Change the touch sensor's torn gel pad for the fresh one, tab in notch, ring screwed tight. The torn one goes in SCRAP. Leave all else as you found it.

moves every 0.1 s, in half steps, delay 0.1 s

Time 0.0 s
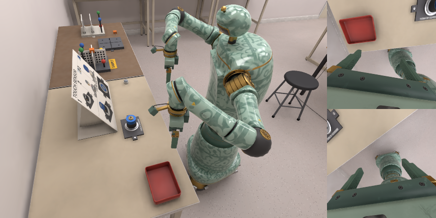C544 R513654467500600500503500600110e523597539 L517654366501600500503500600110e578625337

hold
B501500503
B504502511
R500500500 L500500500 B508504521
B512505531
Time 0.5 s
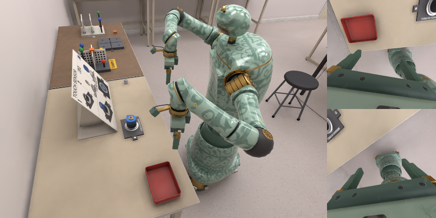C544 R512654465500600500501500600110e522597537 L518653364501600500501500600110e579625337

B516507541
B519509549
B521510556
B523511562
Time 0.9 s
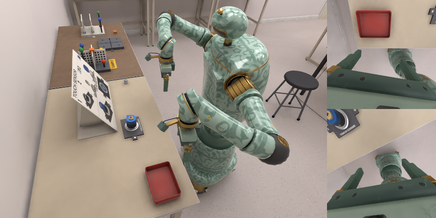C544 R507654448500600500488500599110e508597523 L526654349501600500488500599110e588624331

B524512566
B525513568
B525513568
B525512566
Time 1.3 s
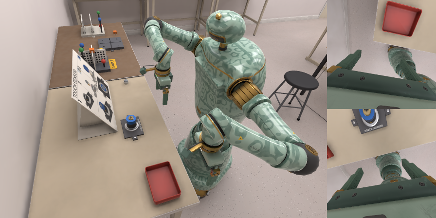C544 R504654422500600500469500595110e491597497 L541654329501600500469500595110e606625323

L503498501 B523511562
B521510557
B519509550
B516508542
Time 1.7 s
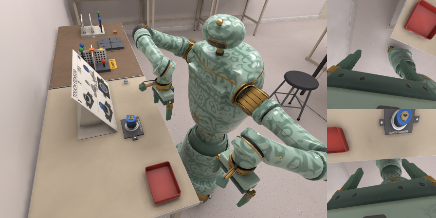C544 R505654399500600500453500588110e479597469 L559654313501600500453500588110e625625319

B513506533
B509504523
B505502512
hold
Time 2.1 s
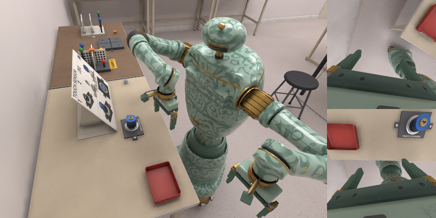C544 R507654387500600500445500584110e475597452 L569654306501600501445500584110e635625318

hold
R501498502
hold
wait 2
R483504520500504500460 L483502518500518500462
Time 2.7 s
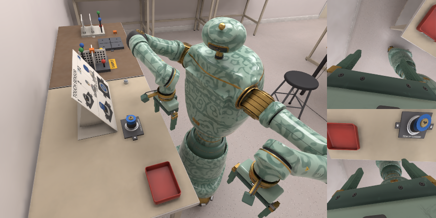C544 R508654387500600500445500584110e474597451 L569654306501600500445500584110e635625318

R464508539500508500460 L463506535500540500500
R443514560500514500460 L444510554500560500500
R431516574500518500484 L431512566500576500500
R422518585500520500500 L420514578500588500500
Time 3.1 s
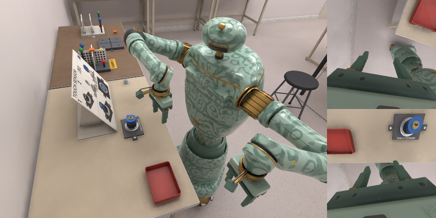C544 R502655392500600500449500586065e469598459 L564655311501600500462500593072e631621316

R414520594502520499500 L411516585501596502500
R411522597502522499500 L408518588501600502500
R411522597502522499500 L408518588501600502500
R413522595503522501500 L410516587501600502500
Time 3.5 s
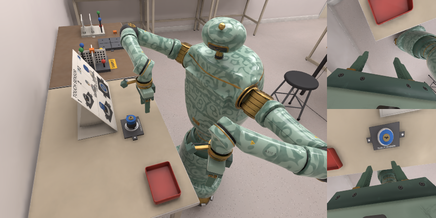C544 R483660413501600499464501593054e462602482 L544659330502600500536500593072e613614312

R413522595503522501500 L408516588501600502500e381490502
R411520597501522502500 L408518588501600502500
R411520597501522502500 L408518588501600502500
R411520595503522501500 L408518588501600502500
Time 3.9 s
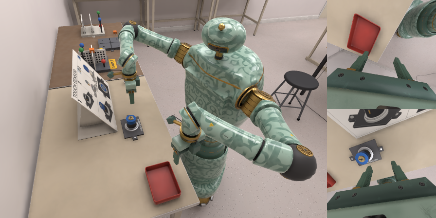C544 R464665433500600499479501598054e461607506 L525663348501600500589499545072e587612313

R411522595503522501500 L410518585501600502500
R411522595501522502500 L410518585501600502500
R413520595501522502500 L408518588501600502500
R419518589503520501500 L408518588501598502500
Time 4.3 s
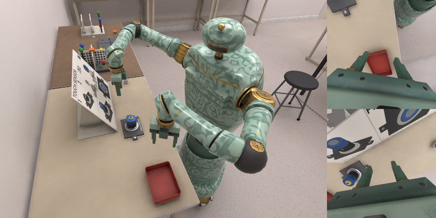C544 R445670453500600499495501600054e466613523 L506667367501600500596499473072e561618321

R428516577503518501500 L410518585501598502500
R439514566501514502500 L409518583499600503500e409558592
R450512554501512502500 L410518585499600503500
R462508539503510501500 L411520585501598502500
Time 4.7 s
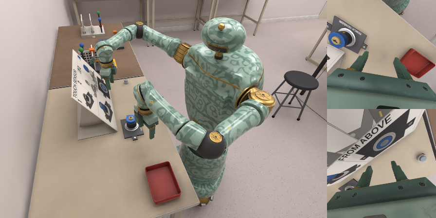C544 R430674470500600499508501600054e469617531 L486671385501600500553499415072e540628338

R475504527502506499500 L415520582501594502500
R488500514500504500500 L422518573499584503500
L434518563499574503500
R501498502501500502500 L452526547499556503500e480510582
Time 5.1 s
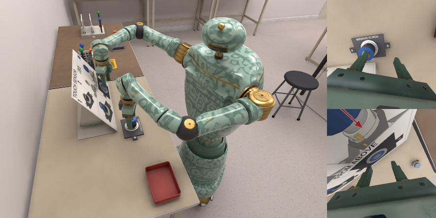C544 R424675476501600500514500599054e470618532 L468675402502600500488500401072e526637364

L466532532499538504500e490508556
L481530514499520504500
L493524504
hold
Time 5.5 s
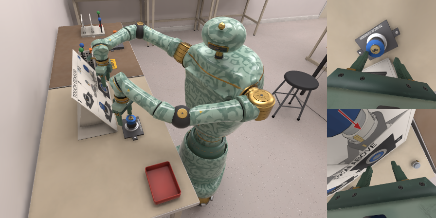C544 R424675476500600500514500599054e470618532 L461681410501600500458500409072e524639377

L499514498498500501500
hold
L499514498
hold
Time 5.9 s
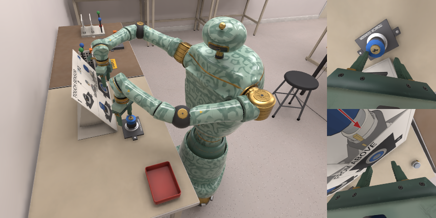C544 R424675476500600500514500599054e470618532 L461681410501600501457501410071e524640378

hold
L501496497496502501500
R500500500 L504478501496510501500
L514474504497528503500
L525480507499544503500e502492474
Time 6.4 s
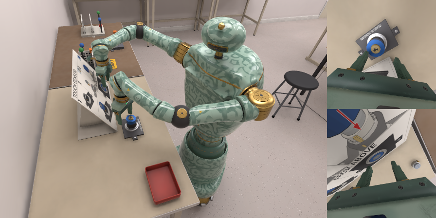C544 R424675476500600500514500599054e470618532 L461678411500600500452500412072e523639377

L525492507500546500500e504496473
L521496506499540498500
L516498505499530498500
L511498503500520500500
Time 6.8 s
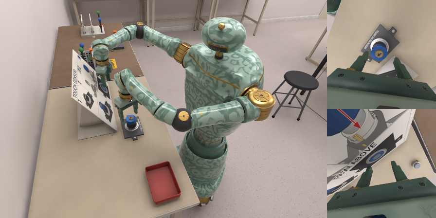C544 R424675476500600500514500599054e470618532 L466677412500600500427500432072e524639373

L506498500
hold
hold
hold
hold
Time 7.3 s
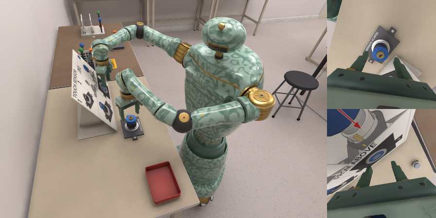C544 R424675476500600500514500599054e470618532 L467677412500600500423500436072e524639372

L503512501
L503526501
L503534501
L502530499
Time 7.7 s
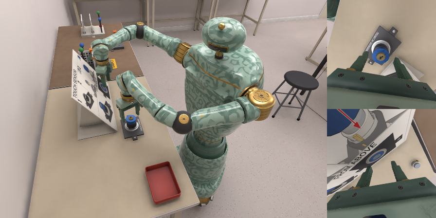C544 R424675476500600500514500599054e470618532 L467680413500600500423500436072e525641372

L502524499
L500516500
hold
hold
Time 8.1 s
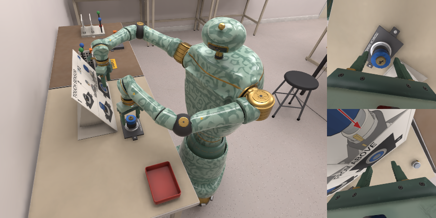C544 R424675476500600500514500599054e470618532 L467685413500600500423500436072e525645372

hold
L502498499500500500460
L502500499500500500460
L500500500500500500460
L499500498498500501460
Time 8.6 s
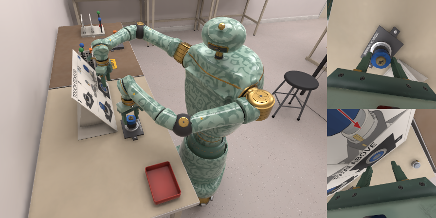C544 R424675476500600500514500599054e470618532 L467685413500600501423500436049e525645372

L499500498498500501490
L499500498498500501490
L499500498498500501490
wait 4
L499500498500454500500
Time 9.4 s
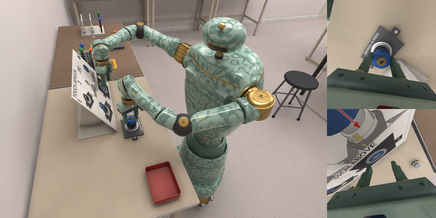C544 R424675476500600500514500599054e470618532 L467685413500600500423500436048e525645372

L499498498501408502500
L499498498501388502500
L499498498500386500500
L500498500500386500500
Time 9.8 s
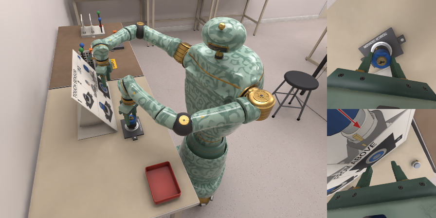C544 R424675476500600500514500599054e470618532 L467685413500600500456500410048e525642370

L500498500501386502500
L500498500501386502500
L500498500501388502500
L498498501501388502500
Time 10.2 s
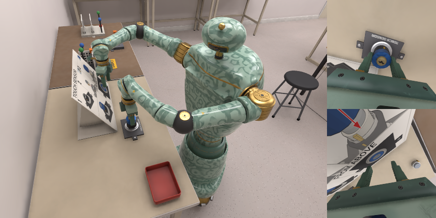C544 R424675476500600500514500599054e470618532 L467685413500600500546500411048e525637369

L498498501501388502500
L498498501501388502500
L498498501501388502500
L498498501501388502500
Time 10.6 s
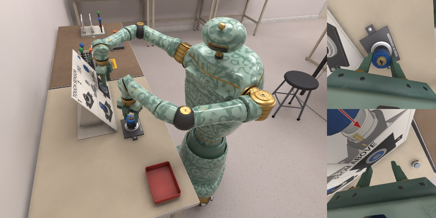C544 R424675476500600500514500599054e470618532 L467685413501600500597499474048e525632369

L498498501501388502500
L498498501501388504500
L498496501501388504500e501462502
L498496501501388502500
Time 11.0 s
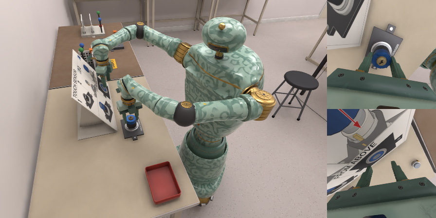C544 R424675476500600500514500599054e470618532 L467685413501600500584499554048e525626369

L498496501501388502500
L498496501501388502500
L498496501501388502500
L498496501501388502500e501480508
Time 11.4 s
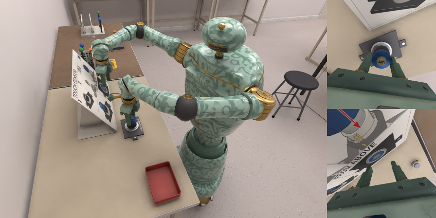C544 R424675476500600500514500599054e470618532 L467685413500600500517500599048e525619370

L498496501501388502500
L498496501501388502500e501494502
L498496501501394502500e499504498
L498496501501432502500
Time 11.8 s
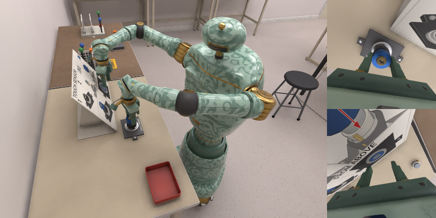C544 R424675476500600500514500599054e470618532 L467685413500600500439501579048e525616371

hold
hold
hold
L498498501501500502510
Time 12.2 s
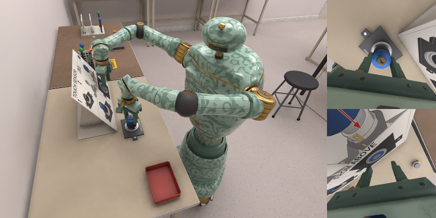C544 R424675476500600500514500599054e470618532 L467685413501600500418501557048e525616371

hold
hold
hold
L503498501500526500500
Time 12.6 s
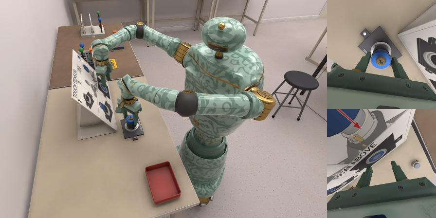C544 R424675476500600500514500599054e470618532 L467685413500600500418500557058e525616371

L503498501500570500500
L502500499500602500500
L500500500498612501500
L500500500497612499500
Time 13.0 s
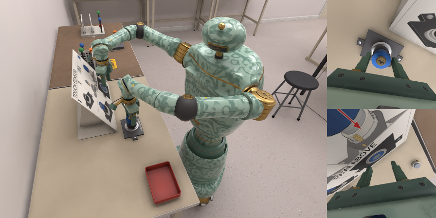C544 R424675476500600500514500599054e470618532 L467685413500600500459500591058e525620369

L502500499497612499500
L503500501499612498500
L502500499500612500500
L500500500500612500500
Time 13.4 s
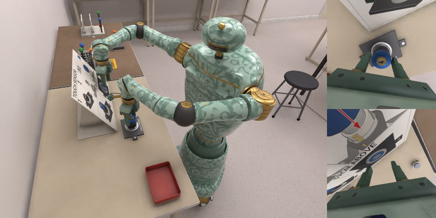C544 R424675476500600500514500599054e470618532 L467685413500600500540500592058e525627369

L500498500498610501500
L503498501498610501500
L503500501497612499500
L502500499497612499500
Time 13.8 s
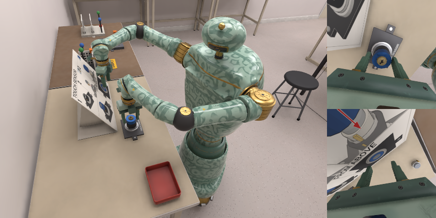C544 R424675476500600500514500599054e470618532 L467685413500600500594500533058e525633368

L500500500500612500500
L502500499500612500500
L502500499498612501500
L501500502498612501500
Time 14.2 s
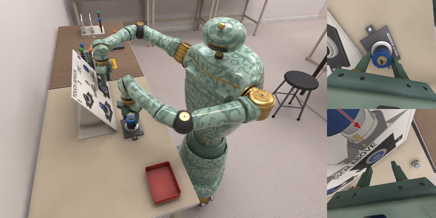C544 R424675476500600500514500599054e470618532 L467685413500600500588500452058e525638369

L501500502499612498500
L503500501499612498500
L502500499498612501500
L502500499500612500500
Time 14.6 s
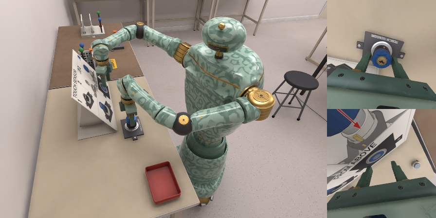C544 R424675476500600500514500599054e470618532 L467685413500600500524500403058e525643372

L500500500500612500500e501510504
L500500500500612500500
L502498499500612500500e500500500
L503498501500586500500
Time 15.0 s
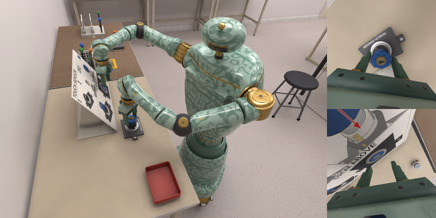C544 R424675476500600500514500599054e470618532 L467685413500600500444500417058e525646373

L502498499500542500500
L501500502500512500460
L500500500500502500460
L499500498498498501460
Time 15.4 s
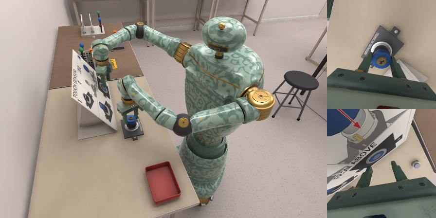C544 R424675476500600500514500599054e470618532 L467685413500600500422500437049e526646373

L499498498498498501490
L500498500500474500490
L500498500501432502490
L502498499501398502500
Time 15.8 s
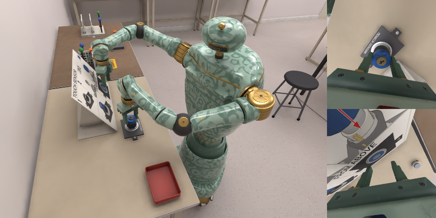C544 R424675476500600500514500599054e470618532 L467685413500600500427500432049e525646373

L502498499501388502500
L502498499501388502500
L502498499500388500500
L502498499500388500500
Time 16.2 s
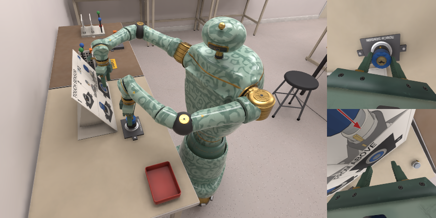C544 R424675476500600500514500599054e470618532 L467685413500600500507500400049e525641370

L502498499500388500500
L502498499501388502500
L502498499501388502500
L502498499501388502500
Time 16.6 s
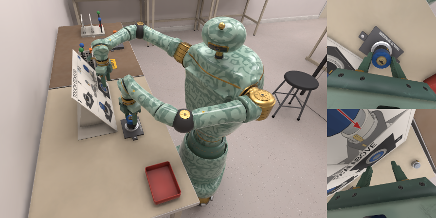C544 R424675476500600500514500599054e470618532 L467685413500600500578500438049e525636369

L502498499501388502500
L500496500501388502500
L500496500501388502500
L500496500501388504500e499464498
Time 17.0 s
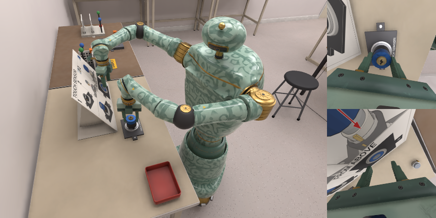C544 R424675476500600500514500599054e470618532 L467685413501600500599499516049e525630369

L500496500501388504500
L500496500501388502500
L500496500501388502500
L500496500501388502500
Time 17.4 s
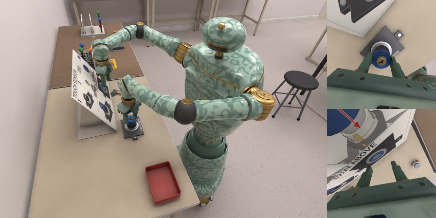C544 R424675476500600500514500599054e470618532 L468685413501600500555499583049e525624369

L500496500501388502500
L500496500501388502500
L500496500501388502500
L500496500501388502500e502480506
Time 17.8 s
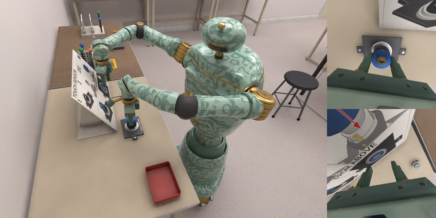C544 R424675476500600500514500599054e470618532 L468685413500600500476500597049e525618370

L500496500501388502500e501492502
L500496500501412502500
L500496500501456502500
hold
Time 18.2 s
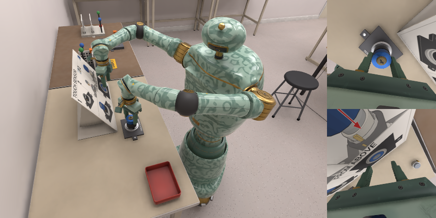C544 R424675476500600500514500599054e470618532 L468685413501600500419501559049e525615371

hold
L500496500501500502510
L500496500501500502509
hold
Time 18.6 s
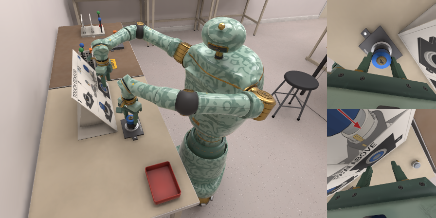C544 R424675476500600500514500599054e470618532 L467685413500600500418500557059e525615372

hold
L501500502500508500500
L501500502500546500500
L503500501499588498500
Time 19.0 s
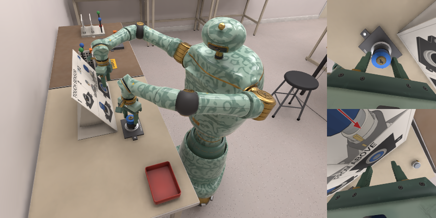C544 R424675476500600500514500599054e470618532 L467685413500600500422500562058e525615371

L501500497497608499500
L500500500498612501500
L500500500500612500500
L500500500500612500500
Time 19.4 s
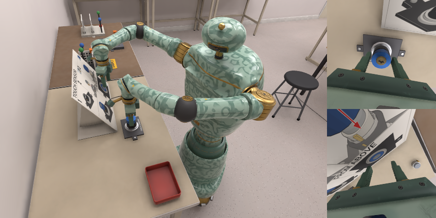C544 R424675476500600500514500599054e470618532 L467685413500600500489500599058e525621369

L500500500498612501500
L502500499498612501500
L502500499497612499500
L502500499497612499500
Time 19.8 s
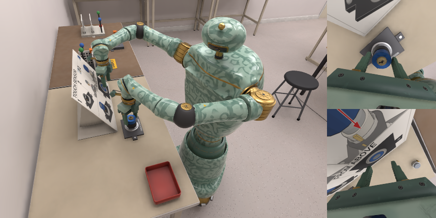C544 R424675476500600500514500599054e470618532 L467685413500600500566500575058e525628368

L501500502499612498500
L501500502500612500500
L502500499498612501500
L502498499498612501500
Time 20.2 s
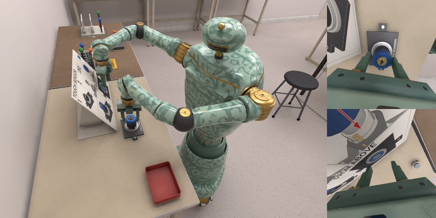C544 R424675476500600500514500599054e470618532 L467685413500600500600500502058e525634369

L503498501500612500500
L500500500500612500500
L500500500497612499500
L502500499497612499500
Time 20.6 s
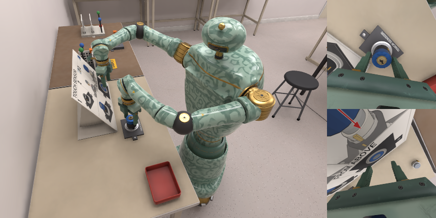C544 R424675476500600500514500599054e470618532 L467685413500600500569500427058e525640370

L503500501500612500500
L502500499500610500500
L502500499500610500500
L501500502500612500500e500512506
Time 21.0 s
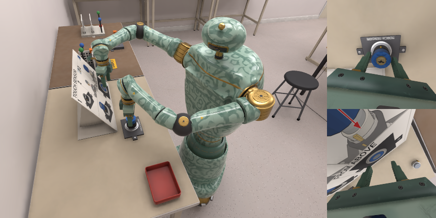C544 R424675476500600500514500599054e470618532 L467685413500600500493500400058e525644372

L501500502498612501500
L500498500498604501500
L503498501500566500500
L502500499500526500460
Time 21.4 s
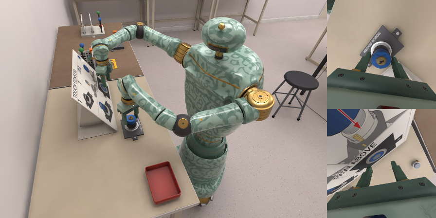C544 R424675476500600500514500599054e470618532 L467685413500600500426500433058e525647373

L502500499500504500460
L500500500500498500460
L500500500500498500490
L500500500500492500490
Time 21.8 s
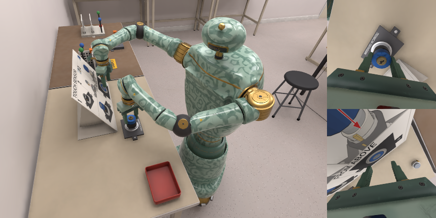C544 R424675476500600500514500599054e470618532 L467685413500600500423500436048e526648374

L502500499500454500490
L502498499500412500500
L502498499500392500500
L502498499501388502500
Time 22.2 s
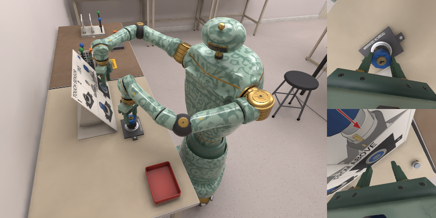C544 R424675476500600500514500599054e470618532 L467685413500600500456500410048e525646372

L502498499501388502500
L502498499501388502500
L502498499503388501500
L502498499503388501500
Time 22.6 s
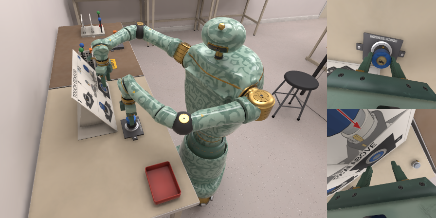C544 R424675476500600500514500599054e470618532 L467685413500600499527499404048e525641370

L502498499503388501500
L503498501501388502500
L503498501501388502500
L503498501501388502500
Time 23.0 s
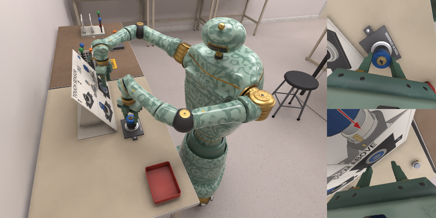C544 R424675476500600500514500599054e470618532 L467685413500600499589499455048e525635369

L503496501501388502500
L503496501501388502500
L501496502501388504500
L501496502501388504500e502464499
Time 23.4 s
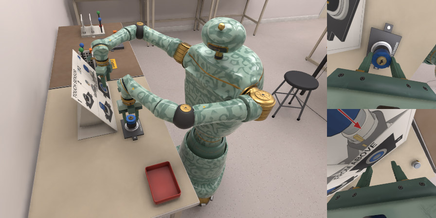C544 R424675476500600500514500599054e470618532 L467685413501600500589499545048e525630368

L500496500501388502500
L500496500501388502500
L500496500501388502500
L501496502501388502500
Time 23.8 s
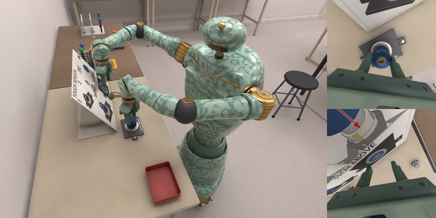C544 R424675476500600500514500599054e470618532 L468685413500600500527500596048e525623369

L501496502501388502500
L501496502501388502500
L501496502501388502500
L500496500501396502500e499490504
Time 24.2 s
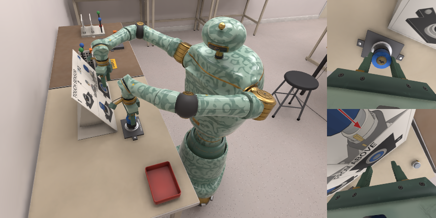C544 R424675476500600500514500599054e470618532 L468685413500600500447501585048e525617371

L500496500501434502500
hold
L500496500501496502500
hold
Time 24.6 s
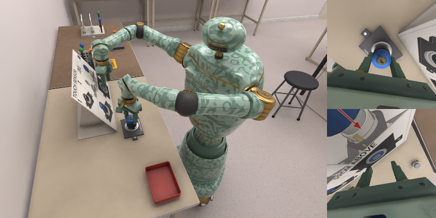C544 R424675476500600500514500599054e470618532 L468685413501600499418501558048e525616371

hold
L500496500501500502510
hold
hold
hold
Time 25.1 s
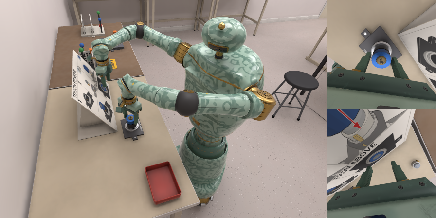C544 R424675476500600500514500599054e470618532 L467685413500600500418500557058e525616371

L501500502500508500500
L501500502500546500500
L502500499500588500500
L502500499500608500500
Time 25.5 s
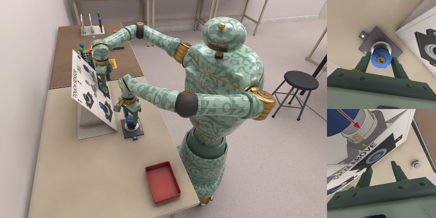C544 R424675476500600500514500599054e470618532 L467685413500600500433500574058e525617371

L500500500499612498500
L500500500497612499500
L501500502498612501500
L500500500498612501500
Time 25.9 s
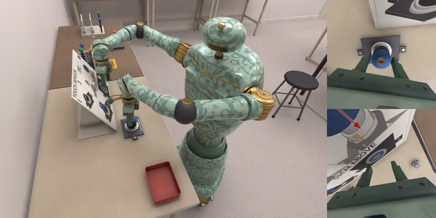C544 R424675476500600500514500599054e470618532 L467685413500600500510500600058e525624369

L502500499499612498500
L502500499499612498500
L500500500500612500500
L500498500498612501500
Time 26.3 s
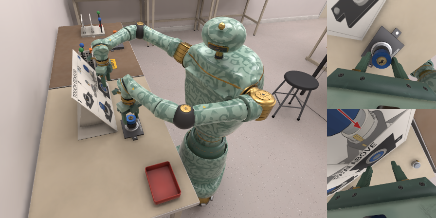C544 R424675476500600500514500599054e470618532 L467685413500600500580499560058e525630369

L502498499498610501500
L503500501498610501500
L502500499498612501500
L502500499499612498500
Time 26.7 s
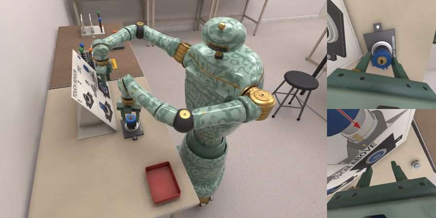C544 R424675476500600500514500599054e470618532 L467685413500600500598500482058e525636369

L501500502499612498500
L501500502500612500500
L500500500500612500500
L502500499500612500500
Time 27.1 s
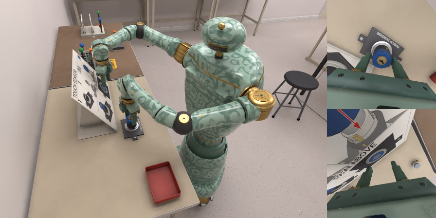C544 R424675476500600500514500599054e470618532 L467685413500600500553500415058e525641371

L503500501498612501500
L503498501498612501500
L500498500500612500500e501506504
L500500500500612500500
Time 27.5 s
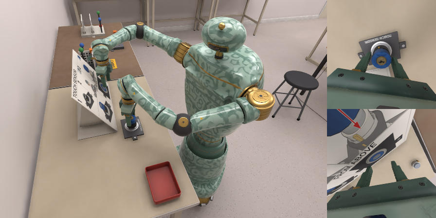C544 R424675476500600500514500599054e470618532 L467685413500600500473500404058e525646373

L502500499500604500500e499498498
L503500501500566500500
L500498500500524500460
L501498502500504500460
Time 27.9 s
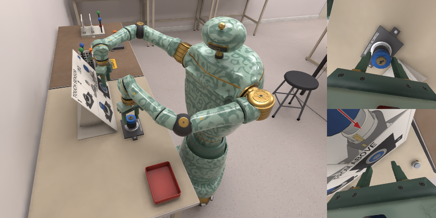C544 R424675476500600500514500599054e470618532 L467685413500600500423500436057e526646372

L499498498500500500460
L500498500500498500490
L500498500498490501490
L500496500500454500490
L502494499500412500500
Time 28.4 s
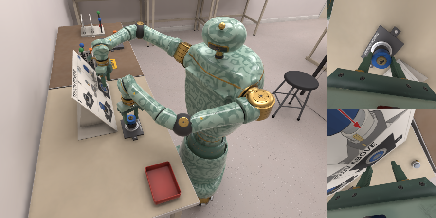C544 R424675476500600500514500599054e470618532 L467685413500600500424500435049e526646373

L502492499501392502500
L502490499501388502500
L502488499500388500500
L502488499500388500500
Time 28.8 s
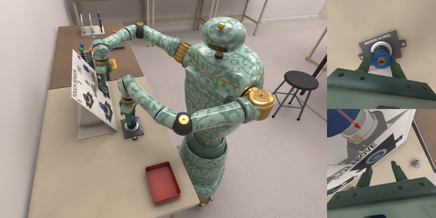C544 R424675476500600500514500599054e470618532 L467685413500600500486500401049e525641370

L502488499501388502500
L502486499501388502500
L502486499501388502500
L503486501501388502500
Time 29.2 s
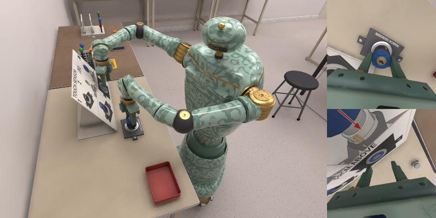C544 R424675476500600500514500599054e470618532 L467685413500600500564500423049e525636369

L503486501500388500500
L503486501500388500500
L501486502501388502500e500458500
L501486502501388502500
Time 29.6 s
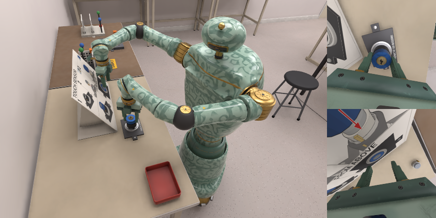C544 R424675476500600500514500599054e470618532 L467685413500600500600500495049e525630368

L501486502501388502500
L501486502501388502500
L501486502501388502500
L501486502501388502500
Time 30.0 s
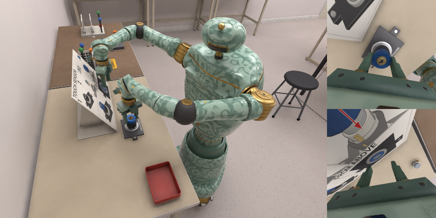C544 R424675476500600500514500599054e470618532 L468685413500600500571500570049e525623369

L501486502501388502500e503462510
L501486502501388502500
L501488502501388502500e502476508
L502500499502388499500e501494502
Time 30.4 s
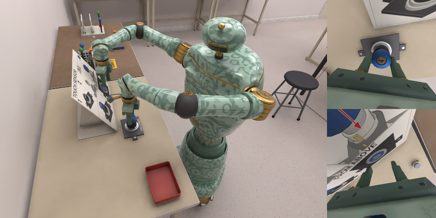C544 R424675476500600500514500599054e470618532 L467683413500600500496500600049e525616371

L501502497502388499500e500498500
L502500499500396500500e500502500
L503498501500434500500
L503498501501474502500
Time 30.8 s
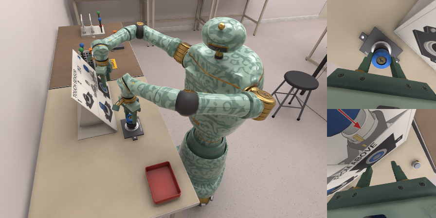C544 R424675476500600500514500599054e470618532 L467684413500600500431500573049e525615371

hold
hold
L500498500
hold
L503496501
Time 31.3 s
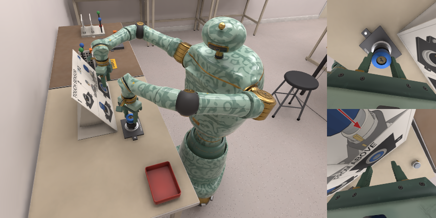C544 R424675476500600500514500599054e470618532 L467683413500600500418500557049e526615371

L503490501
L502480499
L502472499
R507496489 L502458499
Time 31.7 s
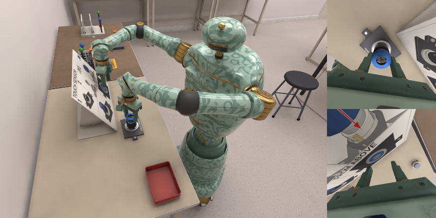C544 R424675476500600500514500599054e470618532 L468681413500600500418500557049e526614371

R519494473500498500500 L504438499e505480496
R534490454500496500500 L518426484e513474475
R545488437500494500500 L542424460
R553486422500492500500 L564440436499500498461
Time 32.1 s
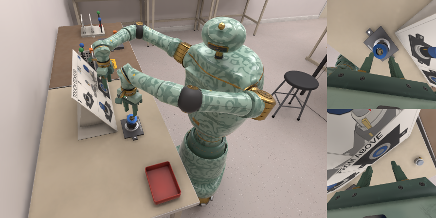C544 R428674471500600500512500599054e469617530 L469670412499600500418500557039e528609368

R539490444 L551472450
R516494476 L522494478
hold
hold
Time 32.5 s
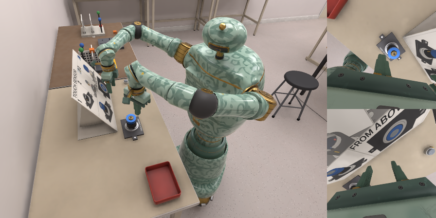C544 R435672460500600501509499600054e466615525 L478662402500600500418500557000e534602357

hold
L500500500500500500540
L491508511500500500540
L481520521500500500540
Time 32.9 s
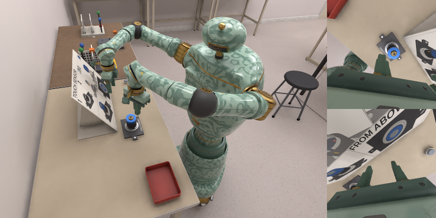C544 R435672460500600500509500600054e466615525 L478662402500600500418500557009e534602357

L472528530500500500535
L469530533
L472528530
L476524524
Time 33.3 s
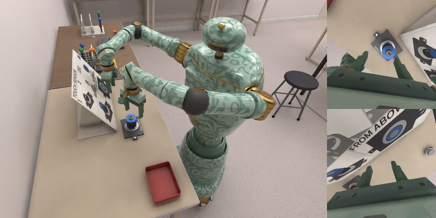C544 R435673460500600500509500600054e466615525 L472668408501600500418501557074e529607364

L482516516
L489510512501500502500
L494504506
L499500503
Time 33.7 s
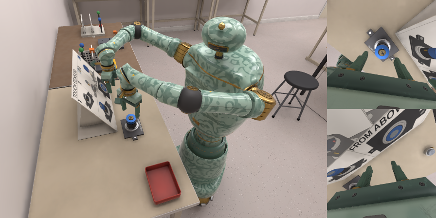C544 R435673460500600500509500600054e466615525 L468672412501600500418501557074e527611370

hold
hold
hold
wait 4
L502504499507500502500
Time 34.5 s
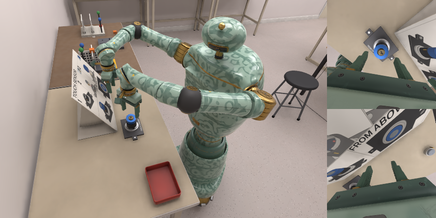C544 R435673460500600500509500600054e466615525 L468672413500600500418500557074e527611370

L503512497516500505500
L502522493523500505500
L502528493523500507500
L502536499518500505500
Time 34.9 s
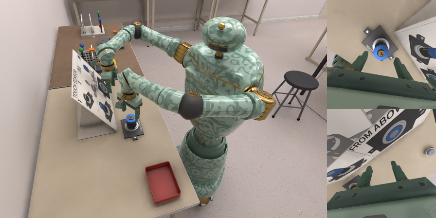C544 R435673460500600500509500600054e466615525 L468674412498600508418494557074e528614364

L499540504509500503500
L498532507
L499522504
hold
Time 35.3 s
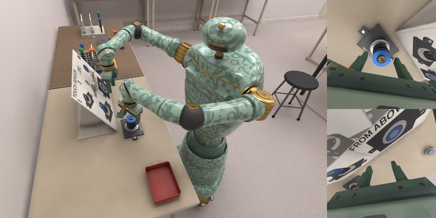C544 R435673460500600500509500600054e466615525 L468682412495598518418485556074e529621359

L502502499
hold
L503500501500500500460
L503500501500500500460
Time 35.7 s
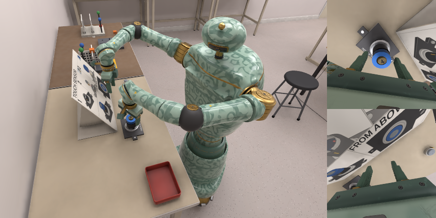C544 R435672460500600500509500600054e466615525 L468684412495598519418485556074e528621359

L500498500500500500460
L500498500500500500490
L501498502496500499490
L503496501489500497490
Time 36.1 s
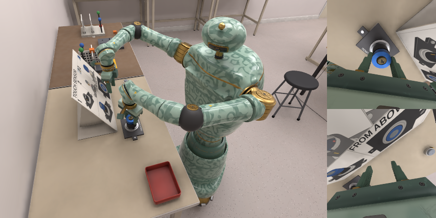C544 R435673460500600500509500600054e466615525 L468684412495598519418485556049e528621359

L503494501484500495500
L501494502482500495500
L500494500482500495500
L500494500484500497500
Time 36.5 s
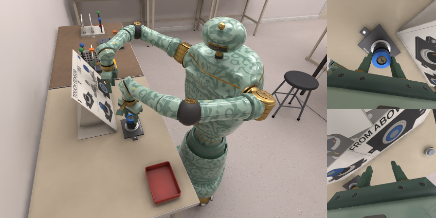C544 R435673460500600500509500600054e466615525 L468683413498600508418493557049e527619365

L501494502489500497500
hold
hold
hold
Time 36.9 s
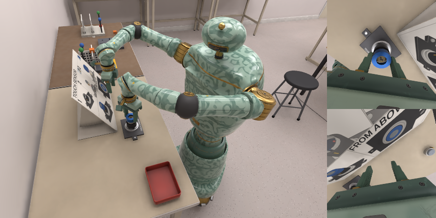C544 R435673460500600500509500600054e466615525 L468682413500600500418500557049e526617370

L503492501
L503486501
L502476499
L502468499
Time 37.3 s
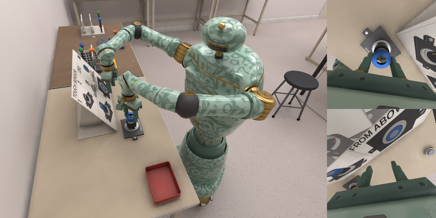C544 R435673460500600500509500600054e466615525 L468680413500600500418500557049e526616370

L504448499
R503498497 L508430493
R515496481500498500500 L529422474
R530492461500496500500 L553430450
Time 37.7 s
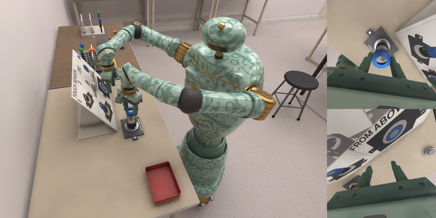C544 R435672459500600500509500600054e466615525 L469668412499600500418500557049e527610369

R545488436500494500500 L575456426
R554486420500492500500 L586484414
R563484407500492500500 L591498410
R569482400500490500500 L593500410
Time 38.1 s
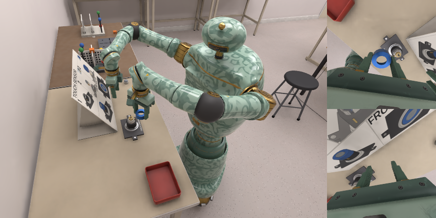C544 R443671448500600501505499600054e463613517 L482661398499600500418499557049e538601351

R571482400498490501500 L595500409
R570484402498490501500 L593500410
R564488411498492501500 L593500410
R555496422497494499500 L593500410
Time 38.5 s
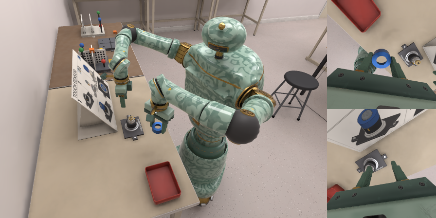C544 R459667424499600501497499600054e459609498 L504661377499600500418499557049e556599331

R542510441497494499500 L593500410
R527524460 L591500410
R515528481 L592500412e616532457
R506522494 L594502412
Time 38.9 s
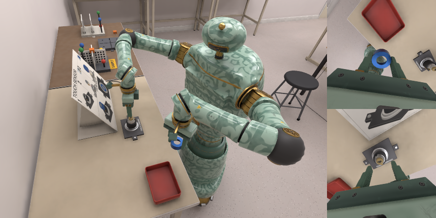C544 R467670413500600500494500600054e459610485 L522660357499600500418499557049e580602318

R500512500 L594502412
L593500410
L593500410
L590500413
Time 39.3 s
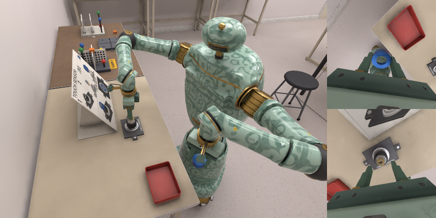C544 R467672412500600500494500600054e458612484 L542660338499600501418499558049e607611312

L584500421
L574502430
L561502441
L549500451
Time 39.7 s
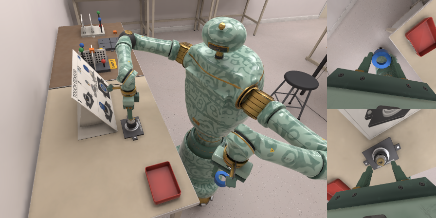C544 R467672412500600500494500600054e458612484 L558660322499600501418499558049e628621315

L539500463
L528500474
L515500487
L505500496499500498500
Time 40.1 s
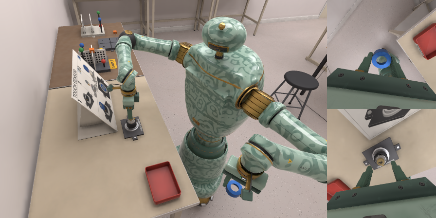C544 R467672412500600500494500600054e458612484 L565660315499600500418499558049e635626318

hold
hold
R502516499
R501530497
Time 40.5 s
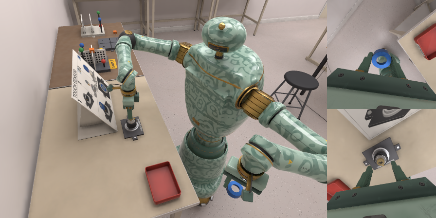C544 R467673412500600500494500600054e458612484 L565660315500600500418500558049e635626318

R501538497
R501534497
R502526499
R501518502
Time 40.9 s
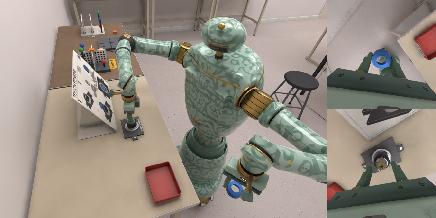C544 R467680411500600500494500600054e458616483 L565660315500600500418500558049e635626318

R501510502500498500500
hold
hold
R500498500500500500460
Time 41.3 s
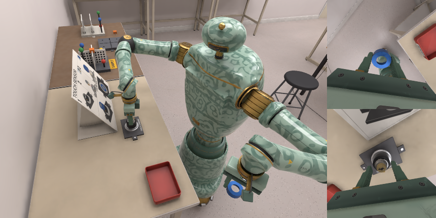C544 R467682412500600500493500600054e458617482 L565660315500600500418500558049e635626318

R500498500500500500460
R503498501500500500460
R503498501500500500469
hold
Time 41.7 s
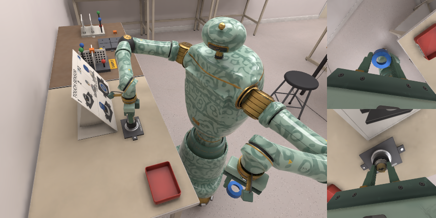C544 R467682412500600500493500600030e458617482 L565660315500600500418500558049e635626318

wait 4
R502476499
R503450497
R508424487498502501500
R520418471496504501500
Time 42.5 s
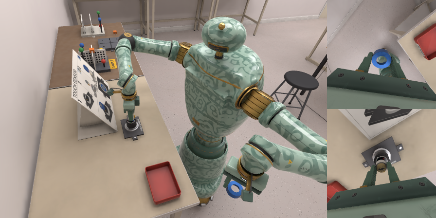C544 R468675411500600500493500600030e458614483 L565660315500600500418500558049e635626318

R539438437494506500500
R556470407490510501500
R566494391486512502500
R569504388484512503500
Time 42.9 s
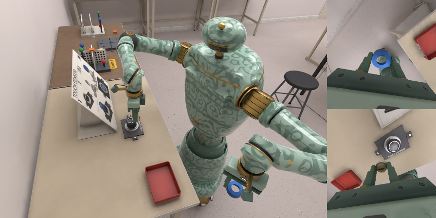C544 R477664396499600495499505600030e461608472 L565660315500600500418500558049e635626318

R570512390485510500500
R568514390485510500500
R568518390484512501500
R568518390484512501500
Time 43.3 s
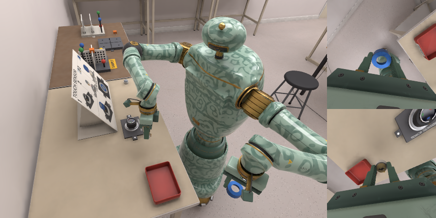C544 R491667372498599486507514599030e469611451 L565660315500600500418500558049e635626318

R564518398485510500500
R557518409485508500500
R547516422487508500500
R538514435490508501500
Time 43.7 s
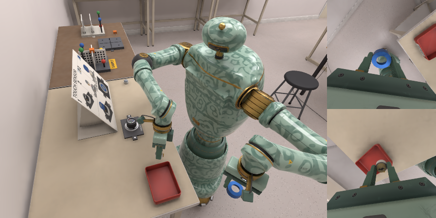C544 R504671352496597477514523596030e481616434 L565660315500600500418500558049e635626318

R529510453492506501500
R521506466
R511504482496500499500
hold
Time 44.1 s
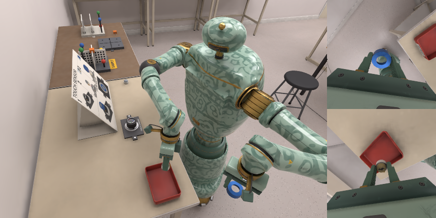C544 R510673342496596474517527595030e490619426 L565660315500600500418500558049e635626318

R498498501498500501500
hold
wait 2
R501500502
R500502500
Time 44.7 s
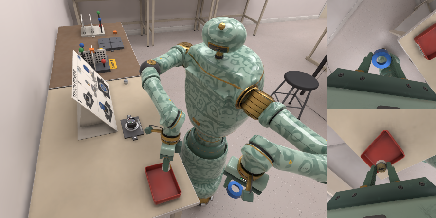C544 R510673342496596473517528594030e490619426 L565660315500600500418500558049e635626318

R501518497
R500536494
R499552490
R498560486
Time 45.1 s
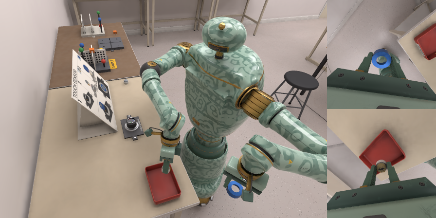C544 R510677341496596473517528595030e491621425 L565660315500600500418500558049e635626318

R498556488
R499546490
R500532494
R501520497500500500516
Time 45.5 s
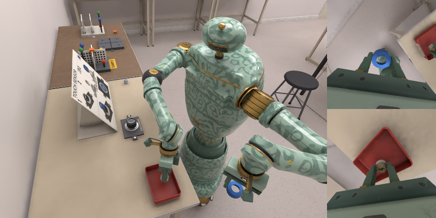C544 R509689338496596473518528595030e493629423 L565660315500600500418500558049e635626318

R502510499
hold
hold
hold
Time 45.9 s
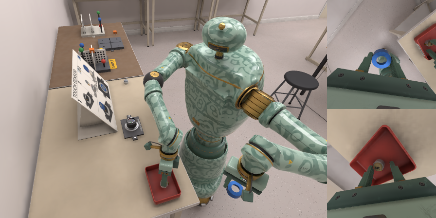C544 R509692338496596473518527595046e494631422 L565660315500600500418500558049e635626318

hold
hold
hold
R499498503
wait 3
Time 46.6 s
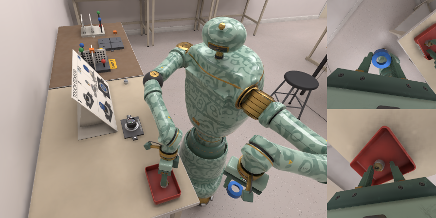C544 R509692338496596473518527595046e494631422 L565660315500600500418500558049e635626318

R502474506
R501450510
R502424520e480460515
R498412532500502500500
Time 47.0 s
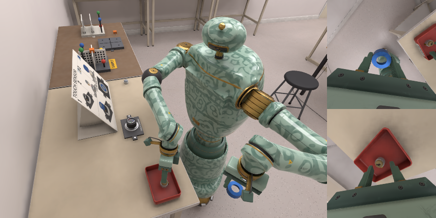C544 R509685339496596473517528595046e493627423 L565660315500600500418500558049e635626318

R484420562502504499500
R470442591505508496500
R460466611507510496500
R454484619507510496500
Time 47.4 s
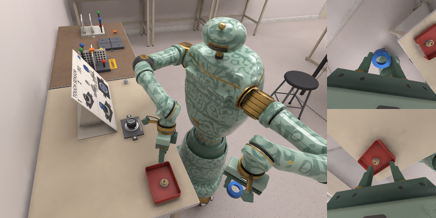C544 R505670354495596474521526594046e482617433 L565660315500600500418500558049e635626318

R453492622507510496500
R453492624507510496512
R455492623507510496500
R455494623509512495500e456500606
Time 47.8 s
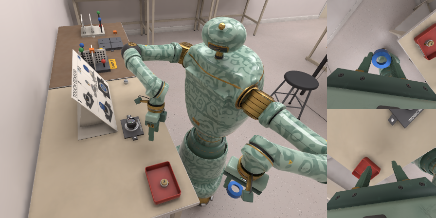C544 R496668376496597477528523593057e467614454 L565660315500600500418500558049e635626318

R453496624510512497500
R453498624510510497500
R453498624508510498500
R453500624507512496500
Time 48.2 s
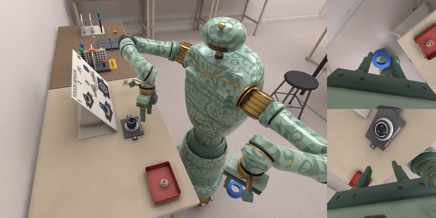C544 R485667405497598482536518591058e459613478 L565660315500600500418500558049e635626318

R453500624509512495500
R453502622510510497500
R455504621510510497500
R455506623508510498500
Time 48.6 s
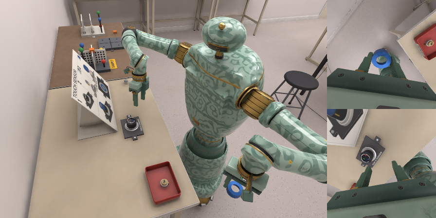C544 R476667431498599486544513589058e459615505 L565660315500600500418500558049e635626318

R453506624508510498500
R453508624508512498500
R453510624508512498500
R455512623510512499500
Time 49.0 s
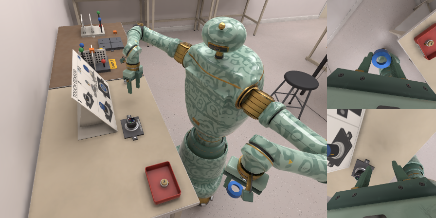C544 R466668456499600490551509586058e469619531 L565660315500600500418500558049e635626318

R455512623510510499500
R453512622508510499500
R453512622508512499500
R455514617508512498500
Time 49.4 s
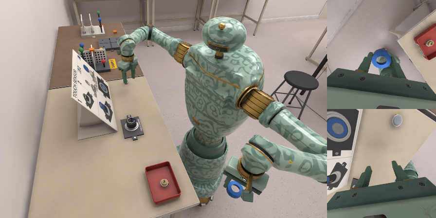C544 R457670479499600494556505582058e483627549 L565660315500600500418500558049e635626318

R462518604508510498500
R468524590508508499500
R477534566e528516516
R484540543504502501500e519514509
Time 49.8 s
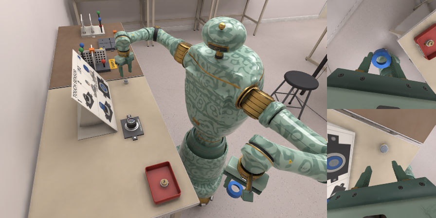C544 R448675502500600499563501578058e494632556 L565660315500600500418500558049e635626318

R492536521e511512503
R498526507
R501514502500502500500
hold
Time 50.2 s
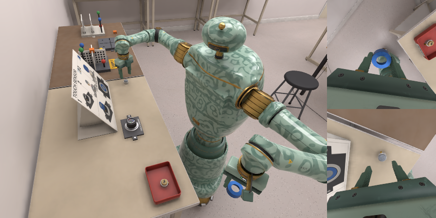C544 R447682506500600500563500578058e497634558 L565660315500600500418500558049e635626318

hold
hold
hold
R498520507
R494540514500498500500
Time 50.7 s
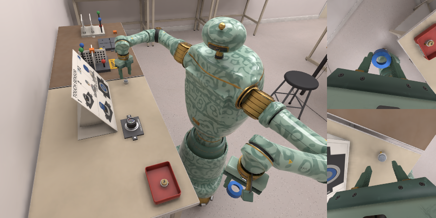C544 R447682506500600500563500577058e497634558 L565660315500600500418500558049e635626318

R493548513
R498546507
R501538502
R501526502
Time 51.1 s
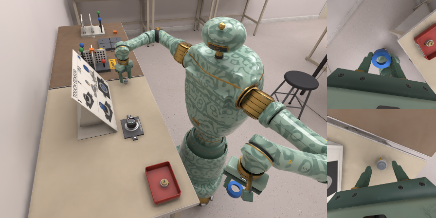C544 R446693508500600500563500578058e497635558 L565660315500600500418500558049e635626318

R500512500
hold
hold
R500498500500500500460
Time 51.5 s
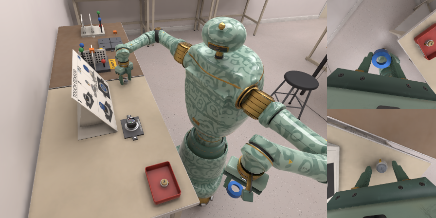C544 R446695508500600500563500578058e497635558 L565660315500600500418500558049e635626318

R501498502500500500460
R501500502500500500460
R500500500500500500490
R500500500500500500490
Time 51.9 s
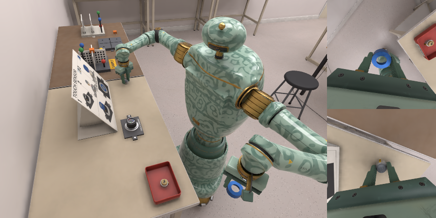C544 R446695508500600500563500578030e498635558 L565660315500600500418500558049e635626318

R500500500501500502490
hold
R502500499500500500500
hold
R501500502
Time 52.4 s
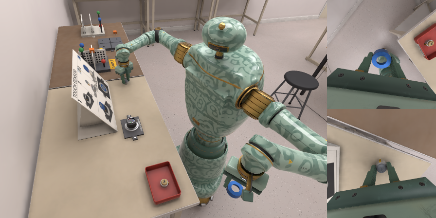C544 R446695508500600500563500578030e498635558 L565660315500600500418500558049e635626318

hold
hold
hold
R500476500
R499448498
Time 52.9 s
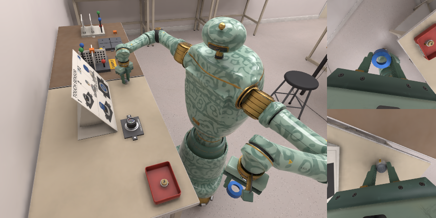C544 R446695508500600500563500578030e498635558 L565660315500600500418500558049e635626318

R501418496500502500500
R505402488500508500500e487492492
R514402458500528500500e468488479
R522416424499548498500
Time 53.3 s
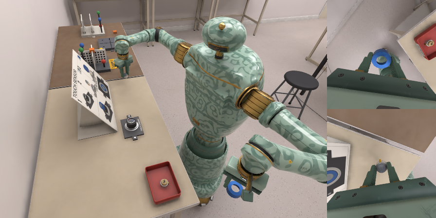C544 R446680507499600500565501576030e497634558 L565660315500600500418500558049e635626318

R529444394501566497500
R535474380500576500500
R537490373500582500500
R537496373498584501500
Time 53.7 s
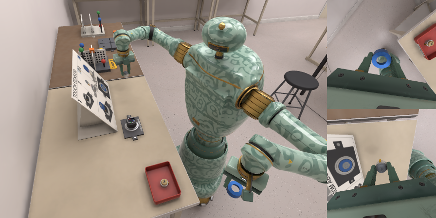C544 R451667487500600501591500541030e484627549 L565660315500600500418500558049e635626318

R537502373498582501500
R539506372496582501500e434474403
R539510370496582501500e438480390
R539512372498582501500
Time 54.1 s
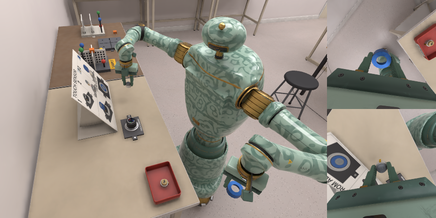C544 R459667460500600501598500481030e469620531 L565660315500600500418500558049e635626318

R538516375498582501500
R537516379496580501500
R535516390496572501500
R531516404498562501500
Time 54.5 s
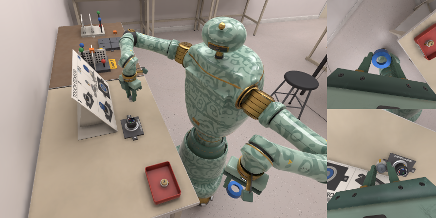C544 R466670434500600501571501429030e458620505 L565660315500600500418500558049e635626318

R523514421498552501500
R519510440498540501500
R514508458498528501500
R509504474498518501500
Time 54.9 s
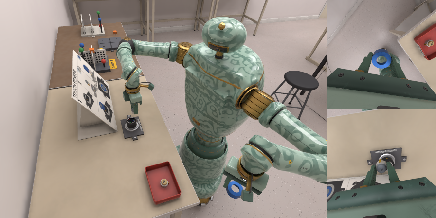C544 R471673417500600501539501408030e456624487 L565660315500600500418500558049e635626318

R505502488
R501500497500502500500
hold
hold
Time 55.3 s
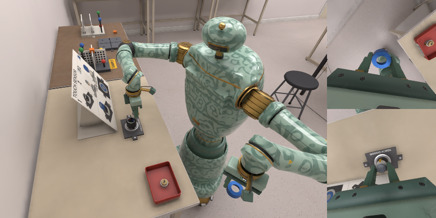C544 R473674413500600500531500405030e457625484 L565660315500600500418500558049e635626318

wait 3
R488506495
R477514493
R475520493
R479522494
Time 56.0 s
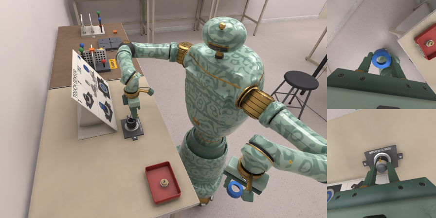C544 R470675413500600500531500405030e457625483 L565660315500600500418500558049e635626318

R489520497
R496516499
hold
hold
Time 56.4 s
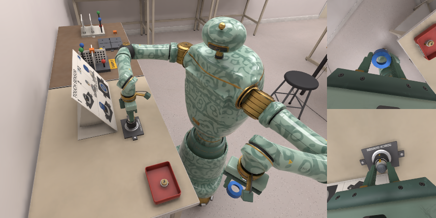C544 R467680412500600500531500405030e457627483 L565660315500600500418500558049e635626318

hold
R503500501
R503502501
R501506502
R501508502
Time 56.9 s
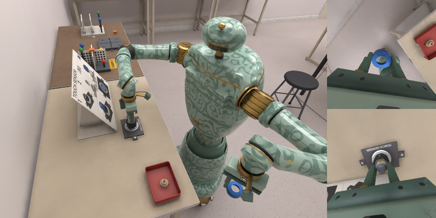C544 R467680412500600500531500405030e456628483 L565660315500600500418500558049e635626318

R501508502
R501506502
R501504502
R502502499
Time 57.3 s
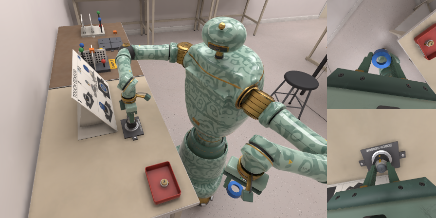C544 R467682412500600500532500405030e456629483 L565660315500600500418500558049e635626318

R502502499
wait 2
R501502502500502500522
hold
R501502502500500500500
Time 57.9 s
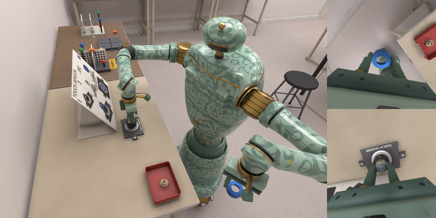C544 R467682412500600500531500405038e456629483 L565660315500600500418500558049e635626318

hold
hold
hold
R500474500 L484500516
R500448500 L463500535
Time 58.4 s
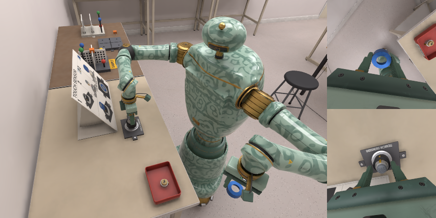C544 R467683412500600500531500405052e456629483 L565660315500600500418500558049e635626318

R496422508 L444502554
R488412523 L428502565
R469424556 L415502575
R453448588 L407502584e398450484
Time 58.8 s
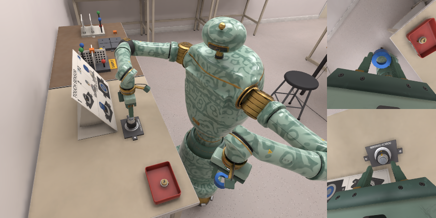C544 R466668414500600500531500405052e457621485 L554661325501600500418501557049e624620314

R441474607 L404502589e391448493
R439490612 L404502587
R439498614 L406504587
R439498614 L405502585
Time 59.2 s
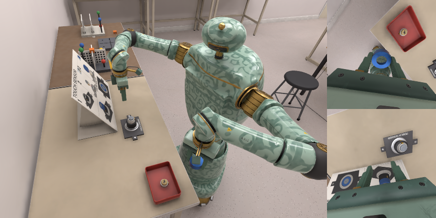C544 R455661434500600499531499405052e459617506 L535662343501600500418501557049e600609313

R438500616 L406502587
R439500612 L406504587
R444500602 L406504587
R451500591 L406502587
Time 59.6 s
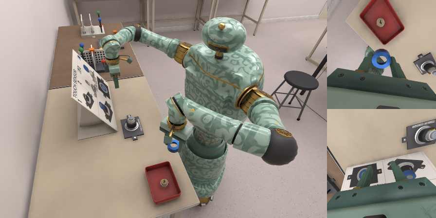C544 R442660458500600499531499405052e466619525 L515663360501600500418501557049e574603320

R461498575 L406502587
R469500560 L406504587e401508571
R476500543 L405504585
R484500530502500499500 L405504585
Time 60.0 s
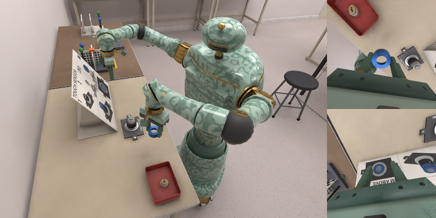C544 R433660474500600499531499405052e471620534 L495664379501600500418501557049e551602334

R493500517 L407502584
L412504580
R502498499 L423506568
L435510558
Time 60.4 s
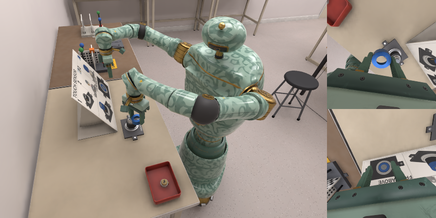C544 R431661478500600500531500405052e472620536 L475666397502600500418501557049e534605355

L451518543
L467526529
L481526514
L493520504
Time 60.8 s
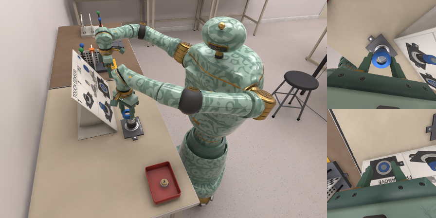C544 R431661478500600500531500405052e472620536 L465669406501600500418501558049e527611370

hold
L502502499
hold
hold
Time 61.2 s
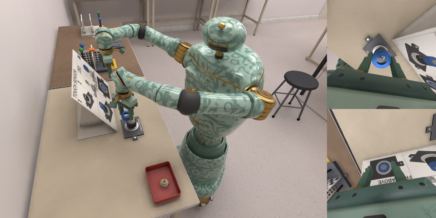C544 R431660478500600500531500405052e472620536 L464672407500600500418500558049e526613370

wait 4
L511506513
L520514525
L522522529
L518526524
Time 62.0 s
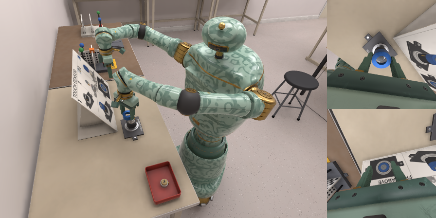C544 R431661478500600500531500405052e472620536 L465674410500600500418500557049e526613370

L511526513
L504522505
hold
L502502499
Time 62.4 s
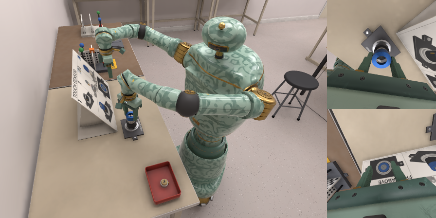C544 R431661478500600500531500405052e472620536 L468680413500600500418500557049e526615370

hold
hold
L500504500
L500510500
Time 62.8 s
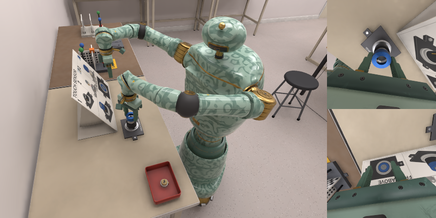C544 R431661478500600500531500405052e472620536 L468680413500600500418500557049e526616370

L501512502
L500510500
L500506500
L500506500
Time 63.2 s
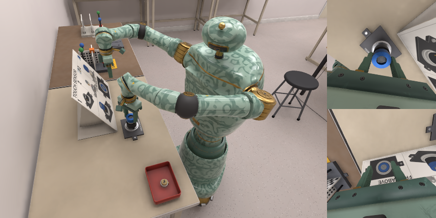C544 R431661478500600500531500405052e472620536 L468683413500600500418500557049e525617370

L500506500
L500506500
L502506499
L502508499
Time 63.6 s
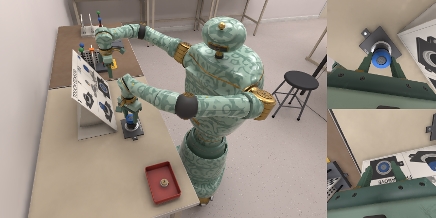C544 R431661478500600500531500405052e472620536 L467684413500600500418500557049e525618370

hold
hold
hold
L500504500500500500515
hold
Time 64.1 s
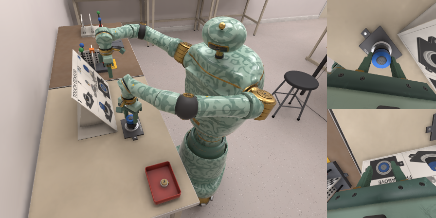C544 R431660478500600500531500405052e472620536 L468685413500600500418500557049e525618370

hold
L503498501
L503496501
L502490499
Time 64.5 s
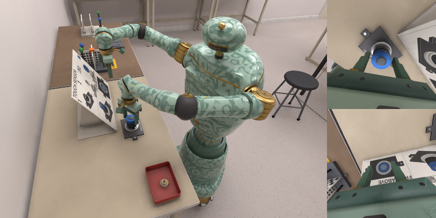C544 R431661478500600500531500405052e472620536 L467685413500600500418500557064e525619370

L502490499
hold
hold
L500498500500500500460
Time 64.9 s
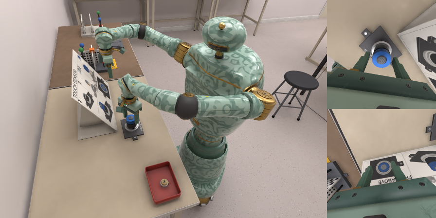C544 R431660478500600500531500405052e472620536 L468684413500600500418500557064e525618370

L500498500500500500460
L500498500500500500460
L502498499500500500490
L502498499500500500490
L502498499500500500490
hold
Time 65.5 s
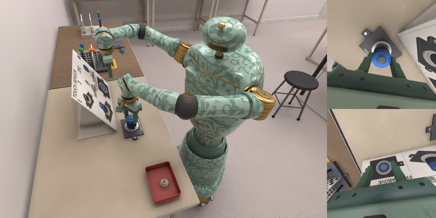C544 R431661478500600500531500405052e472620536 L467684413500600500418500557049e525618370

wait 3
L500500500500546500500
L500500500500592500500
L500502500498610501500
L500502500498612501500
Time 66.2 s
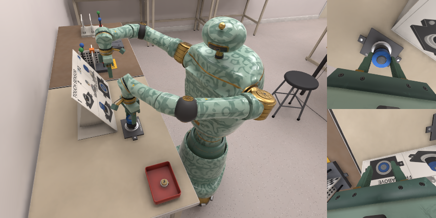C544 R431660478500600500531500405052e472620536 L467684413500600500450500586049e525621369

L500504500497612499500
L500504500497612499500
L500504500498612501500
L500504500498614501500
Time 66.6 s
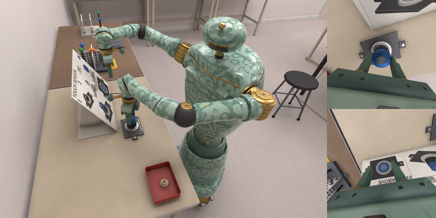C544 R431660478500600500531500405052e472620536 L467684413500600500529500596049e525627368

L500504500498614501500
L500504500498612501500
L500504500498612501500
L500504500498612501500
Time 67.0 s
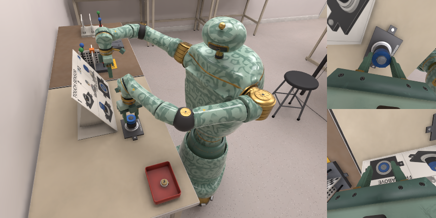C544 R431660478500600500531500405052e472620536 L467684413500600501590500543049e525633368

L499504498498612501500
L499504498498612501500
L499504498498612501500
L500506500498612501500
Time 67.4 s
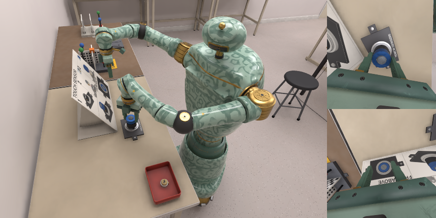C544 R431660478500600500531500405052e472620536 L467684413500600501596500472049e525639370

L500506500498614501500
L500506500498614501500
L499506498497612499500
L499506498497612499500e500514506
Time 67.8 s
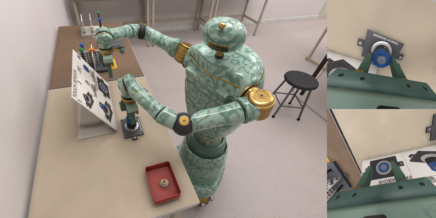C544 R431660478500600500531500405052e472620536 L467684413500600500534500406049e525643371

L499506498498612501500
L499504498498612501500e500506500
L500504500498612501500e500502500
L499504498498606501500e501498497
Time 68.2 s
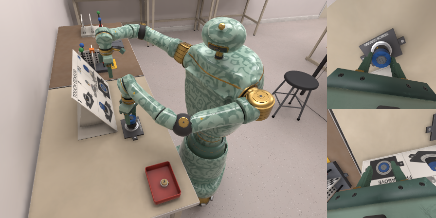C544 R431660478500600500531500405052e472621536 L467684413500600501454500411049e525646372

L499504498498568501500
hold
hold
L499504498498500501500
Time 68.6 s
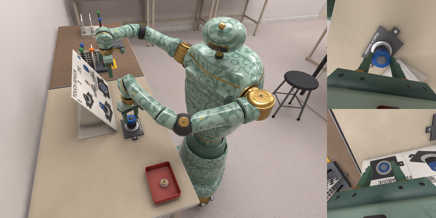C544 R431660478500600500531500405052e472620536 L467684413500600501423500436049e525645372

L500504500498500501510
hold
hold
L502500499
L502498499500492500500
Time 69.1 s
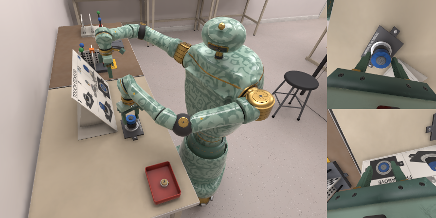C544 R431661478500600500531500405052e472620536 L467685413500600500423500436059e525646372

L502498499500454500500
L501498502500412500500
L503498501501392502500
L502496499501388502500
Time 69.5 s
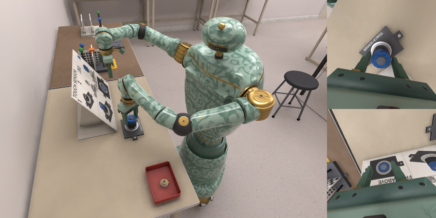C544 R431661478500600500531500405052e472620536 L467684413500600500447500415059e525643372

L502496499500388500500
L502496499502388499500
L502498499503388501500
L502498499501388502500
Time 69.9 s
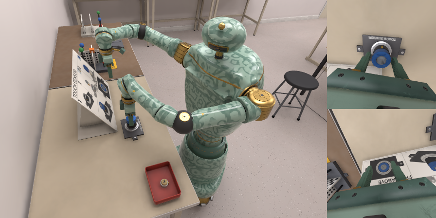C544 R431661478500600500531500405052e472620536 L467684413500600500527500404059e525638369

L500498500500388500500
L501498502502388499500
L501498502502388499500
L502498499500388500500
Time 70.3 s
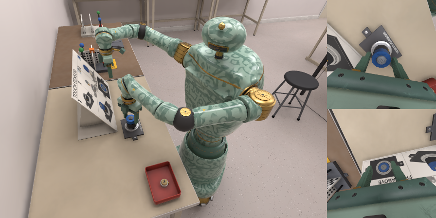C544 R431661478500600500531500405052e472620536 L467684413500600500589500455059e525632368

L502498499500388500500
L503498501501388502500
L500498500503388501500e501466502
L500498500502388499500
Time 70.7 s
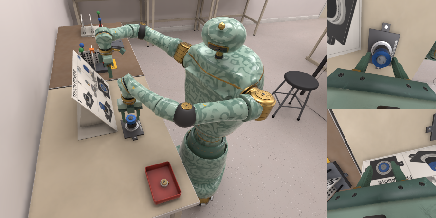C544 R431661478500600500531500405052e472620536 L468684413500600500593500536059e525627368

L501498502502388499500
L503498501500390500500
L502498499501390502500
L502498499503388501500
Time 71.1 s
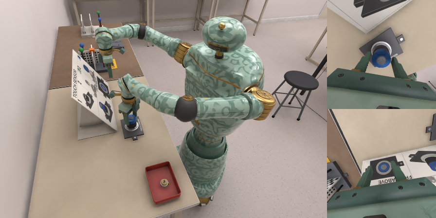C544 R431661478500600500531500405052e472620536 L468684413500600500546500589059e525620369

L500498500502388499500
L500498500502388499500e501484508
L503498501500388500500e501496502
L502498499500396500500e501506496
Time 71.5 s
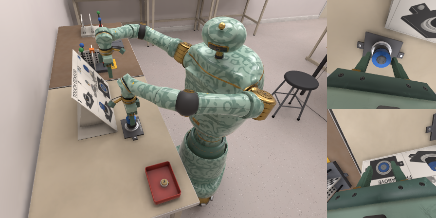C544 R431661478500600500531500405052e472620536 L467684413500600500456500590059e526615371

L502500499501434502500
L500500500501476502460
L500498500500496500460
L503498501500500500460
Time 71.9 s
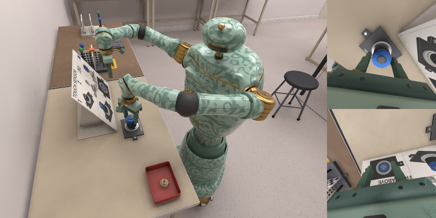C544 R431661478500600500531500405052e472621536 L467684413500600500418500557049e526615371

L503498501500502500490
L503498501500510500490
L503498501500546500490
L500500500499588498500
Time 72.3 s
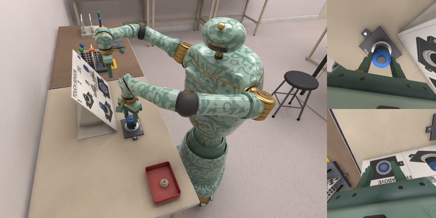C544 R431661478500600500531500405052e472621536 L467684413500600500419500559049e526616370

L500500500499608498500
L500500500499612498500
L500500500498612501500
L500502500498612501500
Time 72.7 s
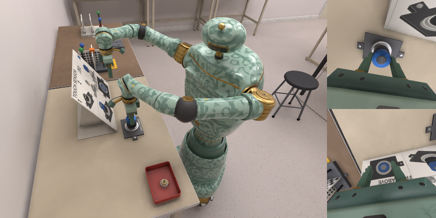C544 R431660478500600500531500405052e472621536 L467684413500600501478499598049e525622369

L500502500498612501500
L500502500497612499500
L500502500497612499500
L500502500498612501500
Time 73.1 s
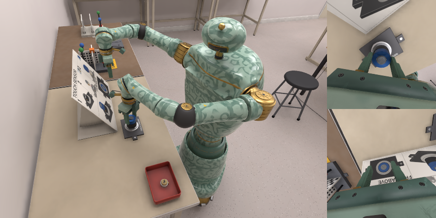C544 R431660478500600500531500405052e472621536 L467684413500600501557499582049e525628368

L499502498498614501500
L499502498498612501500
L499502498498612501500
L499502498498612501500
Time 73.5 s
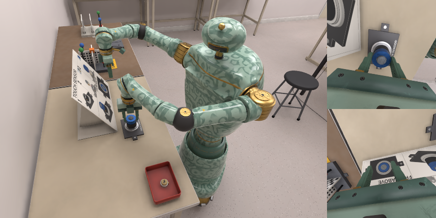C544 R431660478500600500531500405052e472621536 L467684413501600500599499513049e525634369

L499502498500612500500
L499502498500612500500
L499502498498612501500
L499502498498612501500
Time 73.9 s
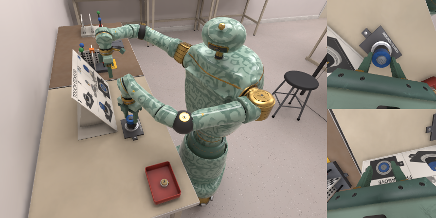C544 R431660478500600500531500405052e472621536 L467684413500600500576500435049e525640370

L499502498500612500500
L499502498500612500500
L499502498498612501500e502514508
L499502498498612501500
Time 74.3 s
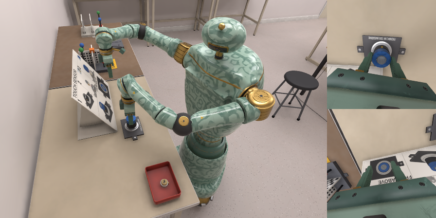C544 R431660478500600500531500405052e472621536 L467684413500600501504500400049e525645372

L499502498498612501500e500500500
L499502498498606501500
L499502498498566501500
L500502500498524501500
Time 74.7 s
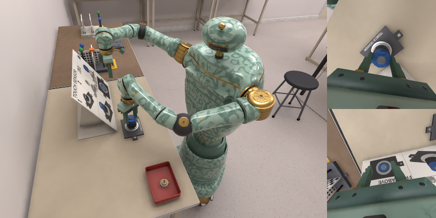C544 R431661478500600500531500405052e472620536 L467684413500600501430501428049e525646372

hold
hold
L499502498498500501510
hold
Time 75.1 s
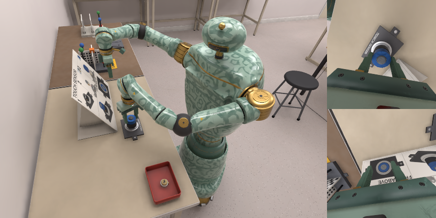C544 R431660478500600500531500405052e472620536 L467684413500600501423501436048e525646373

L502502499
L503500501
L503498501500492500500
L501498502500454500500
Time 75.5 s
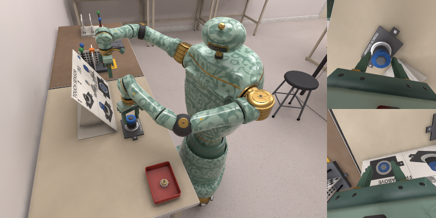C544 R431661478500600500531500405052e472620536 L467684413500600500423500437058e526646373

L502498499500412500500
L502498499501392502500
L502498499501388502500
L502498499501388502500
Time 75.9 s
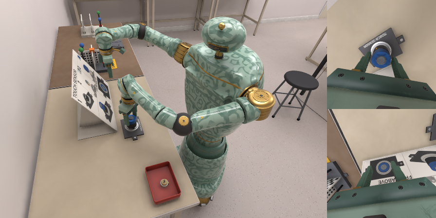C544 R431661478500600500531500405052e472620536 L467684413500600500466500406058e525643371

L503498501502388499500
L503498501502388499500
L500498500501388502500
L500498500501388502500
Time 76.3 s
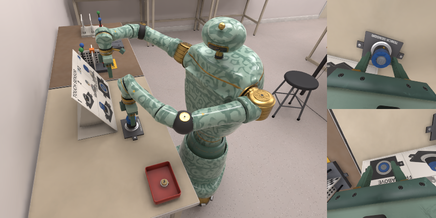C544 R431661478500600500531500405052e472620536 L468684413500600500546500411058e525638369

L500498500502388499500
L502498499502388499500
L502498499500388500500
L503498501500388500500
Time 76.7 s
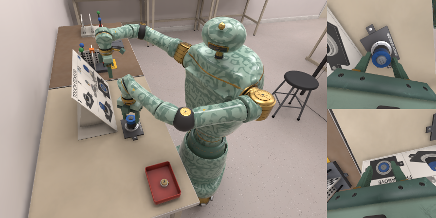C544 R431661478500600500531500405052e472620536 L468684413500600500597500475058e525632368

L501498502503388501500
L500498500501388502500e501466502
L500498500502388499500
L501498502502388499500
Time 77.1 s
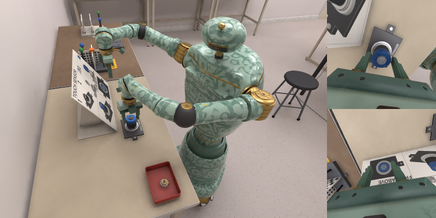C544 R431661478500600500531500405052e472620536 L468684413500600500584500554058e525626368

L503498501502388499500
L502498499500390500500
L502498499501390502500
L500498500501388502500e504464511
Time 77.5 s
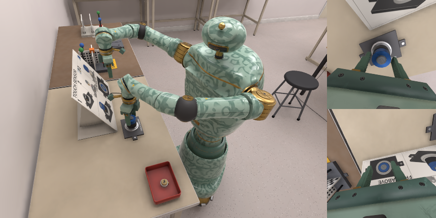C544 R431661478500600500531500405052e472620536 L468684413500600500517500599058e525620369

L500498500502388499500e502480508
L500498500502388499500e503494501
L502500499502396499500e500498500
L502498499501434502500
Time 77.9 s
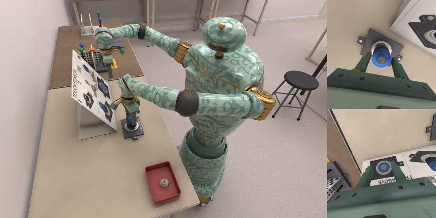C544 R431661478500600500531500405052e472620536 L468684413500600500438500579058e525616371

L503498501500476500460
L503498501500496500460
L502498499500500500460
L502498499500502500490
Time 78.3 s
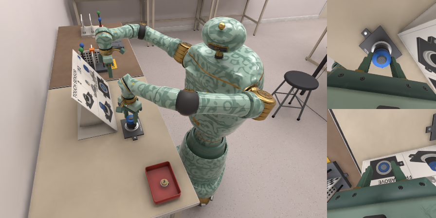C544 R431661478500600500531500405052e472620536 L468684413500600500418500557049e526615371

L502498499500510500490
L500500500500546500490
L500500500500588500500
L500500500498608501500
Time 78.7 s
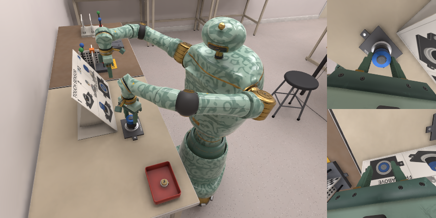C544 R431661478500600500531500405052e472620536 L468684413500600500427500568049e526616371

L500500500498612501500
L500500500498612501500
L500502500497612499500
L500502500497612499500
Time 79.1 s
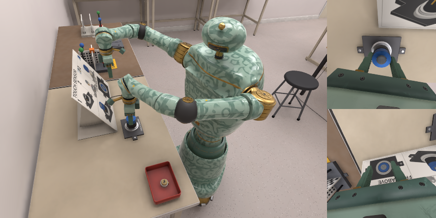C544 R431660478500600500531500405052e472620536 L468684413500600501499499600049e525623368

L500502500498612501500
L500502500498612501500
L500502500498612501500
L500502500498612501500
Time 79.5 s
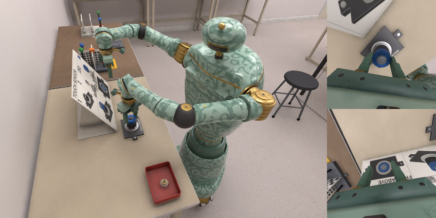C544 R431661478500600500531500405052e472620536 L467684413501600501573499568049e525629368

L500502500498612501500
L500502500498612501500
L500502500498612501500
L500502500500612500500
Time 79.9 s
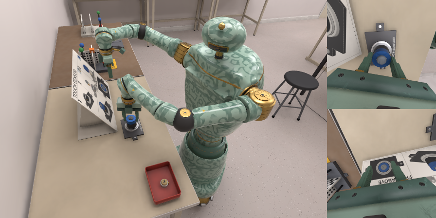C544 R431661478500600500531500405052e472620536 L467684413500600500600500492049e525635369

L500502500500612500500
L502502499500612500500
L502502499498614501500
L502502499498614501500
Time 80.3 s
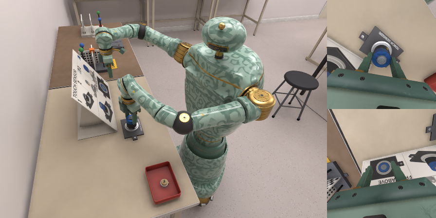C544 R431661478500600500531500405052e472620536 L467684413500600500562500421049e525640370

L502502499498612501500
L502502499497612499500
L502502499497612499500e500508506
L502502499498612501500
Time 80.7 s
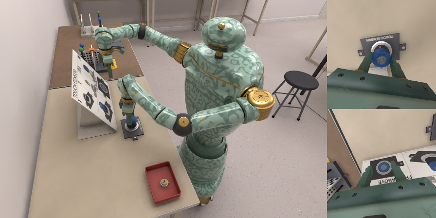C544 R431661478500600500531500405052e472620536 L467684413500600501483501401049e525645372

L501502497498604501500
L501502497498566501500
L501502497498526501500
hold
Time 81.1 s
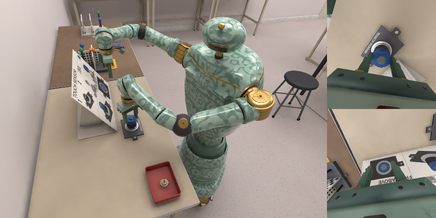C544 R431661478500600500531500405052e472621536 L467684413500600501424501435049e526647373

hold
L501502497498498501510
L501502497498498501509
hold
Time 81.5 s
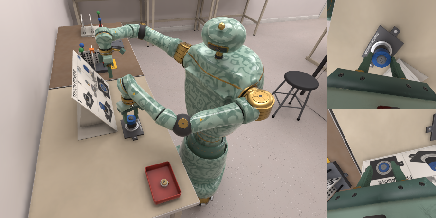C544 R431661478500600500531500405052e472621536 L467684413500600501422501437053e526647373

hold
L503500501500492500500
L503498501500454500500
L502498499500414500500
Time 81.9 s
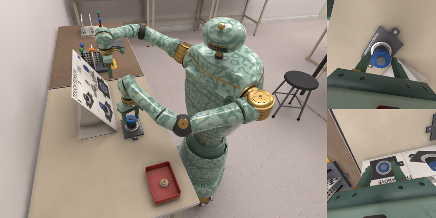C544 R431661478500600500531500405052e472621536 L467684413500600500423500436058e526648373

L501498502501394502500
L503498501501390502500
L502498499500390500500
L502498499500390500500
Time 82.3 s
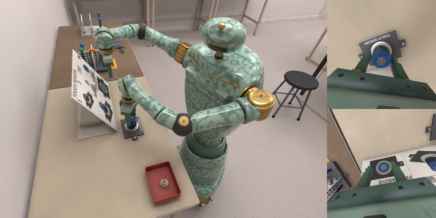C544 R431661478500600500531500405052e472621536 L467684413500600500475500403058e525643371

L500498500503388501500
L501498502503388501500
L502498499500390500500
L502498499500390500500
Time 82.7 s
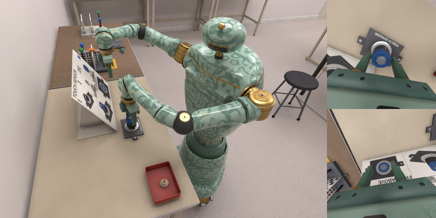C544 R431661478500600500531500405052e472621536 L468685413500600500562500422058e525638369

L500498500501390502500
L500498500503390501500
L502498499502390499500
L503498501502390499500
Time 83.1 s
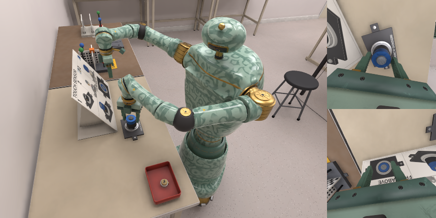C544 R431661478500600500531500405052e472621536 L467685413499600500600501492058e525632368

L501498502500390500500
L501498502500390500500
L501498502503390501500
L502498499503390501500
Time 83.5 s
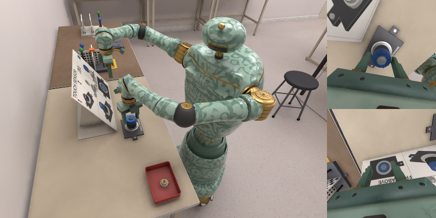C544 R431661478500600500531500405052e472621536 L468685413500600500574500567058e525626368

L502496499502390499500e502464506
L500496500502390499500
L500498500500390500500
L503498501501390502500
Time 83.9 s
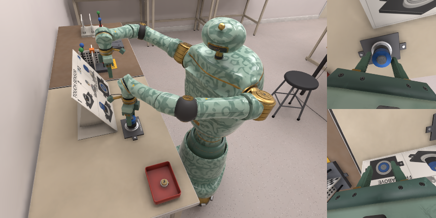C544 R431661478500600500531500405052e472621536 L468684413500600500502500600058e525620369

L503498501501390502500
L501498502502398499500e502490506
L500498500502436499500
L502500499500476500460
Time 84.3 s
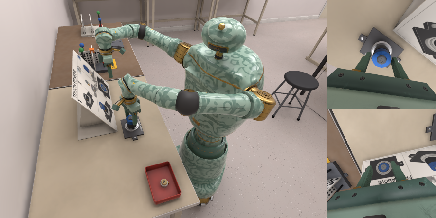C544 R431660478500600500531500405052e472621536 L468684413500600500430500571058e526615371

L502500499500496500460
L501498502500500500460
hold
hold
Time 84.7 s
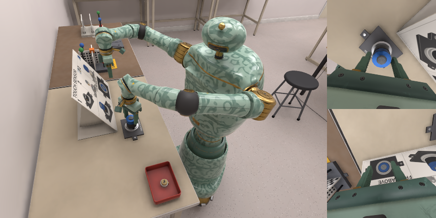C544 R431661478500600500531500405052e472620536 L468684413500600500422500563058e526615371

L502500499501500502460
L502500499501508502490
L502500499500546500490
L500500500500586500490
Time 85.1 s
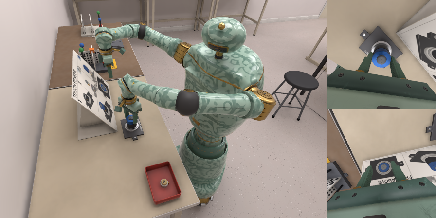C544 R431661478500600500531500405052e472620536 L468684413500600500424500565048e526615371

L500500500500606500500
L500500500498610501500
L500502500498610501500
L500502500497610499500
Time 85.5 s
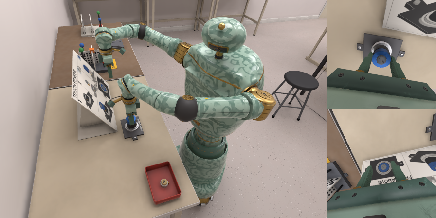C544 R431661478500600500531500405052e472620536 L467684413500600500484500599048e525621369

L500502500497610499500
L500502500497608499500
L499502498498608501500
L499502498498610501500
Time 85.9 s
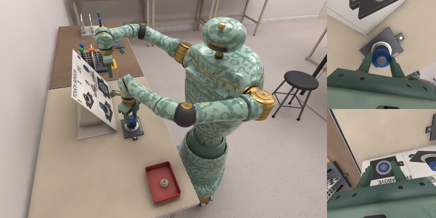C544 R431660478500600500531500405052e472620536 L467684413500600501560499580048e525628368

L499502498498610501500
L499502498498610501500
L499502498498610501500
L499502498498610501500
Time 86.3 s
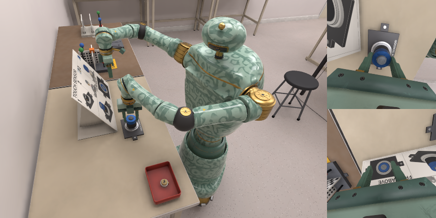C544 R431660478500600500531500405052e472620536 L467684413500600501599500511048e525634368

L499502498498610501500
L501502497498608501500
L501502497498608501500
L501502497498610501500
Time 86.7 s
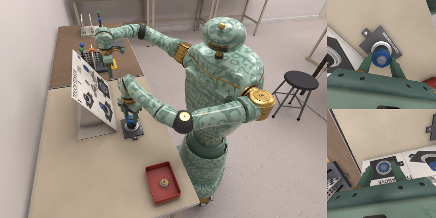C544 R431660478500600500531500405052e472620536 L467684413501600501582500443048e525639370

L501502497498610501500
L501504497498610501500
L501504497498610501500
L501504497498602501500
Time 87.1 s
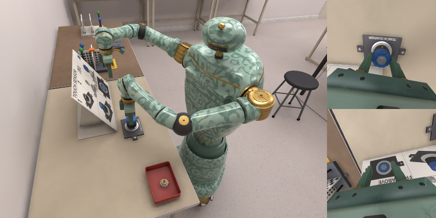C544 R431661478500600500531500405052e472620536 L467684413500600501506501400048e525644371

L501504497498566501500
hold
hold
hold
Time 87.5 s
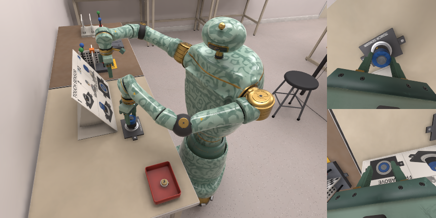C544 R431660478500600500531500405052e472620536 L467684413500600501460500408048e526646373

L501502497499504498524
hold
L502502499500504500500
hold
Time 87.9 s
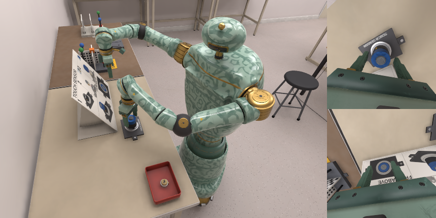C544 R431661478500600500531500405052e472621536 L467685412500600501459501409072e526646373

L501488502e497484497
L501466502e495460491
L503440497e494444487
L508420493
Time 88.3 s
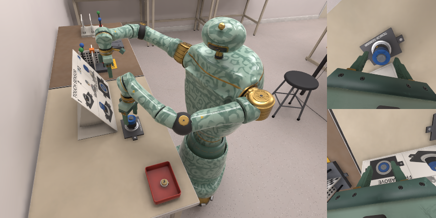C544 R431661478500600500531500405052e472620536 L467680413500600500458500409072e525643372

L524416478
L548426453
L569446432
L580468422
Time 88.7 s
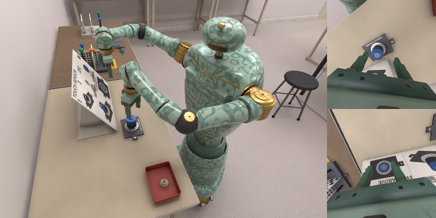C544 R431661478500600500531500405052e472620536 L474664406499600500458500409072e526631363

L579480425
L569486432499500498500
L558488444
L548490453
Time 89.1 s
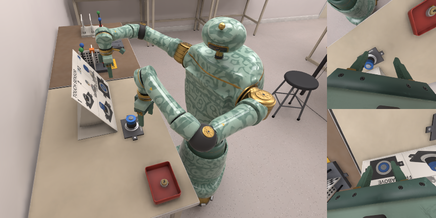C544 R431661478500600500531500405052e472620536 L489660390499600500458500409072e537627342

L537494465
L528496474
L516498484
hold
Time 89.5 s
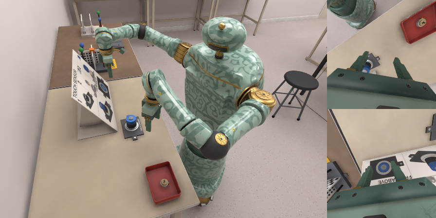C544 R431660478500600500531500405052e472620536 L496658384499600500458500409072e544625334

hold
hold
hold
hold
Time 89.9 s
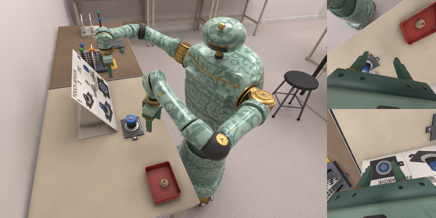C544 R431661478500600500531500405052e472620536 L497658383500600500458500409072e545625333

hold
hold
hold
hold
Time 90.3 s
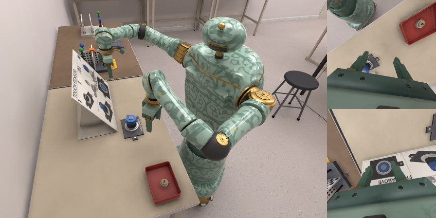C544 R431661478500600500531500405052e472620536 L497658383500600500458500409072e545625333

hold
hold
hold
hold
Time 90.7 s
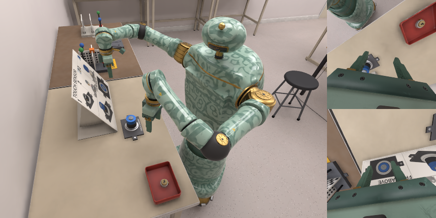C544 R431661478500600500531500405052e472620536 L497658383500600500458500409072e545625333

done
